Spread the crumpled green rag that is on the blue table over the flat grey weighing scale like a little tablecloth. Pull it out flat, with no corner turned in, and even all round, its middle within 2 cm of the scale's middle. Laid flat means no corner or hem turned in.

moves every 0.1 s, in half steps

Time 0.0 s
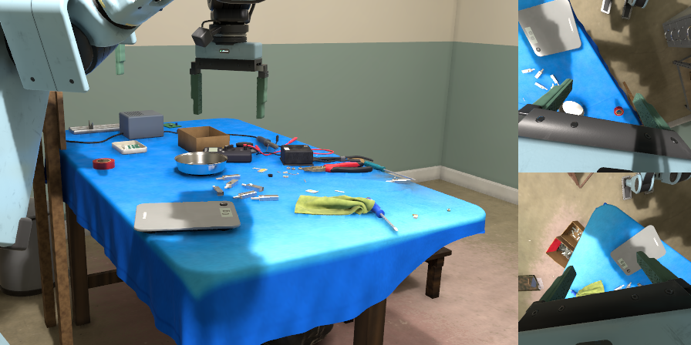C516 R488550524500600501404500527110e499469452 L408539593501600500404500527110e331494593

R500500500500500500460
R503506506500504500460
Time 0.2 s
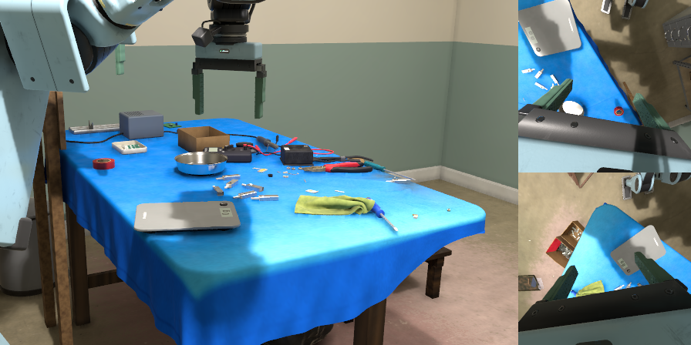C516 R488550524500600501404500527096e499469452 L408539593501600500404500527110e331494592

R510514515500512500460
R519528532500522500467
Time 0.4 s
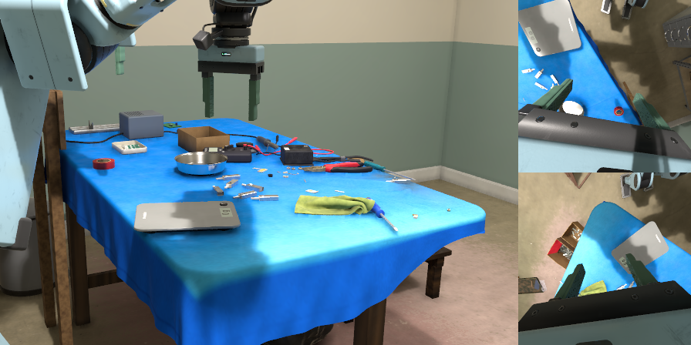C516 R490553526500600501406500533067e500469454 L408539593501600500404500527110e331494592

R531542549500534500500
R538552558500542500500
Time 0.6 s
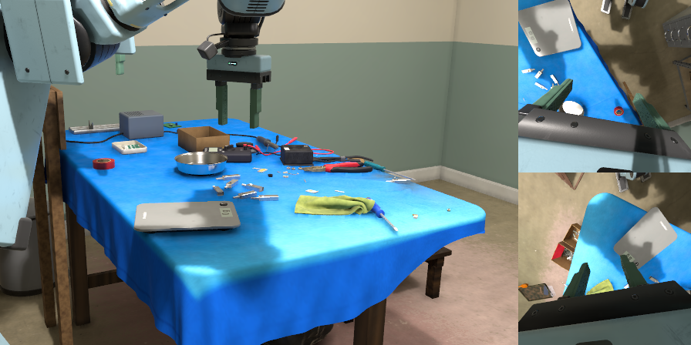C516 R494558532500600500411500546056e504471460 L408539593501600500404500527110e331494592

R541558564500546500500
R541560567500548500500
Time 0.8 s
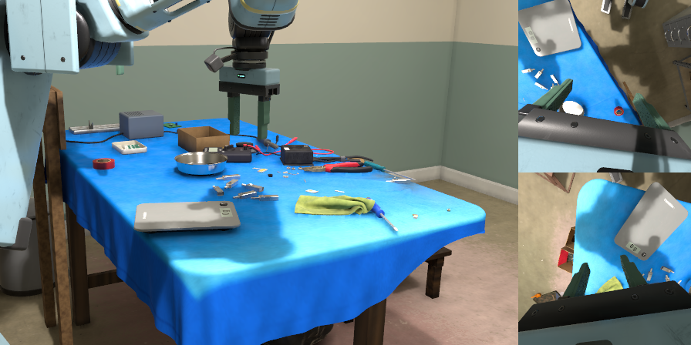C516 R498565539500600500421500562056e508476468 L408539593501600500404500527110e331494592

R541558567501548499500e520526577
R540558568503548500500e511516582
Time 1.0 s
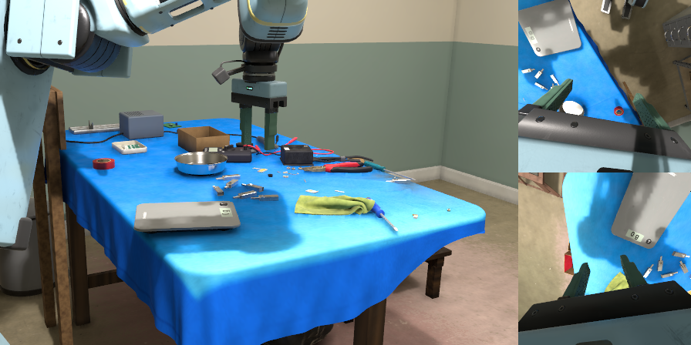C516 R503571546500600500434500575056e510479477 L408539593500600501404500527110e331494592

R540558568503548500500
R541560567500548500500
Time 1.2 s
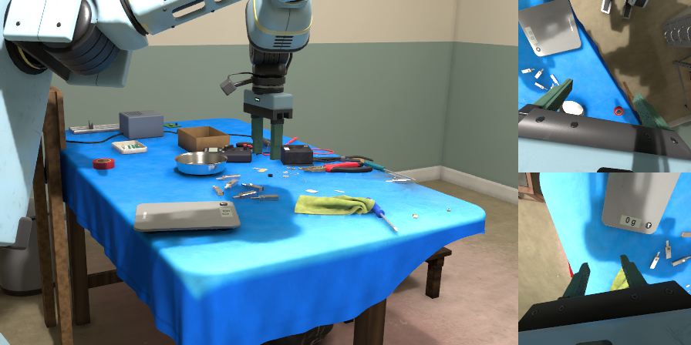C516 R507578554500600500449500586056e511480487 L408539593500600501404500527110e331494592

R541560567500548500500
R540560568503548500500
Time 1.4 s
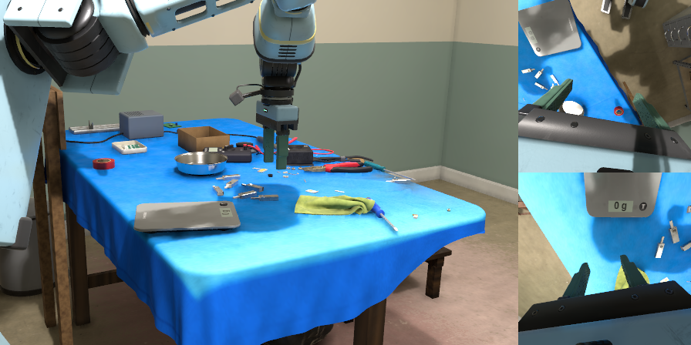C516 R512585561500600499466501594056e510483497 L408539594500600500404500527110e331494592

R540558568503548500500
R540556565501546499500
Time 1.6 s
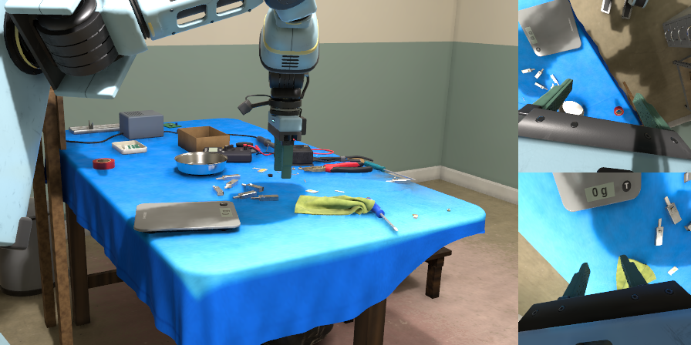C516 R517591568500600499483501599056e509487506 L408539593501600501404500527110e331494592

R538556564501544499500
R531546554500536500500
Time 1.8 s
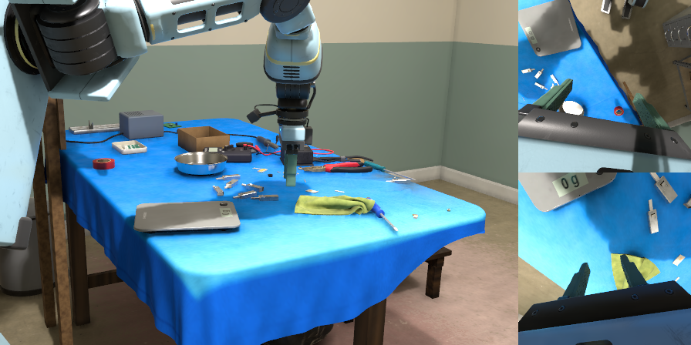C516 R521597574500600499500501600056e508493514 L408539594501600500404500527110e331494592

R519530538501526501500
R510514521503514500500
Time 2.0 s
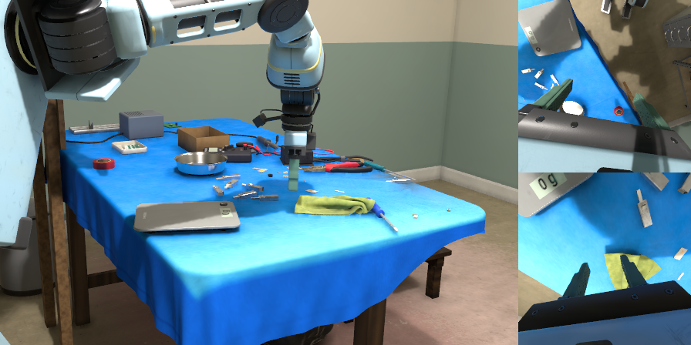C516 R523600577499600499508501600056e506497519 L408539594500600500404500527110e331494592

hold
R500500503
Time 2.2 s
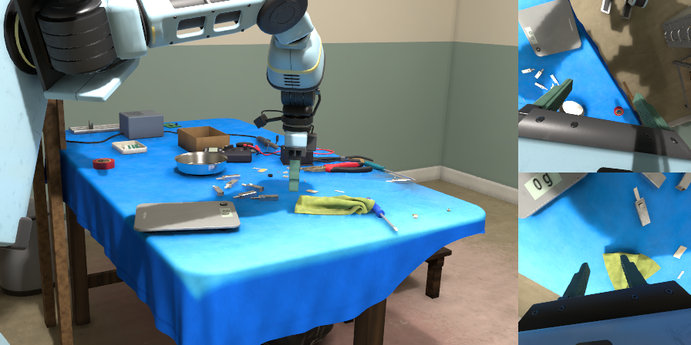C516 R523600578500600500509500600056e506498520 L408539593501600500404500527110e331494592

hold
R501500501500500500472
R506508500
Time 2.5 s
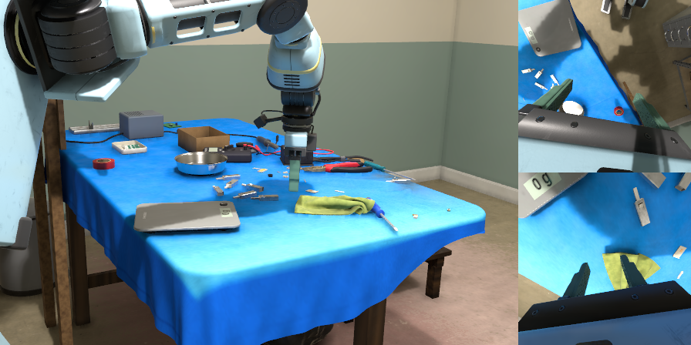C516 R523600578500600500509500600049e506498520 L408539594501600500404500527110e331494592

R511524497500502500500
R515540495
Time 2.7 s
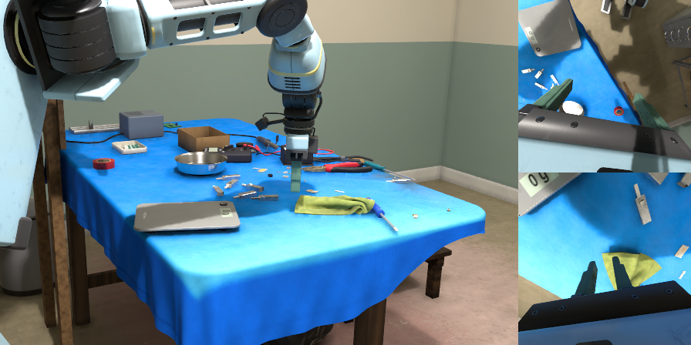C516 R524602578500600500509500600028e506500520 L408539593501600500404500527110e331494592

R515552495500502500500
R511550497500502500500
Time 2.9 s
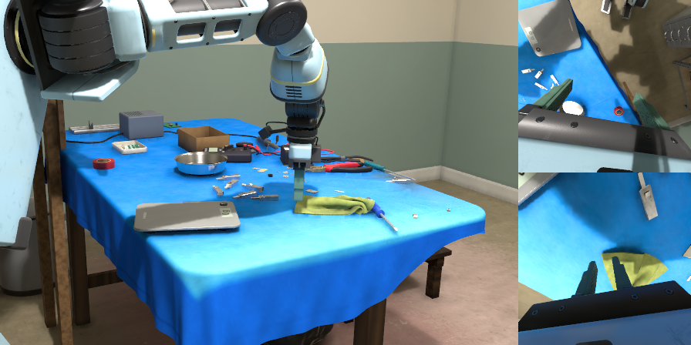C516 R526608577500600500510500600028e506504521 L408539593501600500404500527110e331494592

R503542500
R500530500
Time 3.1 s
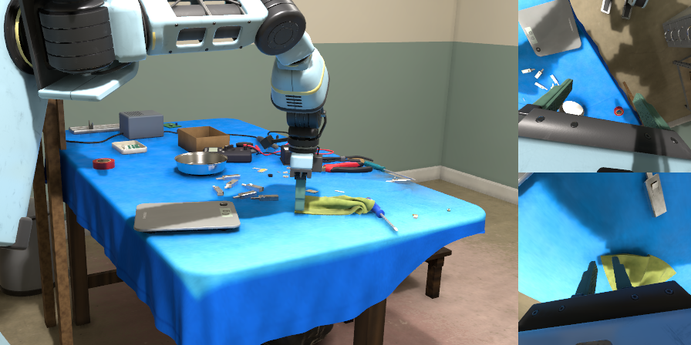C516 R527613577500600500510500599028e506508523 L408539593501600500404500527110e331494592

R500520500
hold
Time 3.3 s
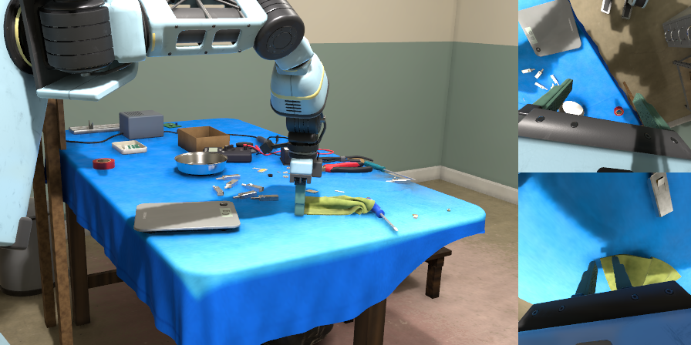C516 R527615577500600500510500599027e505509523 L408539593501600500404500527110e331494592

R500504500
hold
hold
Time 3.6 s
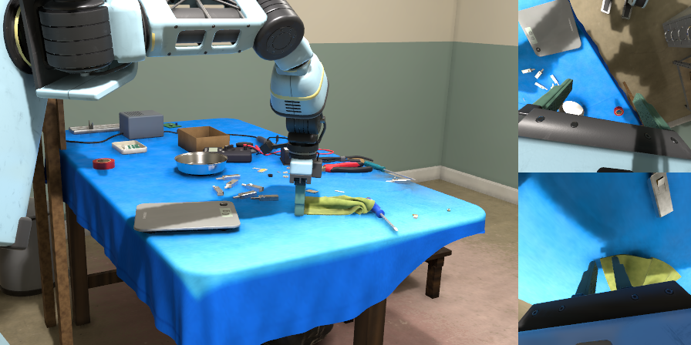C516 R527615577500600500510500599027e506509523 L408539593501600500404500527110e331494592

R500504500500500500473
hold
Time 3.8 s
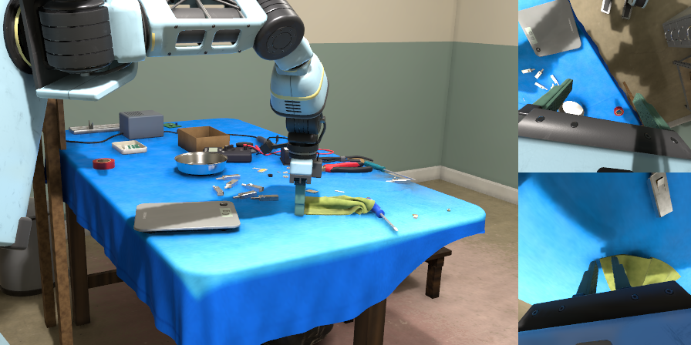C516 R527615577500600500510500599018e506509523 L408539593501600500404500527110e331494592

hold
hold
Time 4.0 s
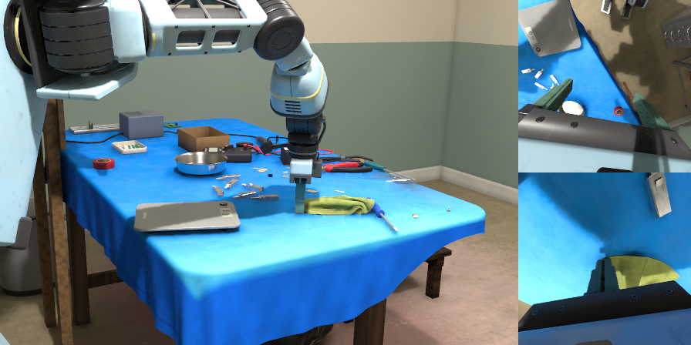C516 R527615577500600500510500599003e506509523 L408539594501600500404500527110e331494592

hold
hold
R500502497 L500500500500500500460
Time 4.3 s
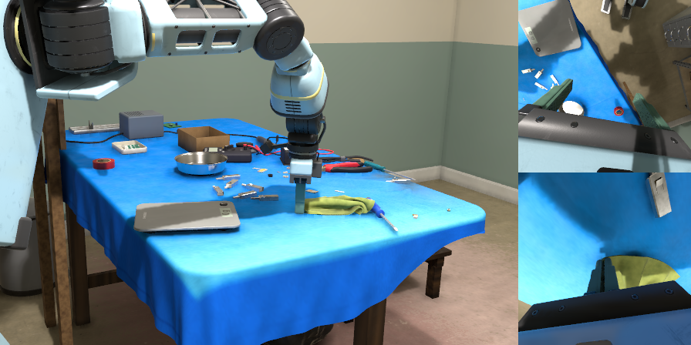C516 R527615577500600501510499599003e506509523 L408539593501600500404500527110e331494592

R503490500 L501504499503504500460
R506474503 L504508498507510498460
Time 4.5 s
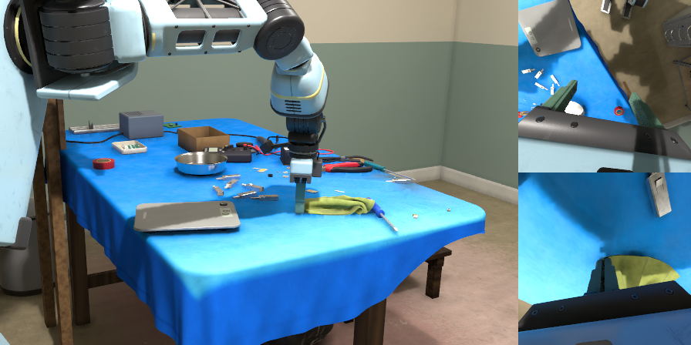C516 R527614577500600500510500599003e506509523 L408539593501600501404500528087e331494592

R512448508 L508512497511516494460
R514428511 L510518493515520493460
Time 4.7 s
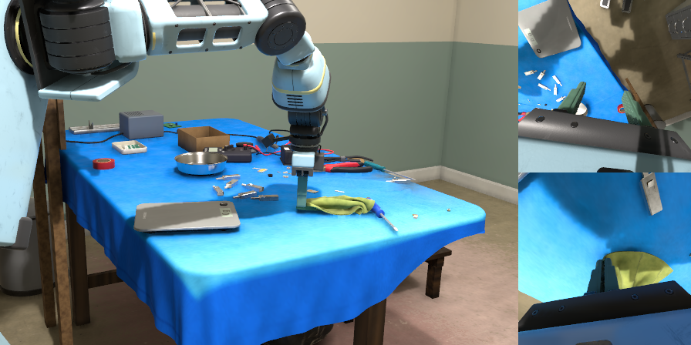C516 R528609578500600500510500599003e506506522 L409541593503600505406501534059e331495593

R516418512 L511520491518522492467
R516414512499498499500 L513522493517524491500
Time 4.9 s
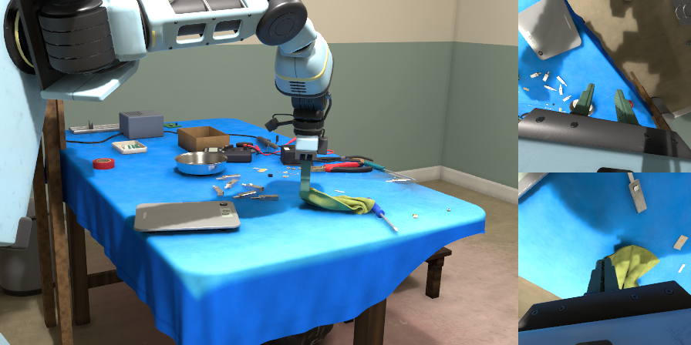C516 R530600580500600500511500599003e506501520 L410543592506599512409501542030e330495593

R514406511499494499500 L515522493518528490500
R510400507500492500500e498450482 L517522491520528488500
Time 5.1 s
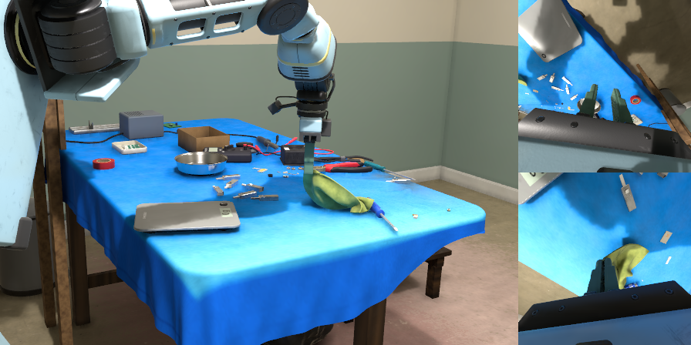C516 R532590581500600500509500600003e506497519 L412545591512598518414501551026e329496593

R506398503500490500500e495448485 L520522488518528487500
R500398500500486500500 L522524488517528485500
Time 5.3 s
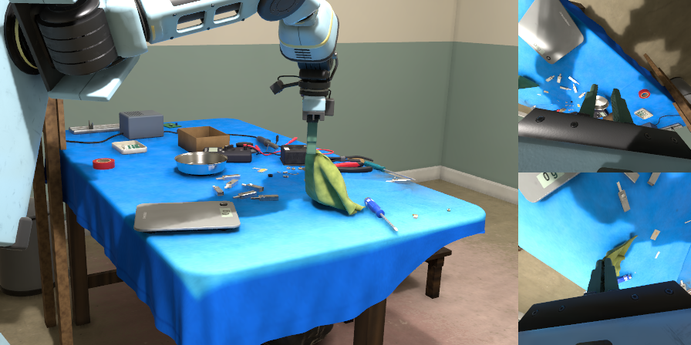C516 R532578581500600501505499600003e506491516 L414548590518596523420501560026e329498594

R486404500500478500500 L524524487518528484500
R469414498499468499500 L525524485518530484500
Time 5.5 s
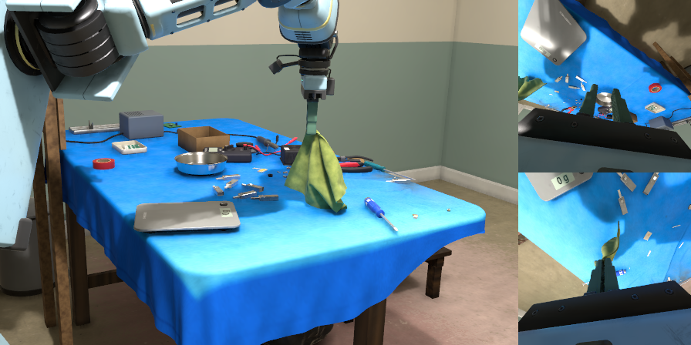C516 R531567581500600501497499600003e506485513 L417551589527592527427501569026e328500594

R445428492497454500500 L529526484516532480500e487518505
R425438486499442501500 L531526482515534478500
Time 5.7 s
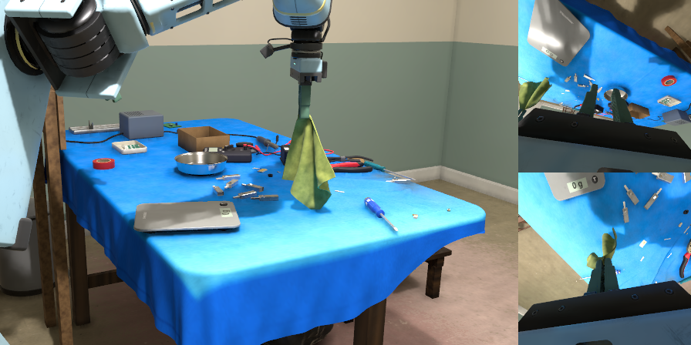C516 R525559581500600500480500598003e505480510 L420553587537588529436501577026e327502595

R415448485500434500500 L533526479515534478500
R408456484500434500500 L538526478515534476500
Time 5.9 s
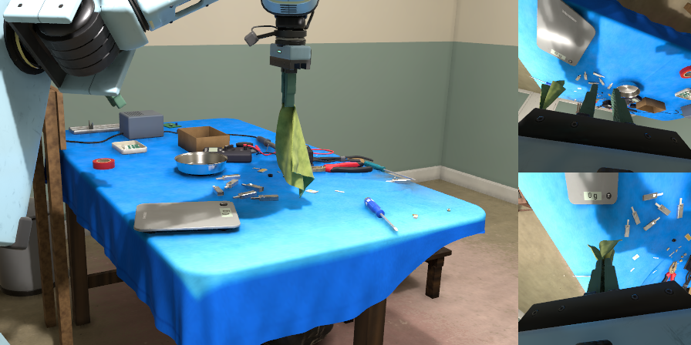C516 R516553579500600500456500590003e505477506 L424556585548583529447501585026e325505595

R403464485499434501500 L539526476513534474500
R402472484499436501500 L540528475509536473500
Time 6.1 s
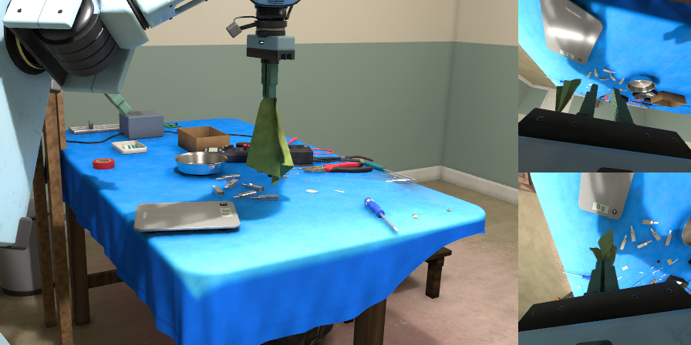C516 R505549578500600500435500576003e504474503 L428559582559576526459501591026e324510596

R399476484499438501500 L542528473508536472500
R402480484499442501500 L543526472508536472500
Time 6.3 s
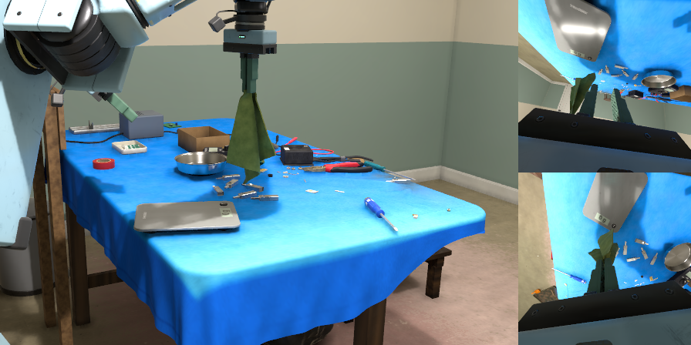C516 R494546576500600500419500559003e503472502 L433562579570569519472502596026e323517596

R409484485500450500500 L542524473506534473500e494548497
R416486487500462500500 L539522474505530474500e498542496
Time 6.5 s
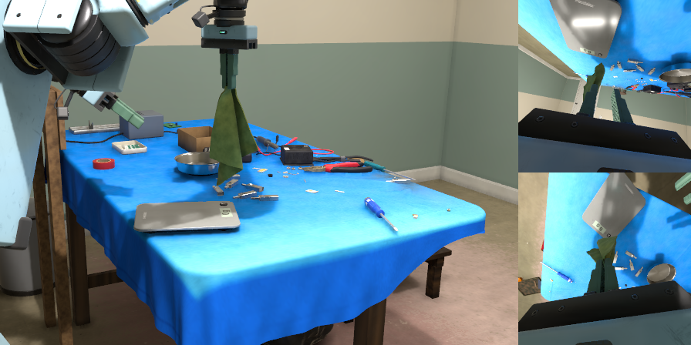C516 R483544574501600500409500541003e502470502 L437565576579561511486501599026e322522596

R426488488499474501500 L536520476504528476500
R438490490499482501500 L531518479502524480500
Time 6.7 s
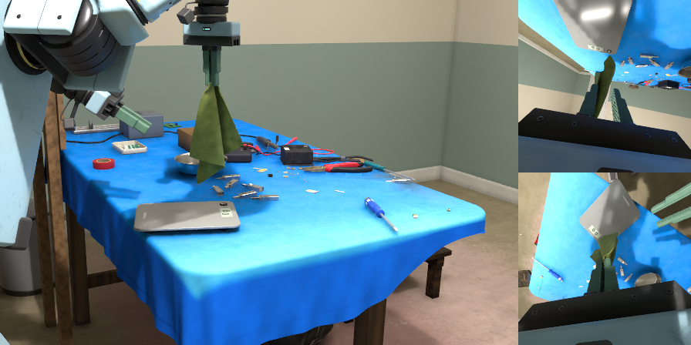C516 R475542573501600500405501532003e500467503 L441567573585553503496500600026e323526595

R456494494499490501500 L521512487500516486500
R473496496500494500500 L514506491500510492500
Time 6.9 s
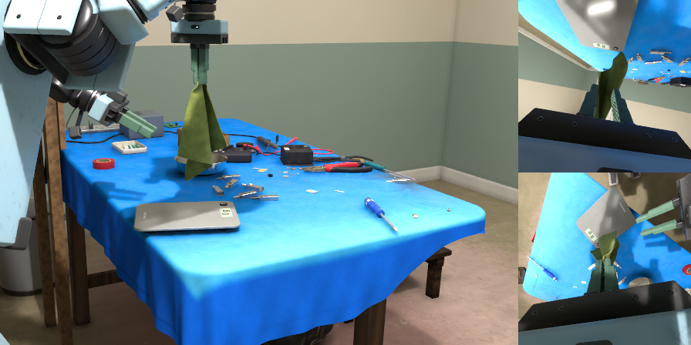C516 R470542573500600500404500527003e499466504 L444568571587548497503500600026e323529595

R487500496
hold
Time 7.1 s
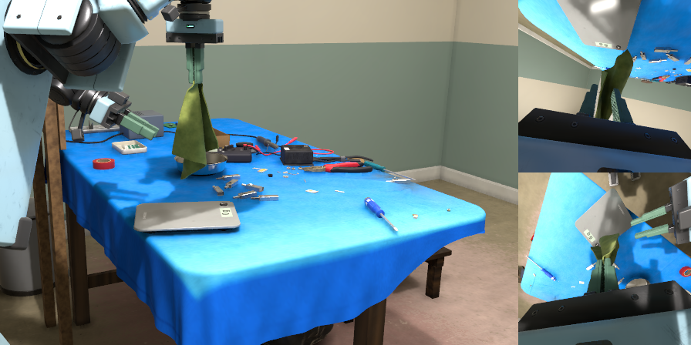C516 R468541572501600500403501526003e498465505 L445569571588547495505500600026e324530594

L500500500500500500500
hold
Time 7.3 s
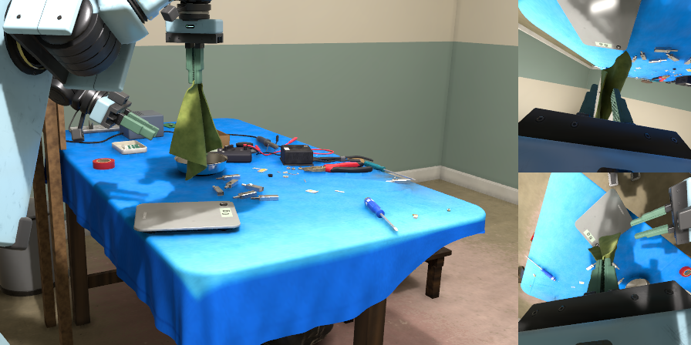C516 R468541572501600500403501526003e498465505 L445569571588547495505500600026e324530594

hold
hold
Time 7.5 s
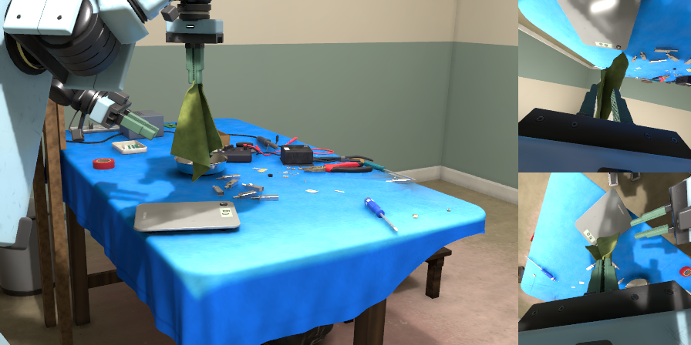C516 R468542572501600500403501526003e498465505 L445569571588547495505500600026e324530594

hold
hold
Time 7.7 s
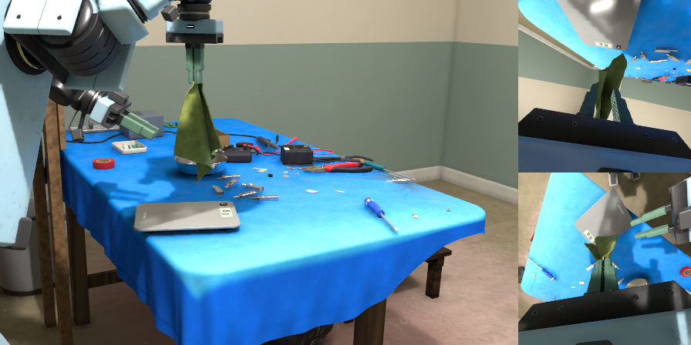C516 R468542572501600500404501526003e498465505 L445569571588547495505500600026e324530594

hold
hold
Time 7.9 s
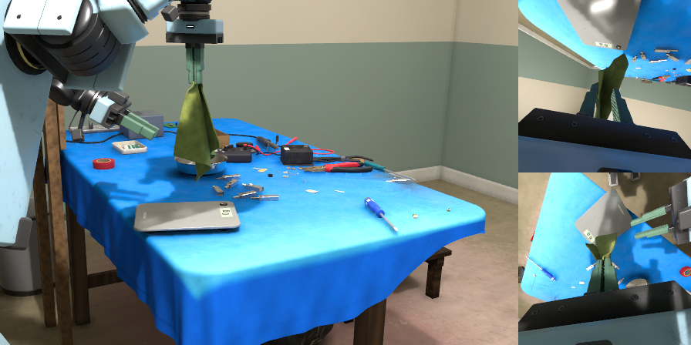C516 R468542572501600500404501526003e498465505 L445569571588547495505500600026e324530594

hold
hold
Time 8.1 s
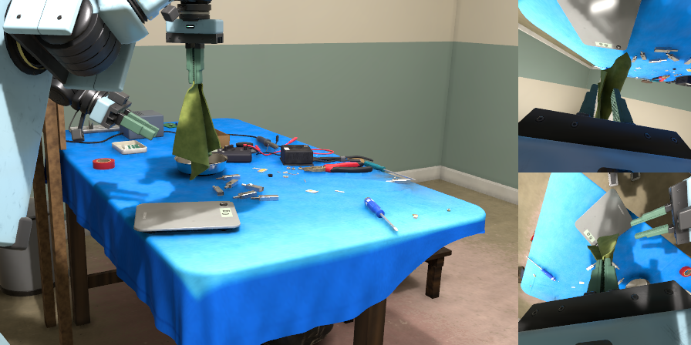C516 R468542572501600500404501526003e498465505 L445569571588547495505500600026e324530594

hold
hold
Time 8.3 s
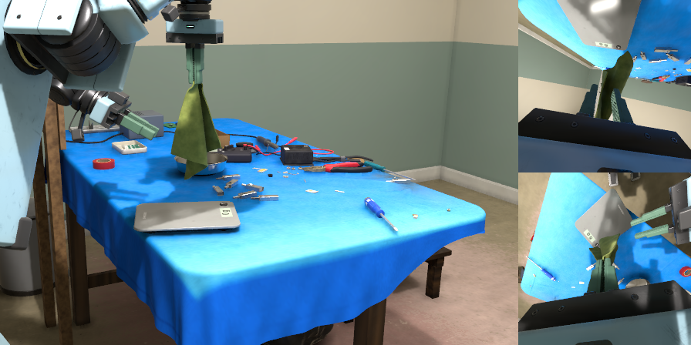C516 R468542572501600500404501526003e498466505 L445569571588547495505500600026e324530594

hold
hold
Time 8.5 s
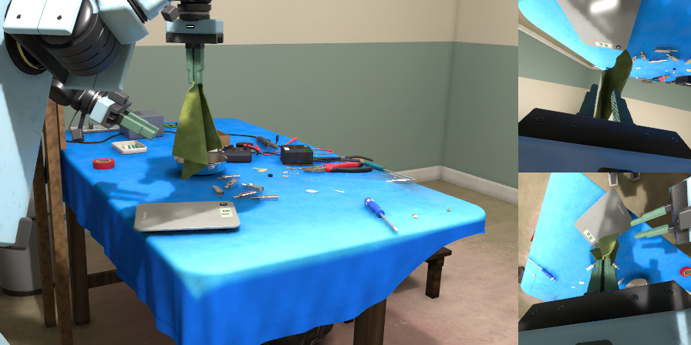C516 R468542572501600500404501526003e498466505 L445569571588547495505500600026e324530594

hold
hold
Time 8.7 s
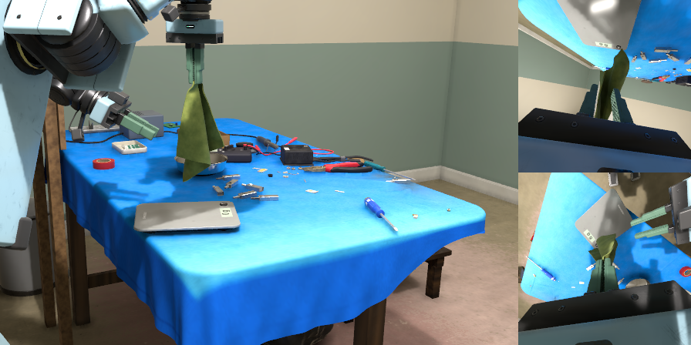C516 R468542572501600500404501526003e498465505 L445569571588547495505500600026e324530594

hold
hold
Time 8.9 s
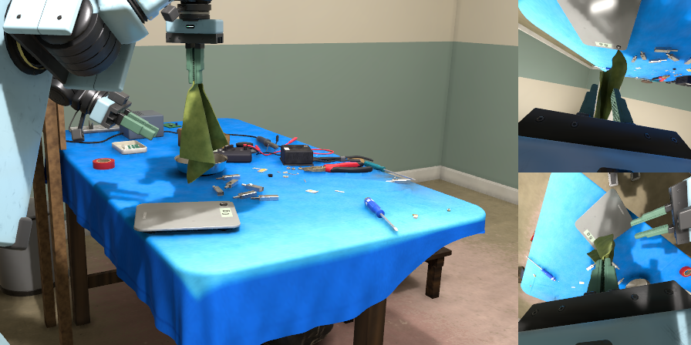C516 R468542572501600500404501526003e498465505 L445569571588547495505500600026e324530594

hold
hold
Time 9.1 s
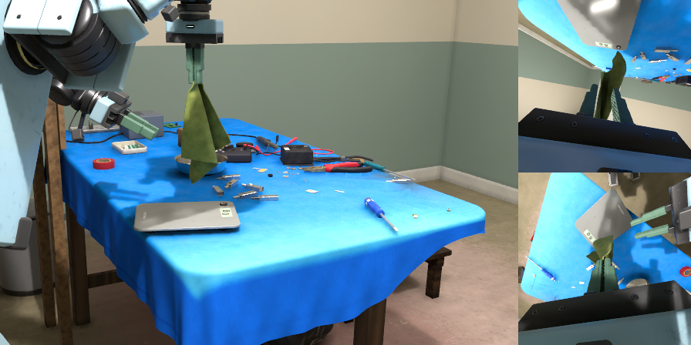C516 R468542572501600500404501526003e498465505 L445569571588547495505500600026e324530594

hold
hold
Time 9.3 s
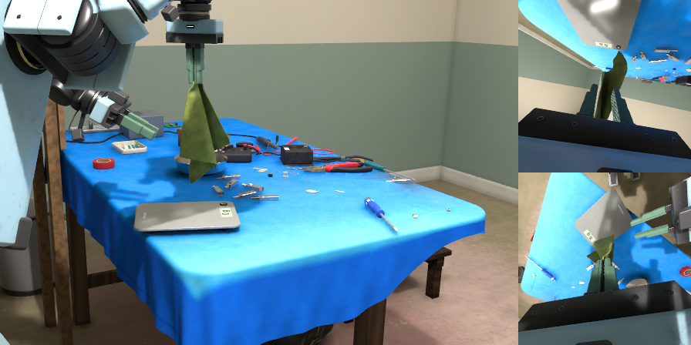C516 R468542572501600500404501526003e498465505 L445569571588547495505500600026e324530594

hold
hold
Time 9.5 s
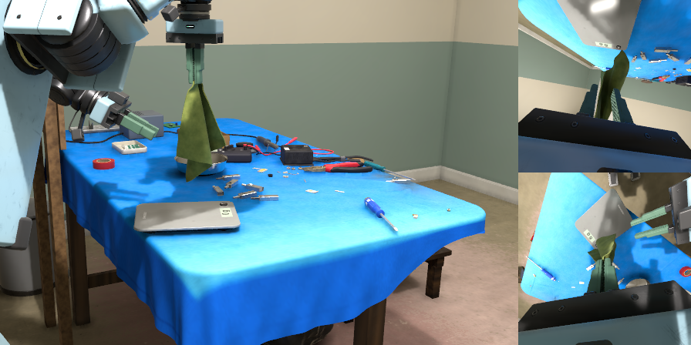C516 R468542572501600500404501526003e498465505 L445569571588547495505500600026e324530594

hold
hold
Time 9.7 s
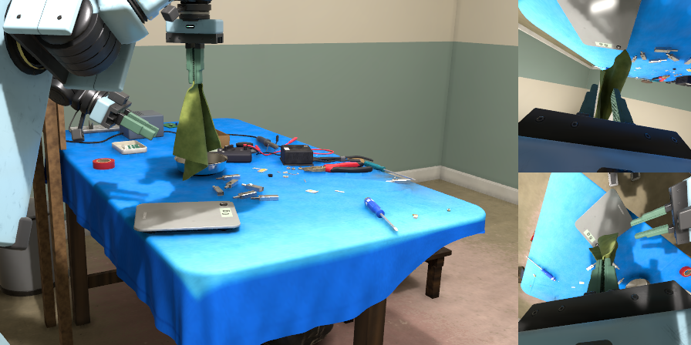C516 R468542572501600500404501526003e498465505 L445569571588547495505500600026e324530594

hold
hold
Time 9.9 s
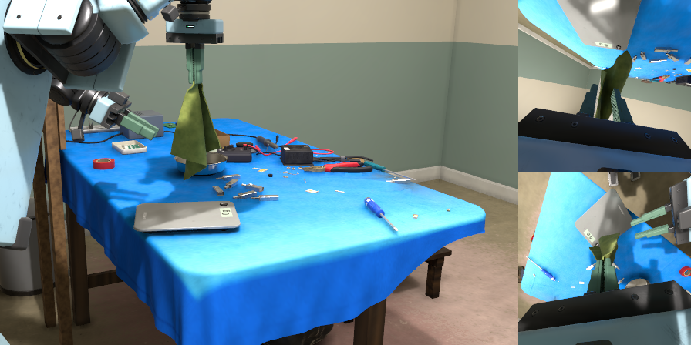C516 R468542572501600500404501526003e498465505 L445569571588547495505500600026e324530594

hold
hold
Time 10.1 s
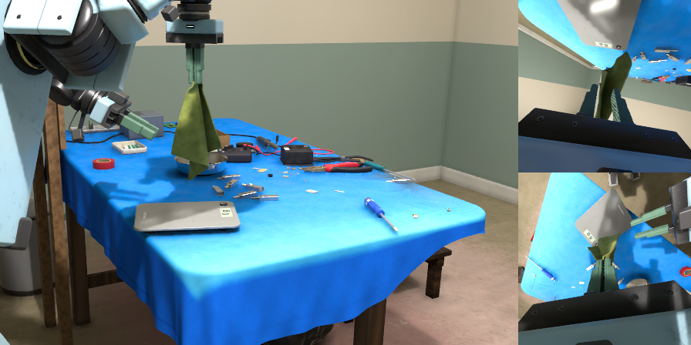C516 R468542572501600500404501526003e498465505 L445569571588547495505500600026e324530594

hold
hold
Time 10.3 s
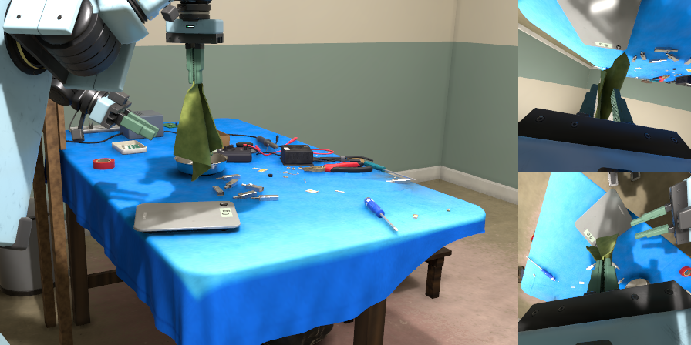C516 R468542572501600500404501526003e498465505 L445569571588547495505500600026e324530594

hold
hold
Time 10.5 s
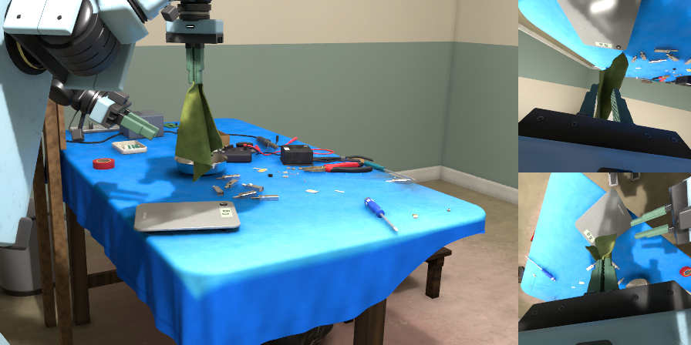C516 R468542572501600500404501526003e498465505 L445569571588547495505500600026e324530594

hold
hold
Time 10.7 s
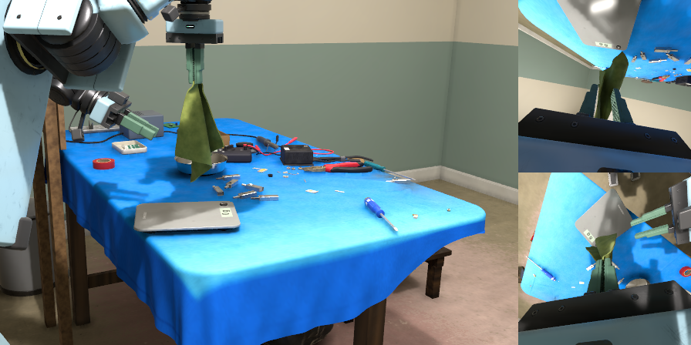C516 R468542572501600500404501526003e498465505 L445569571588547495505500600026e324530594

hold
hold
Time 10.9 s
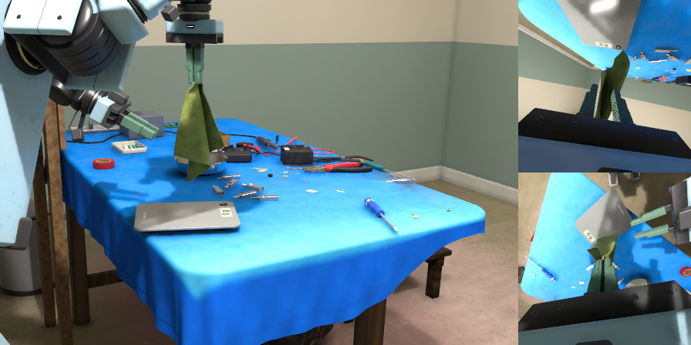C516 R468542572501600500404501526003e498465505 L445569571588547495505500600026e324530594

hold
hold
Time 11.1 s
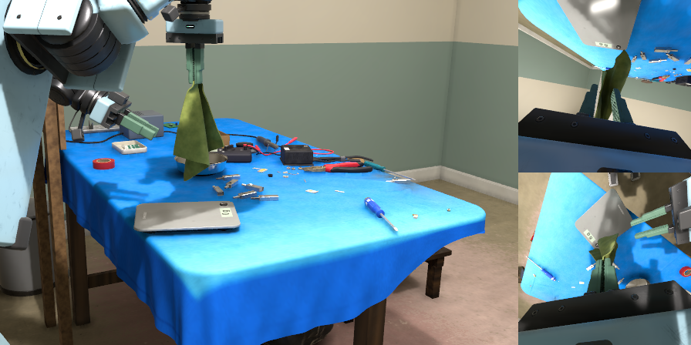C516 R468542572501600500404501526003e498465505 L445569571588547495505500600026e324530594

hold
hold
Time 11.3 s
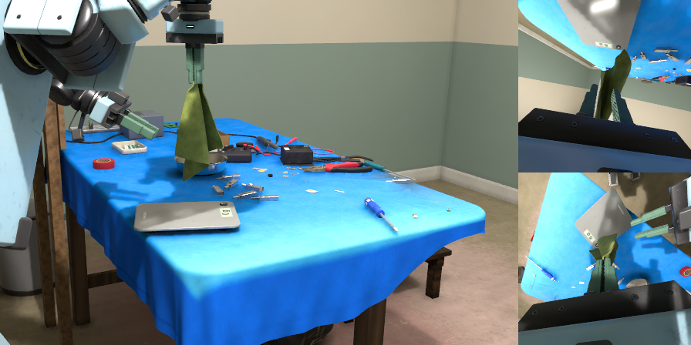C516 R468542572501600500404501526003e498465505 L445569571588547495505500600026e324530594

hold
hold
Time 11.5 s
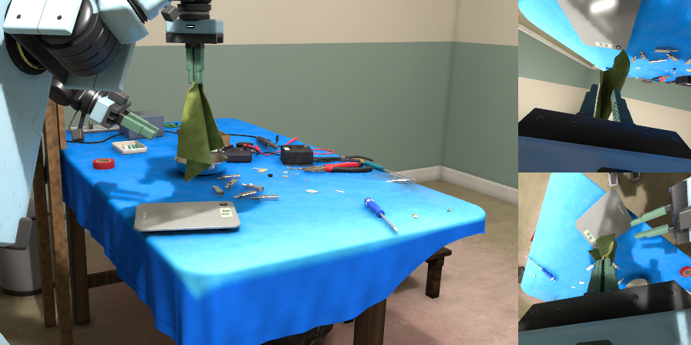C516 R468542572501600500404501526003e498465505 L445569571588547495505500600026e324530594

hold
hold
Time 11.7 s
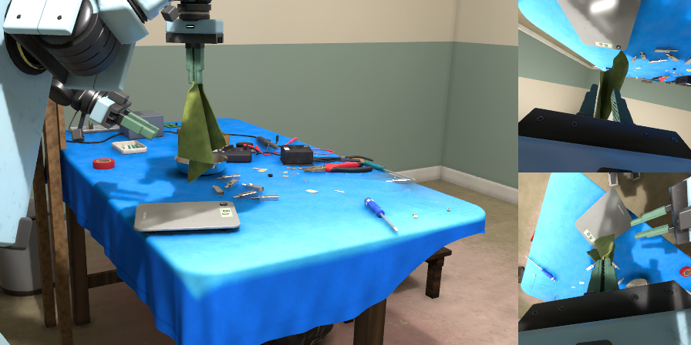C516 R468542572501600500404501526003e498465505 L445569571588547495505500600026e324530594

hold
hold
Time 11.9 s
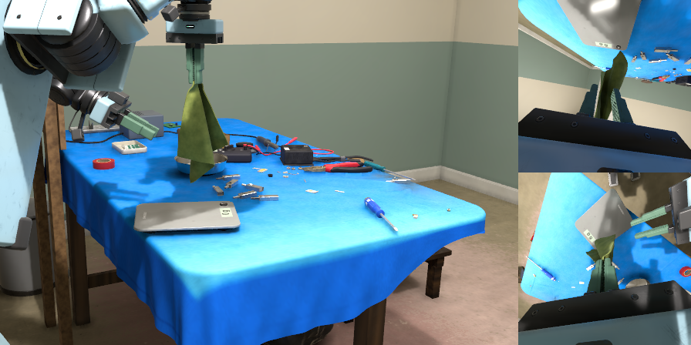C516 R468542572501600500404501526003e498465505 L445569571588547495505500600026e324530594

hold
hold
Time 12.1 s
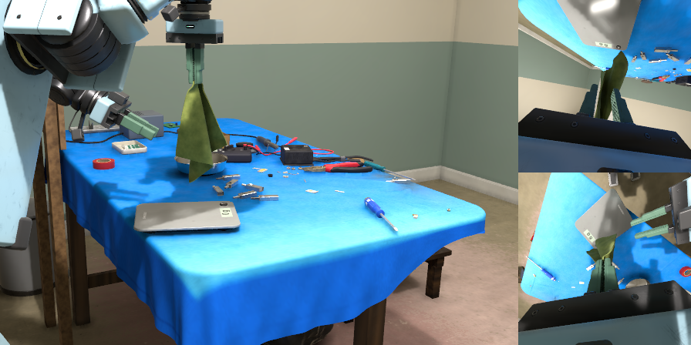C516 R468542572501600500404501526003e498465505 L445569571588547495505500600026e324530594

hold
hold
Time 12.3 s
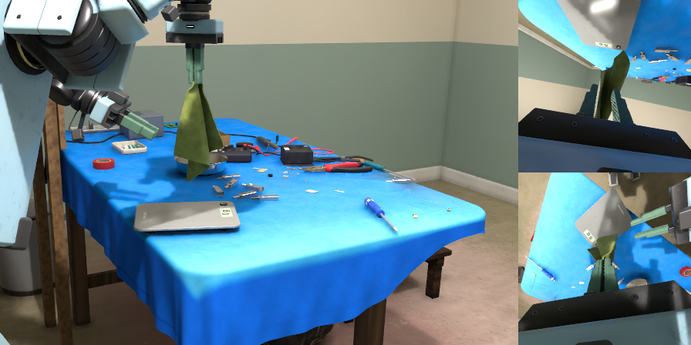C516 R468542572501600500404501526003e498465505 L445569571588547495505500600026e324530594

L510508501500500500506
L518518504
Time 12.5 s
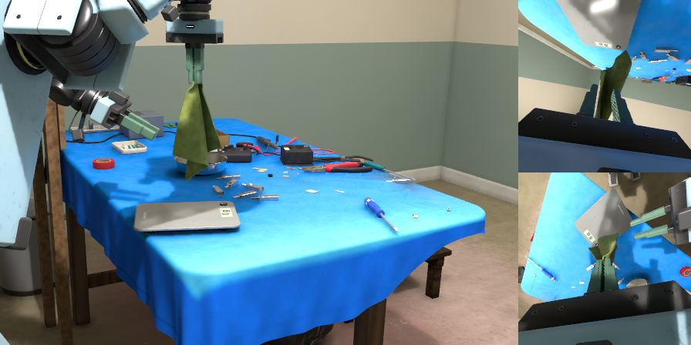C516 R468542572501600500404501526003e498465505 L446569571588547495505500600026e324530594

L526524502
L530524501
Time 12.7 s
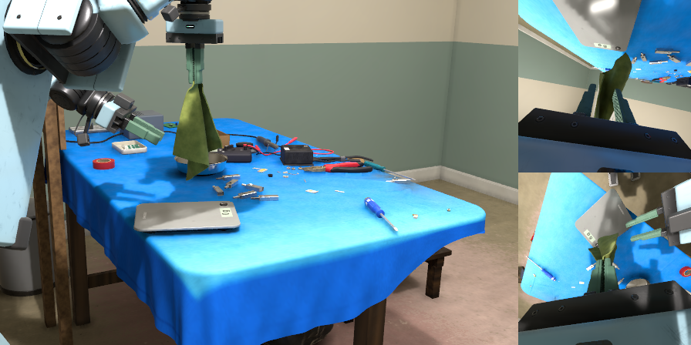C516 R468542572501600500404501526003e498465505 L448572571588547495505500600032e327532593

L530520501
L528516499
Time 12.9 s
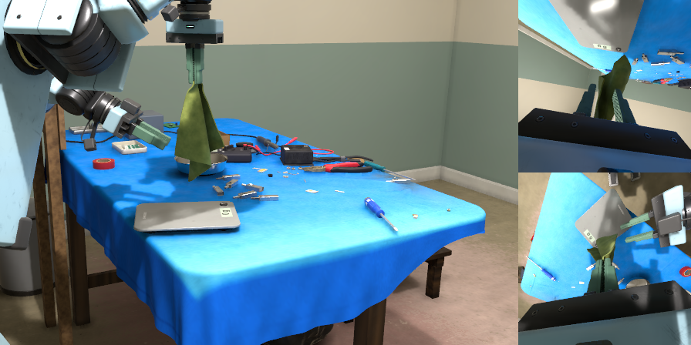C516 R468542572501600500404501526003e498465505 L452574571588547495505500600032e330533592

L527514498
L524512498
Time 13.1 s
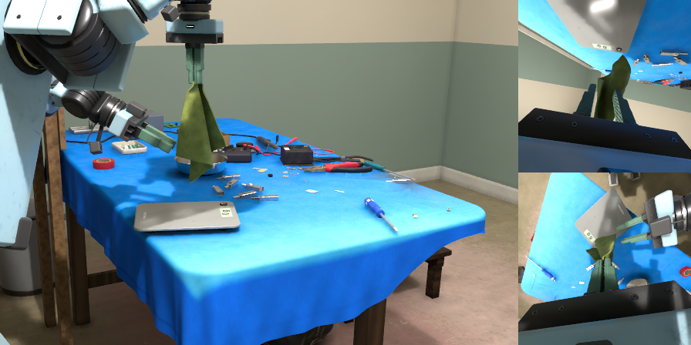C516 R468542572501600500404501526003e498465505 L455576571588547495505500600032e333534591

L520510499
L514508500
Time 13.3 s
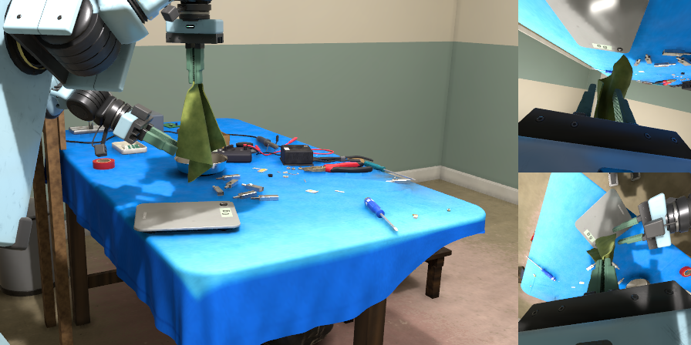C516 R468542572501600500404501526003e498465505 L457577571588547495505500600032e335535591

hold
hold
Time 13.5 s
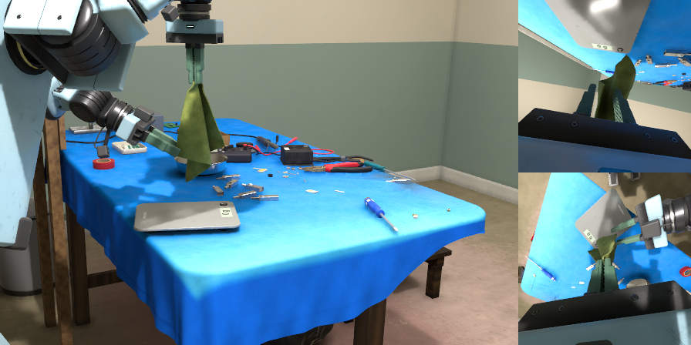C516 R468542572501600500404501526003e498465505 L458578571588547495505500600032e336535590

hold
hold
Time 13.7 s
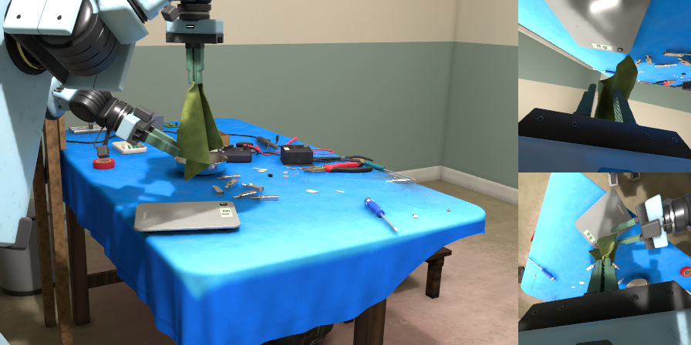C516 R468542572501600500404501526003e498465505 L458578571588547495505500600032e336535590

L501500501
hold
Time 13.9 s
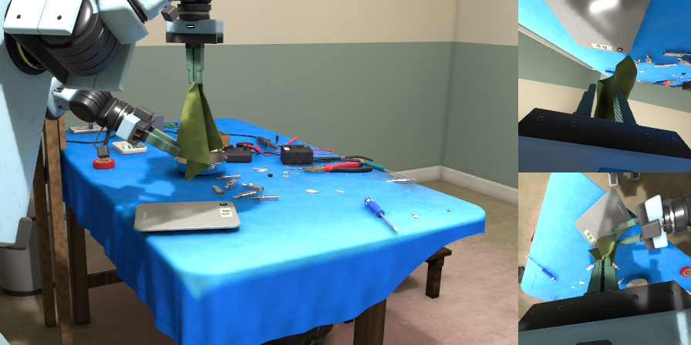C516 R468542572501600500404501526003e498465505 L458578571588547495505500600032e336535590

L500500500
hold
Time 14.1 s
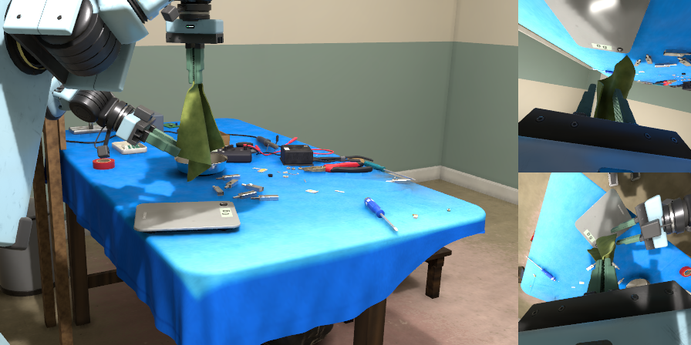C516 R468542572501600500404501526003e498465505 L458578571588547495505500600032e336535590

hold
hold
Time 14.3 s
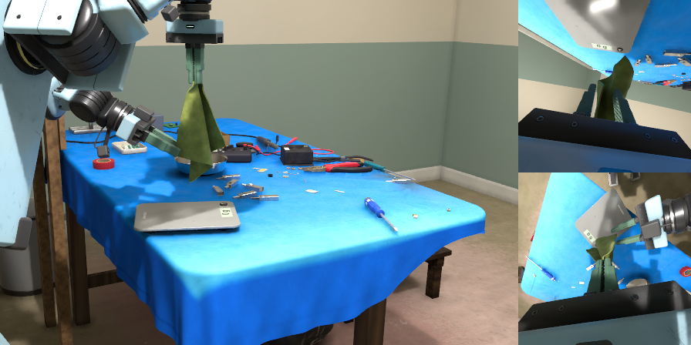C516 R468542572501600500404501526003e498465505 L458578571588547495505500600032e336535590

hold
hold
L504502498
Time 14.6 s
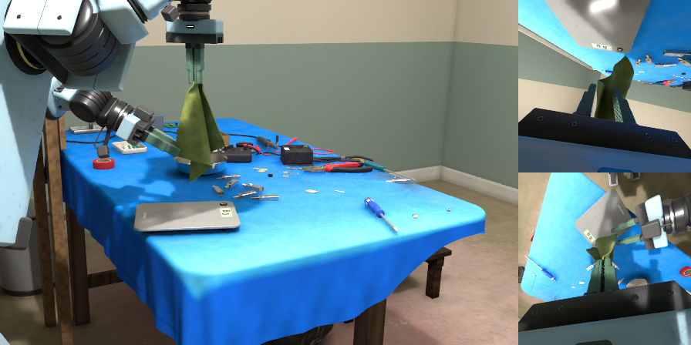C516 R468542572501600500404501526003e498465505 L458578571588547495505500600032e336535590

L508502497
L510502496
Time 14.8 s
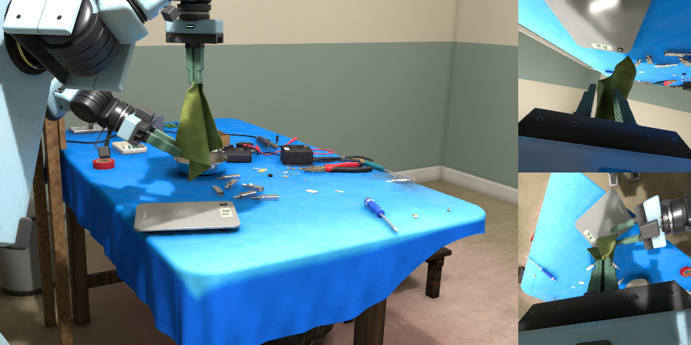C516 R468542572501600500404501526003e498465505 L459578571588547495505500600032e337535590

L510502496500500500468
hold
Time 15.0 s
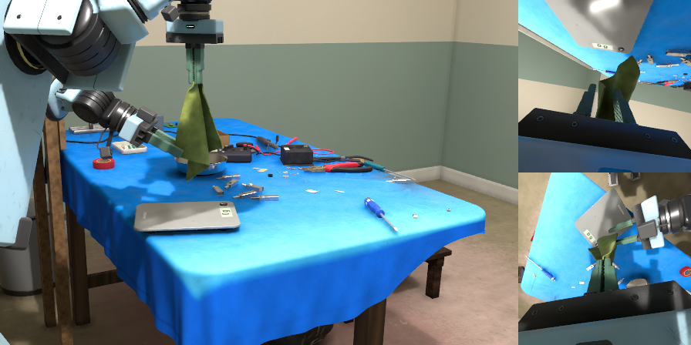C516 R468542572501600500404501526003e498465505 L460578570588547495505500600026e338536589

hold
L500500500
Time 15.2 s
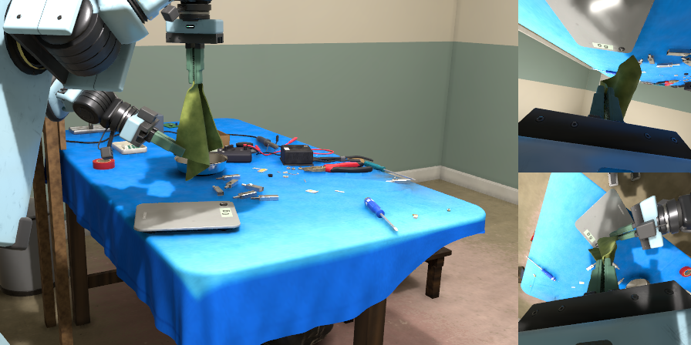C516 R468542572501600500404501526003e498465505 L460578570588547495505500600002e339536589

R500500503 L499500501
R503498508500498503500 L492494506500496508500
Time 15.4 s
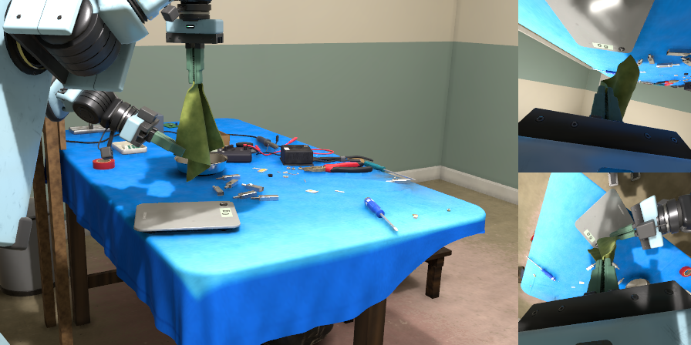C516 R468542572501600500404501526003e498465505 L460578570588547495505500600002e338536589

R506496517502496507500 L482486513502492518500
R513494529503494511500 L471472522505486532500e515400514
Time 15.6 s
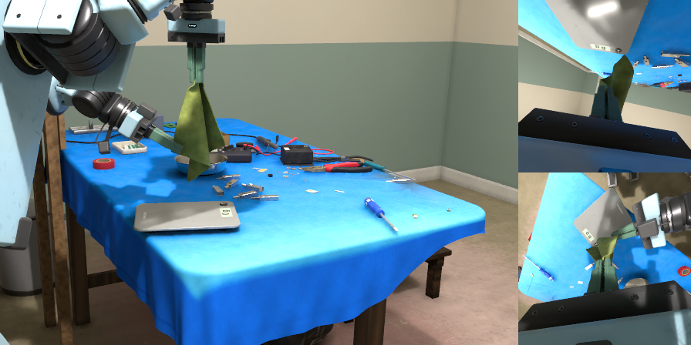C516 R469541574498600500403498525003e499466505 L458577572585553498502499600002e339531591

R519496541503494514500 L457462531508480546500
R520506546502492516500 L450456535510476554500
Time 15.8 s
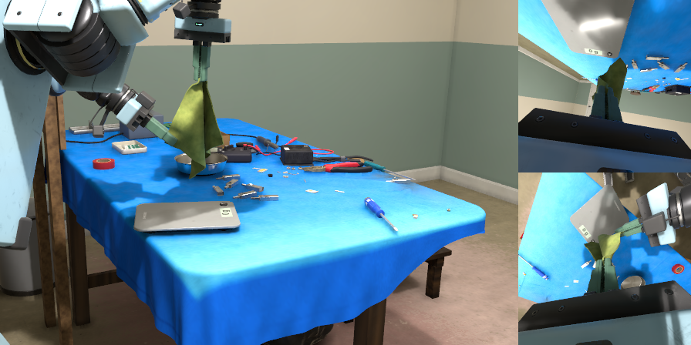C516 R471541578493600501403493523003e500469507 L454573575575566506495496600002e341516592

R520518546503490517500 L450456535509474558500
R518532545505490518500 L451456534509474558500
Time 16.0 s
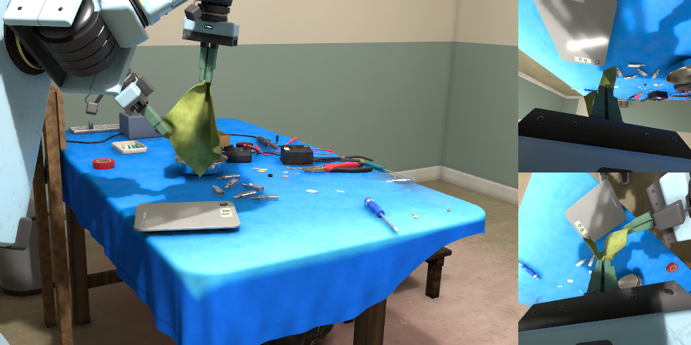C516 R473542583487599501403487519003e501472510 L448568579558580515487491599002e344503590

R515546539505492518500 L455458529508476552500
R509560534505492518500 L464468526507480542500
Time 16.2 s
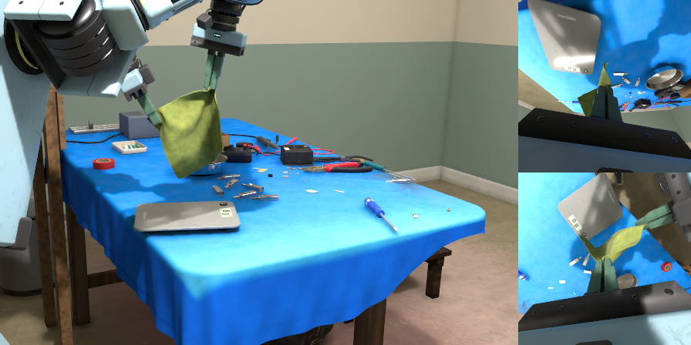C516 R475548588480598502403479515003e502477513 L443563582540589522480485597002e348495587

R505570530503490517500 L474482525505484535500
R502574518503492514500 L483506517505490524500
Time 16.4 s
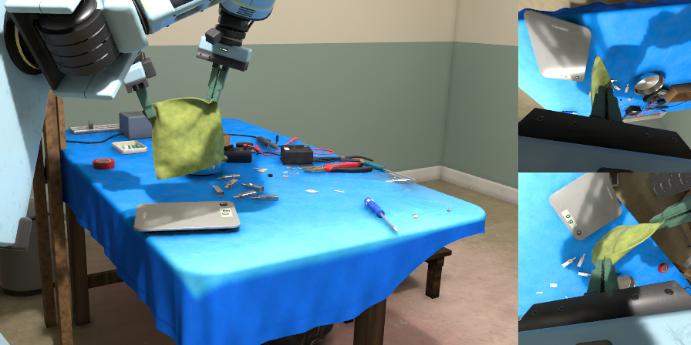C516 R476555591473596502404473511003e503482517 L440561585526593526477480595002e352493584

R502572507503496508500 L492530506502494513500e518504490
R503570494 L497550494499498504500e515516495
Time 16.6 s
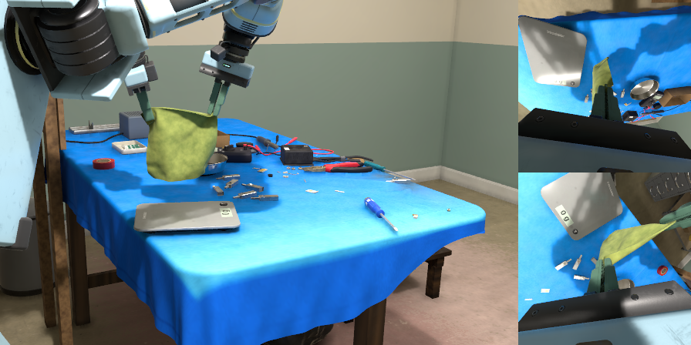C516 R476564592470595502405470509003e504487518 L439564586520594527476478594002e354493583

R502566483501500501500 L501560484496500499500
R505562469 L505562469489502495500
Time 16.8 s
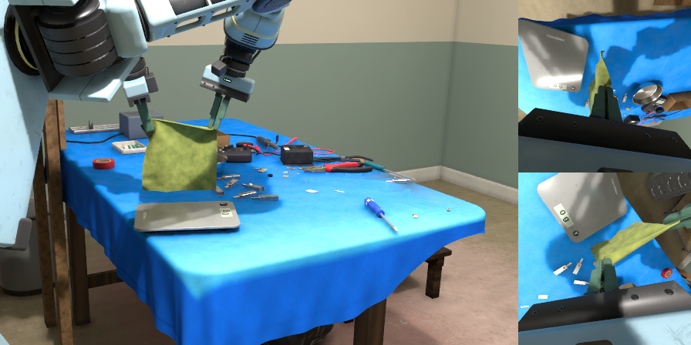C516 R476571590469595503405469509003e505490518 L439571584520594526476479595002e355497583

R506552459 L507556457483502492500
R509550447 L509554447477502492500
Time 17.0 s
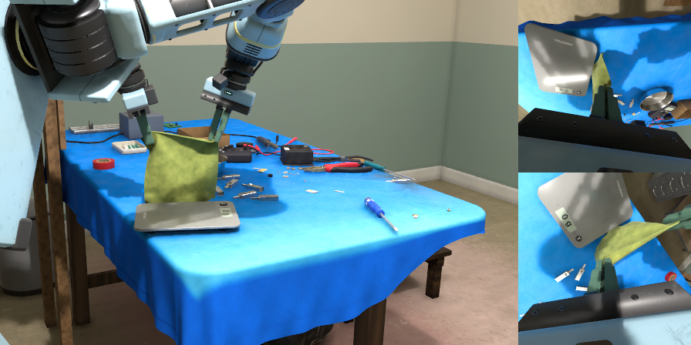C516 R477577586469595503405469509003e507492516 L440578580523595519476486596002e355501584

R510548443 L508550442474504489500
R510548443 L510548440473504488500
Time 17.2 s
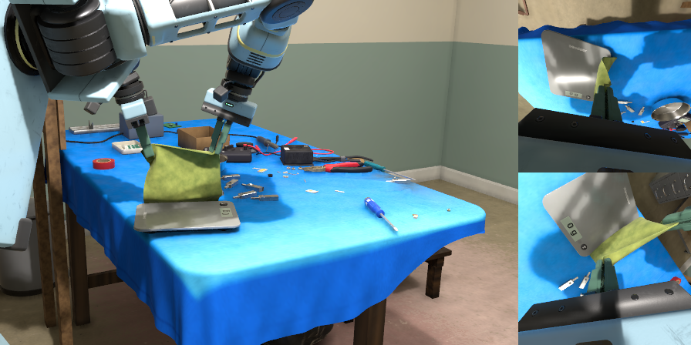C516 R478583579469595503405469509003e509494511 L441583573527596510477496597002e355507585

R510548443 L510548443471504489500e492548506
R510548443 L510548443473504491500
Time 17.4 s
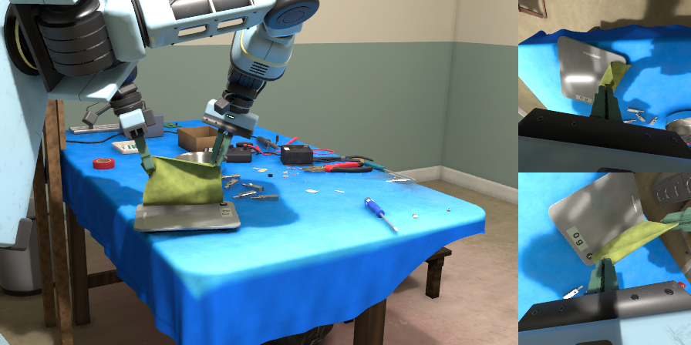C516 R479588573469595503405469509003e511496507 L442589567531595499479508597002e354513586

R508548442 L508548442474504489500
R508548442 L508548442474504489500
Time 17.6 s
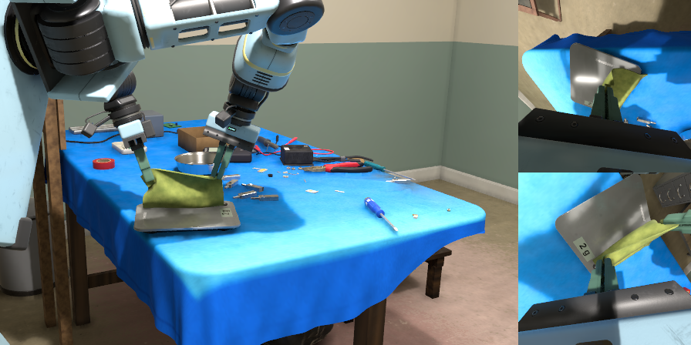C516 R480594566469595503405469509003e513498503 L443594560535593489481518596002e354519586

R510546443 L507546443474504489500
R510542446 L507542446477502492500
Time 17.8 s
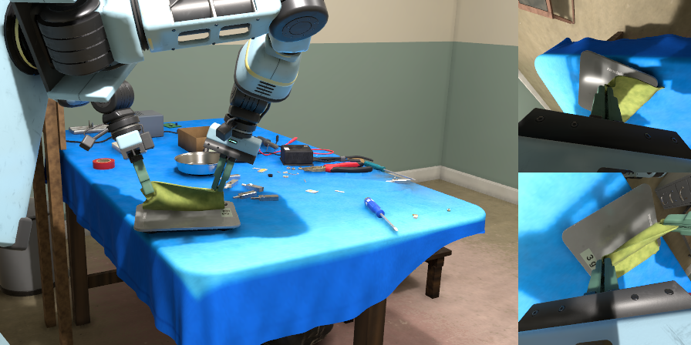C516 R481599560469595503405469509003e515501499 L444599554538590480483528594002e353526585

R509538450 L507538449481502493500
R509530456 L507530455489502495500e508528488
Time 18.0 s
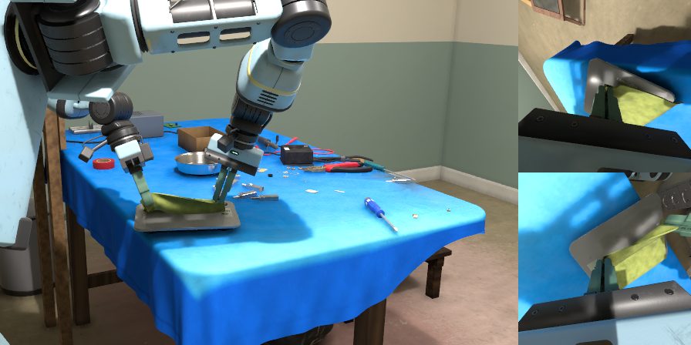C516 R482603554469595503405469509003e516503495 L445603548540588473484536592002e353532584

R506522462500502500500 L506522462
R506514473 L504512473
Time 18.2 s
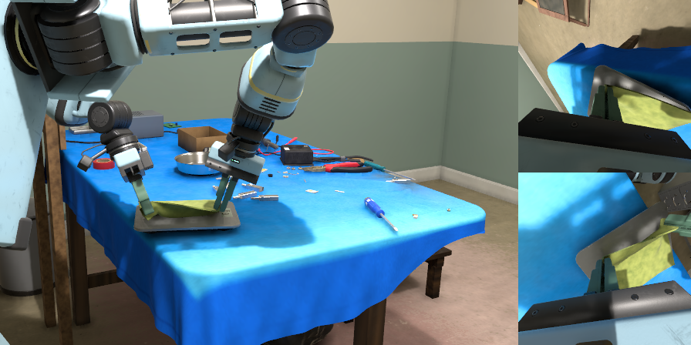C516 R483606550469595503405469510003e516504491 L446606544541587471485537592002e354533583

R502508483 L501508482
R501504493
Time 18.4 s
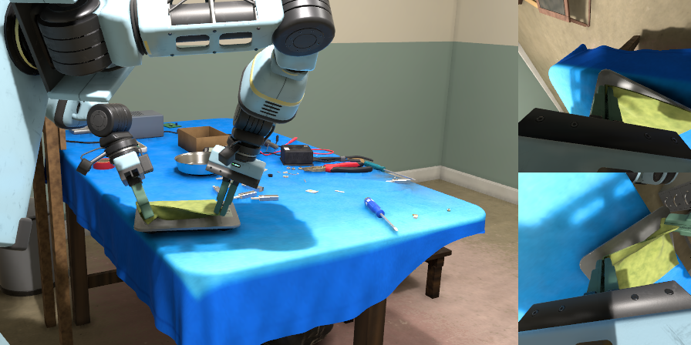C516 R483607548469595503405469510003e517505490 L446607542541587471485537592002e355534582

hold
hold
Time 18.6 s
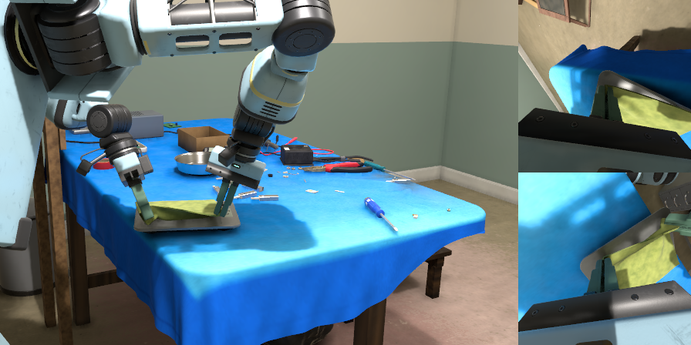C516 R483607547469595503405469510003e517505490 L446607542541587471485537592002e355534582

hold
R500498497500502500500 L499500499500502500500
R500498492500504500500 L497500497500504500500
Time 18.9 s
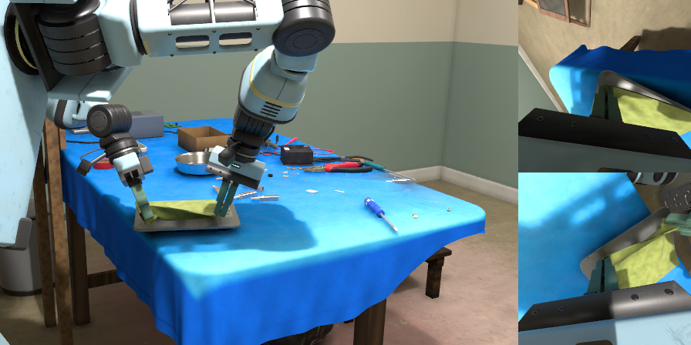C516 R483607547469595503405469511003e517505489 L446607542541587471485537592002e355534582

R500500489500504500500 L496500496500506500500
R498502490500506500515 L497500497500506500516
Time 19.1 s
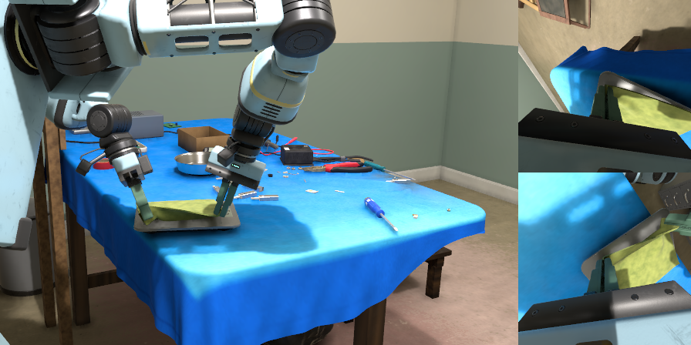C516 R483607546469595504406469512003e517505487 L446607541540587471487537592002e355534582

R498500493 L499500499
hold
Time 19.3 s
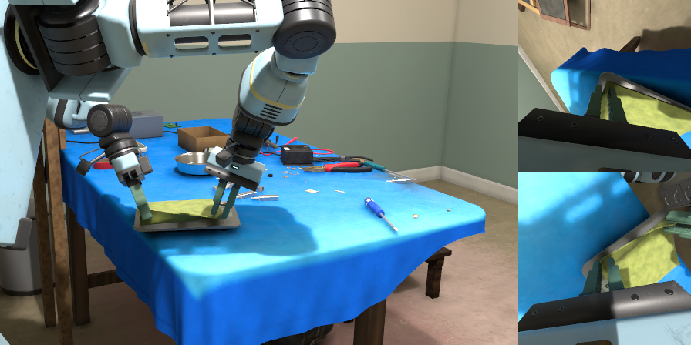C516 R483607545469595504406469514018e517506486 L445607541540587470489537592018e355534582

hold
hold
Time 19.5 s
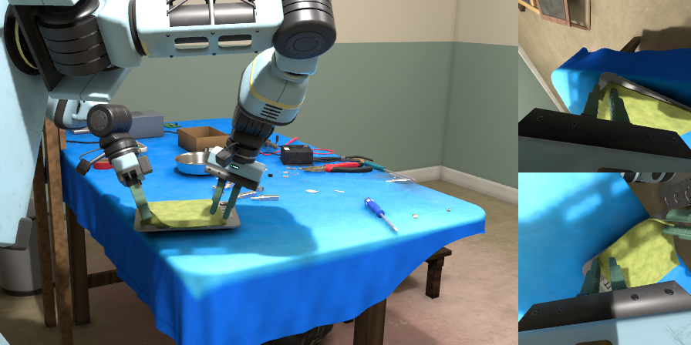C516 R483607545469595504406469514018e517506486 L445607541540587470489537592018e355534582

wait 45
L499500499
R507500498 L498500493
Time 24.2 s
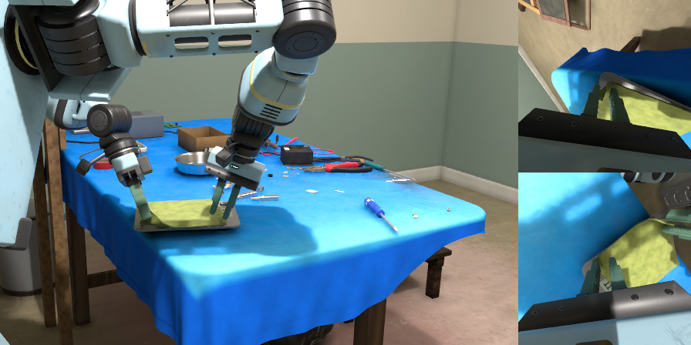C516 R483607545469595504406469514018e517506486 L445607541540587470489537592018e355534582

R515498495 L498498484
R527490492 L496490472
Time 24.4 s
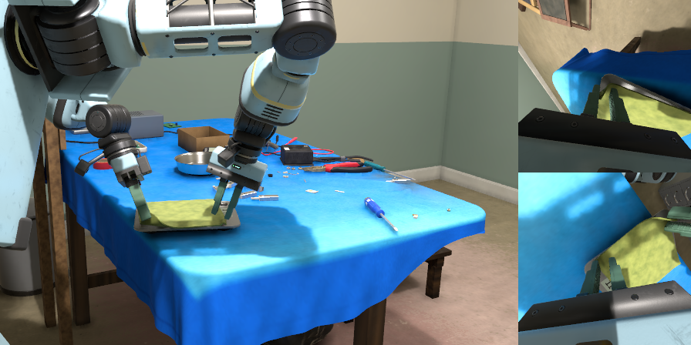C516 R484607545469595504406469514018e517506484 L445607539540587470489537592018e355534582

R534478491 L493478466
R534458491 L492458470
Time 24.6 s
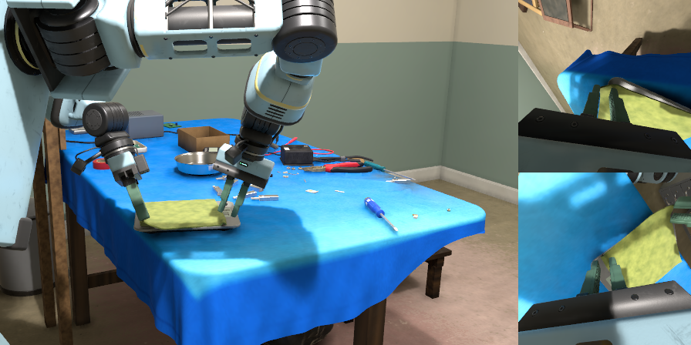C516 R488604544469595504406469514018e517507480 L444605536540587470489537592018e356533582

R528440491500500500532 L488438480500500500532e496458513
R525428494 L472428498e478448523
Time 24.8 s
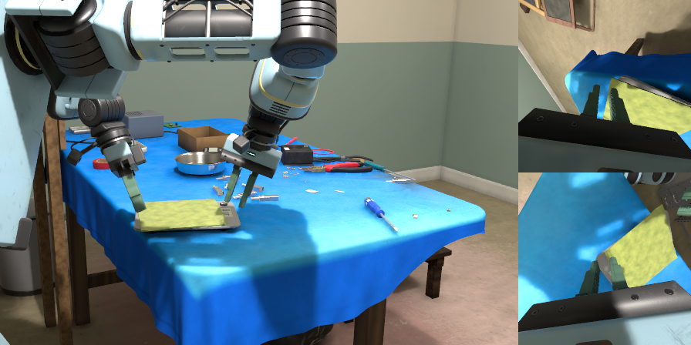C516 R491598543469595505406469514027e517510472 L443598533540587470489537592025e356528583

R525424494 L455424512e458446532
R525422494499498499500 L445422523e444448535
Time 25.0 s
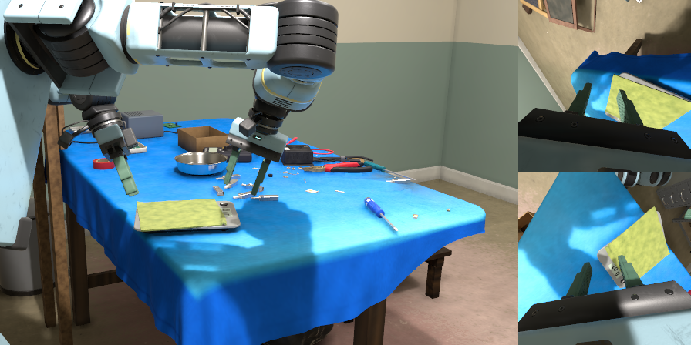C516 R494589542469595505406469514050e516514466 L438589534540587470489537592050e351522587

R524426492 L441426527e439452533
R520442494 L454442522e447462524
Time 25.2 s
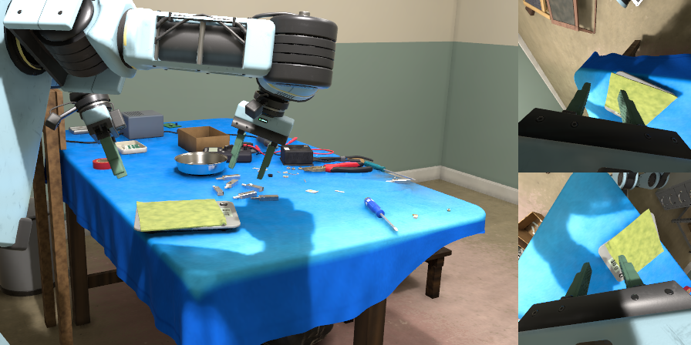C516 R497581541469595504406469514050e516518463 L432581537540587470489537592050e344516590

R514462497 L469462515e465476514
R507482498 L485482507e482488508
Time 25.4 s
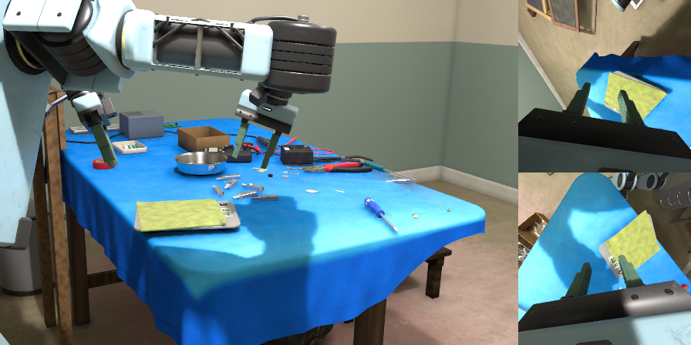C516 R498576541469595504406469514050e515519462 L428576539540587470489537592050e340513592

Le494498503
R500500500 L500500500
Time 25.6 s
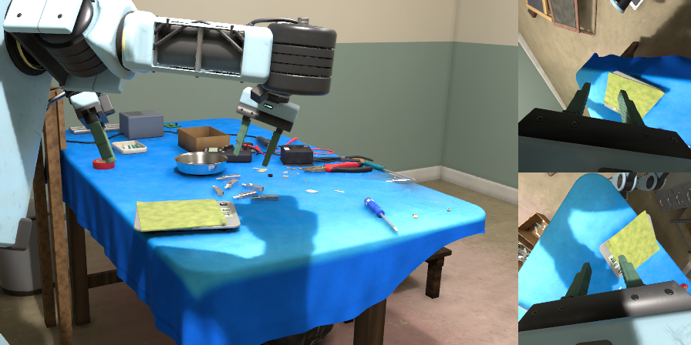C516 R498576541469595504406469514050e515519462 L427576539540587470489537592050e340513592

hold
hold
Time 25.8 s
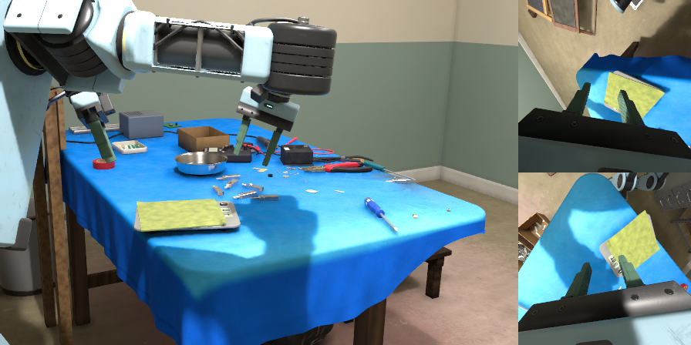C516 R498576541469595504406469514050e515519462 L427576539540587470489537592050e340513592

R500500500
hold
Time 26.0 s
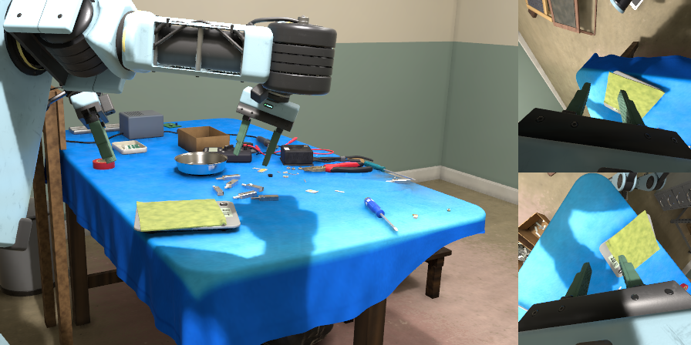C516 R498576541469595504406469514050e515519462 L427576539540587470489537592050e340513592

hold
hold
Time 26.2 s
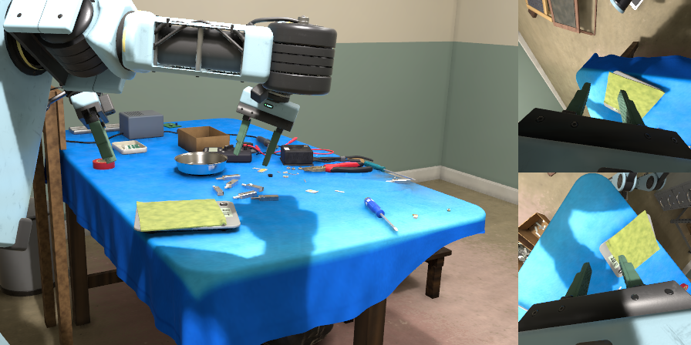C516 R498576541469595504406469514050e515519462 L428576539540587470489537592050e340513592

hold
hold
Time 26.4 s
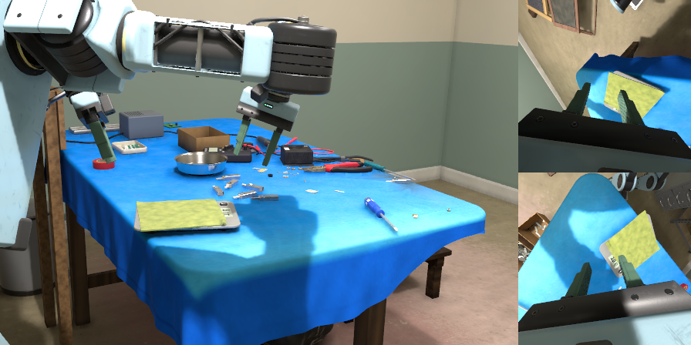C516 R498576541469595504406469514050e515519462 L428576539540587470489537592050e340513592

done
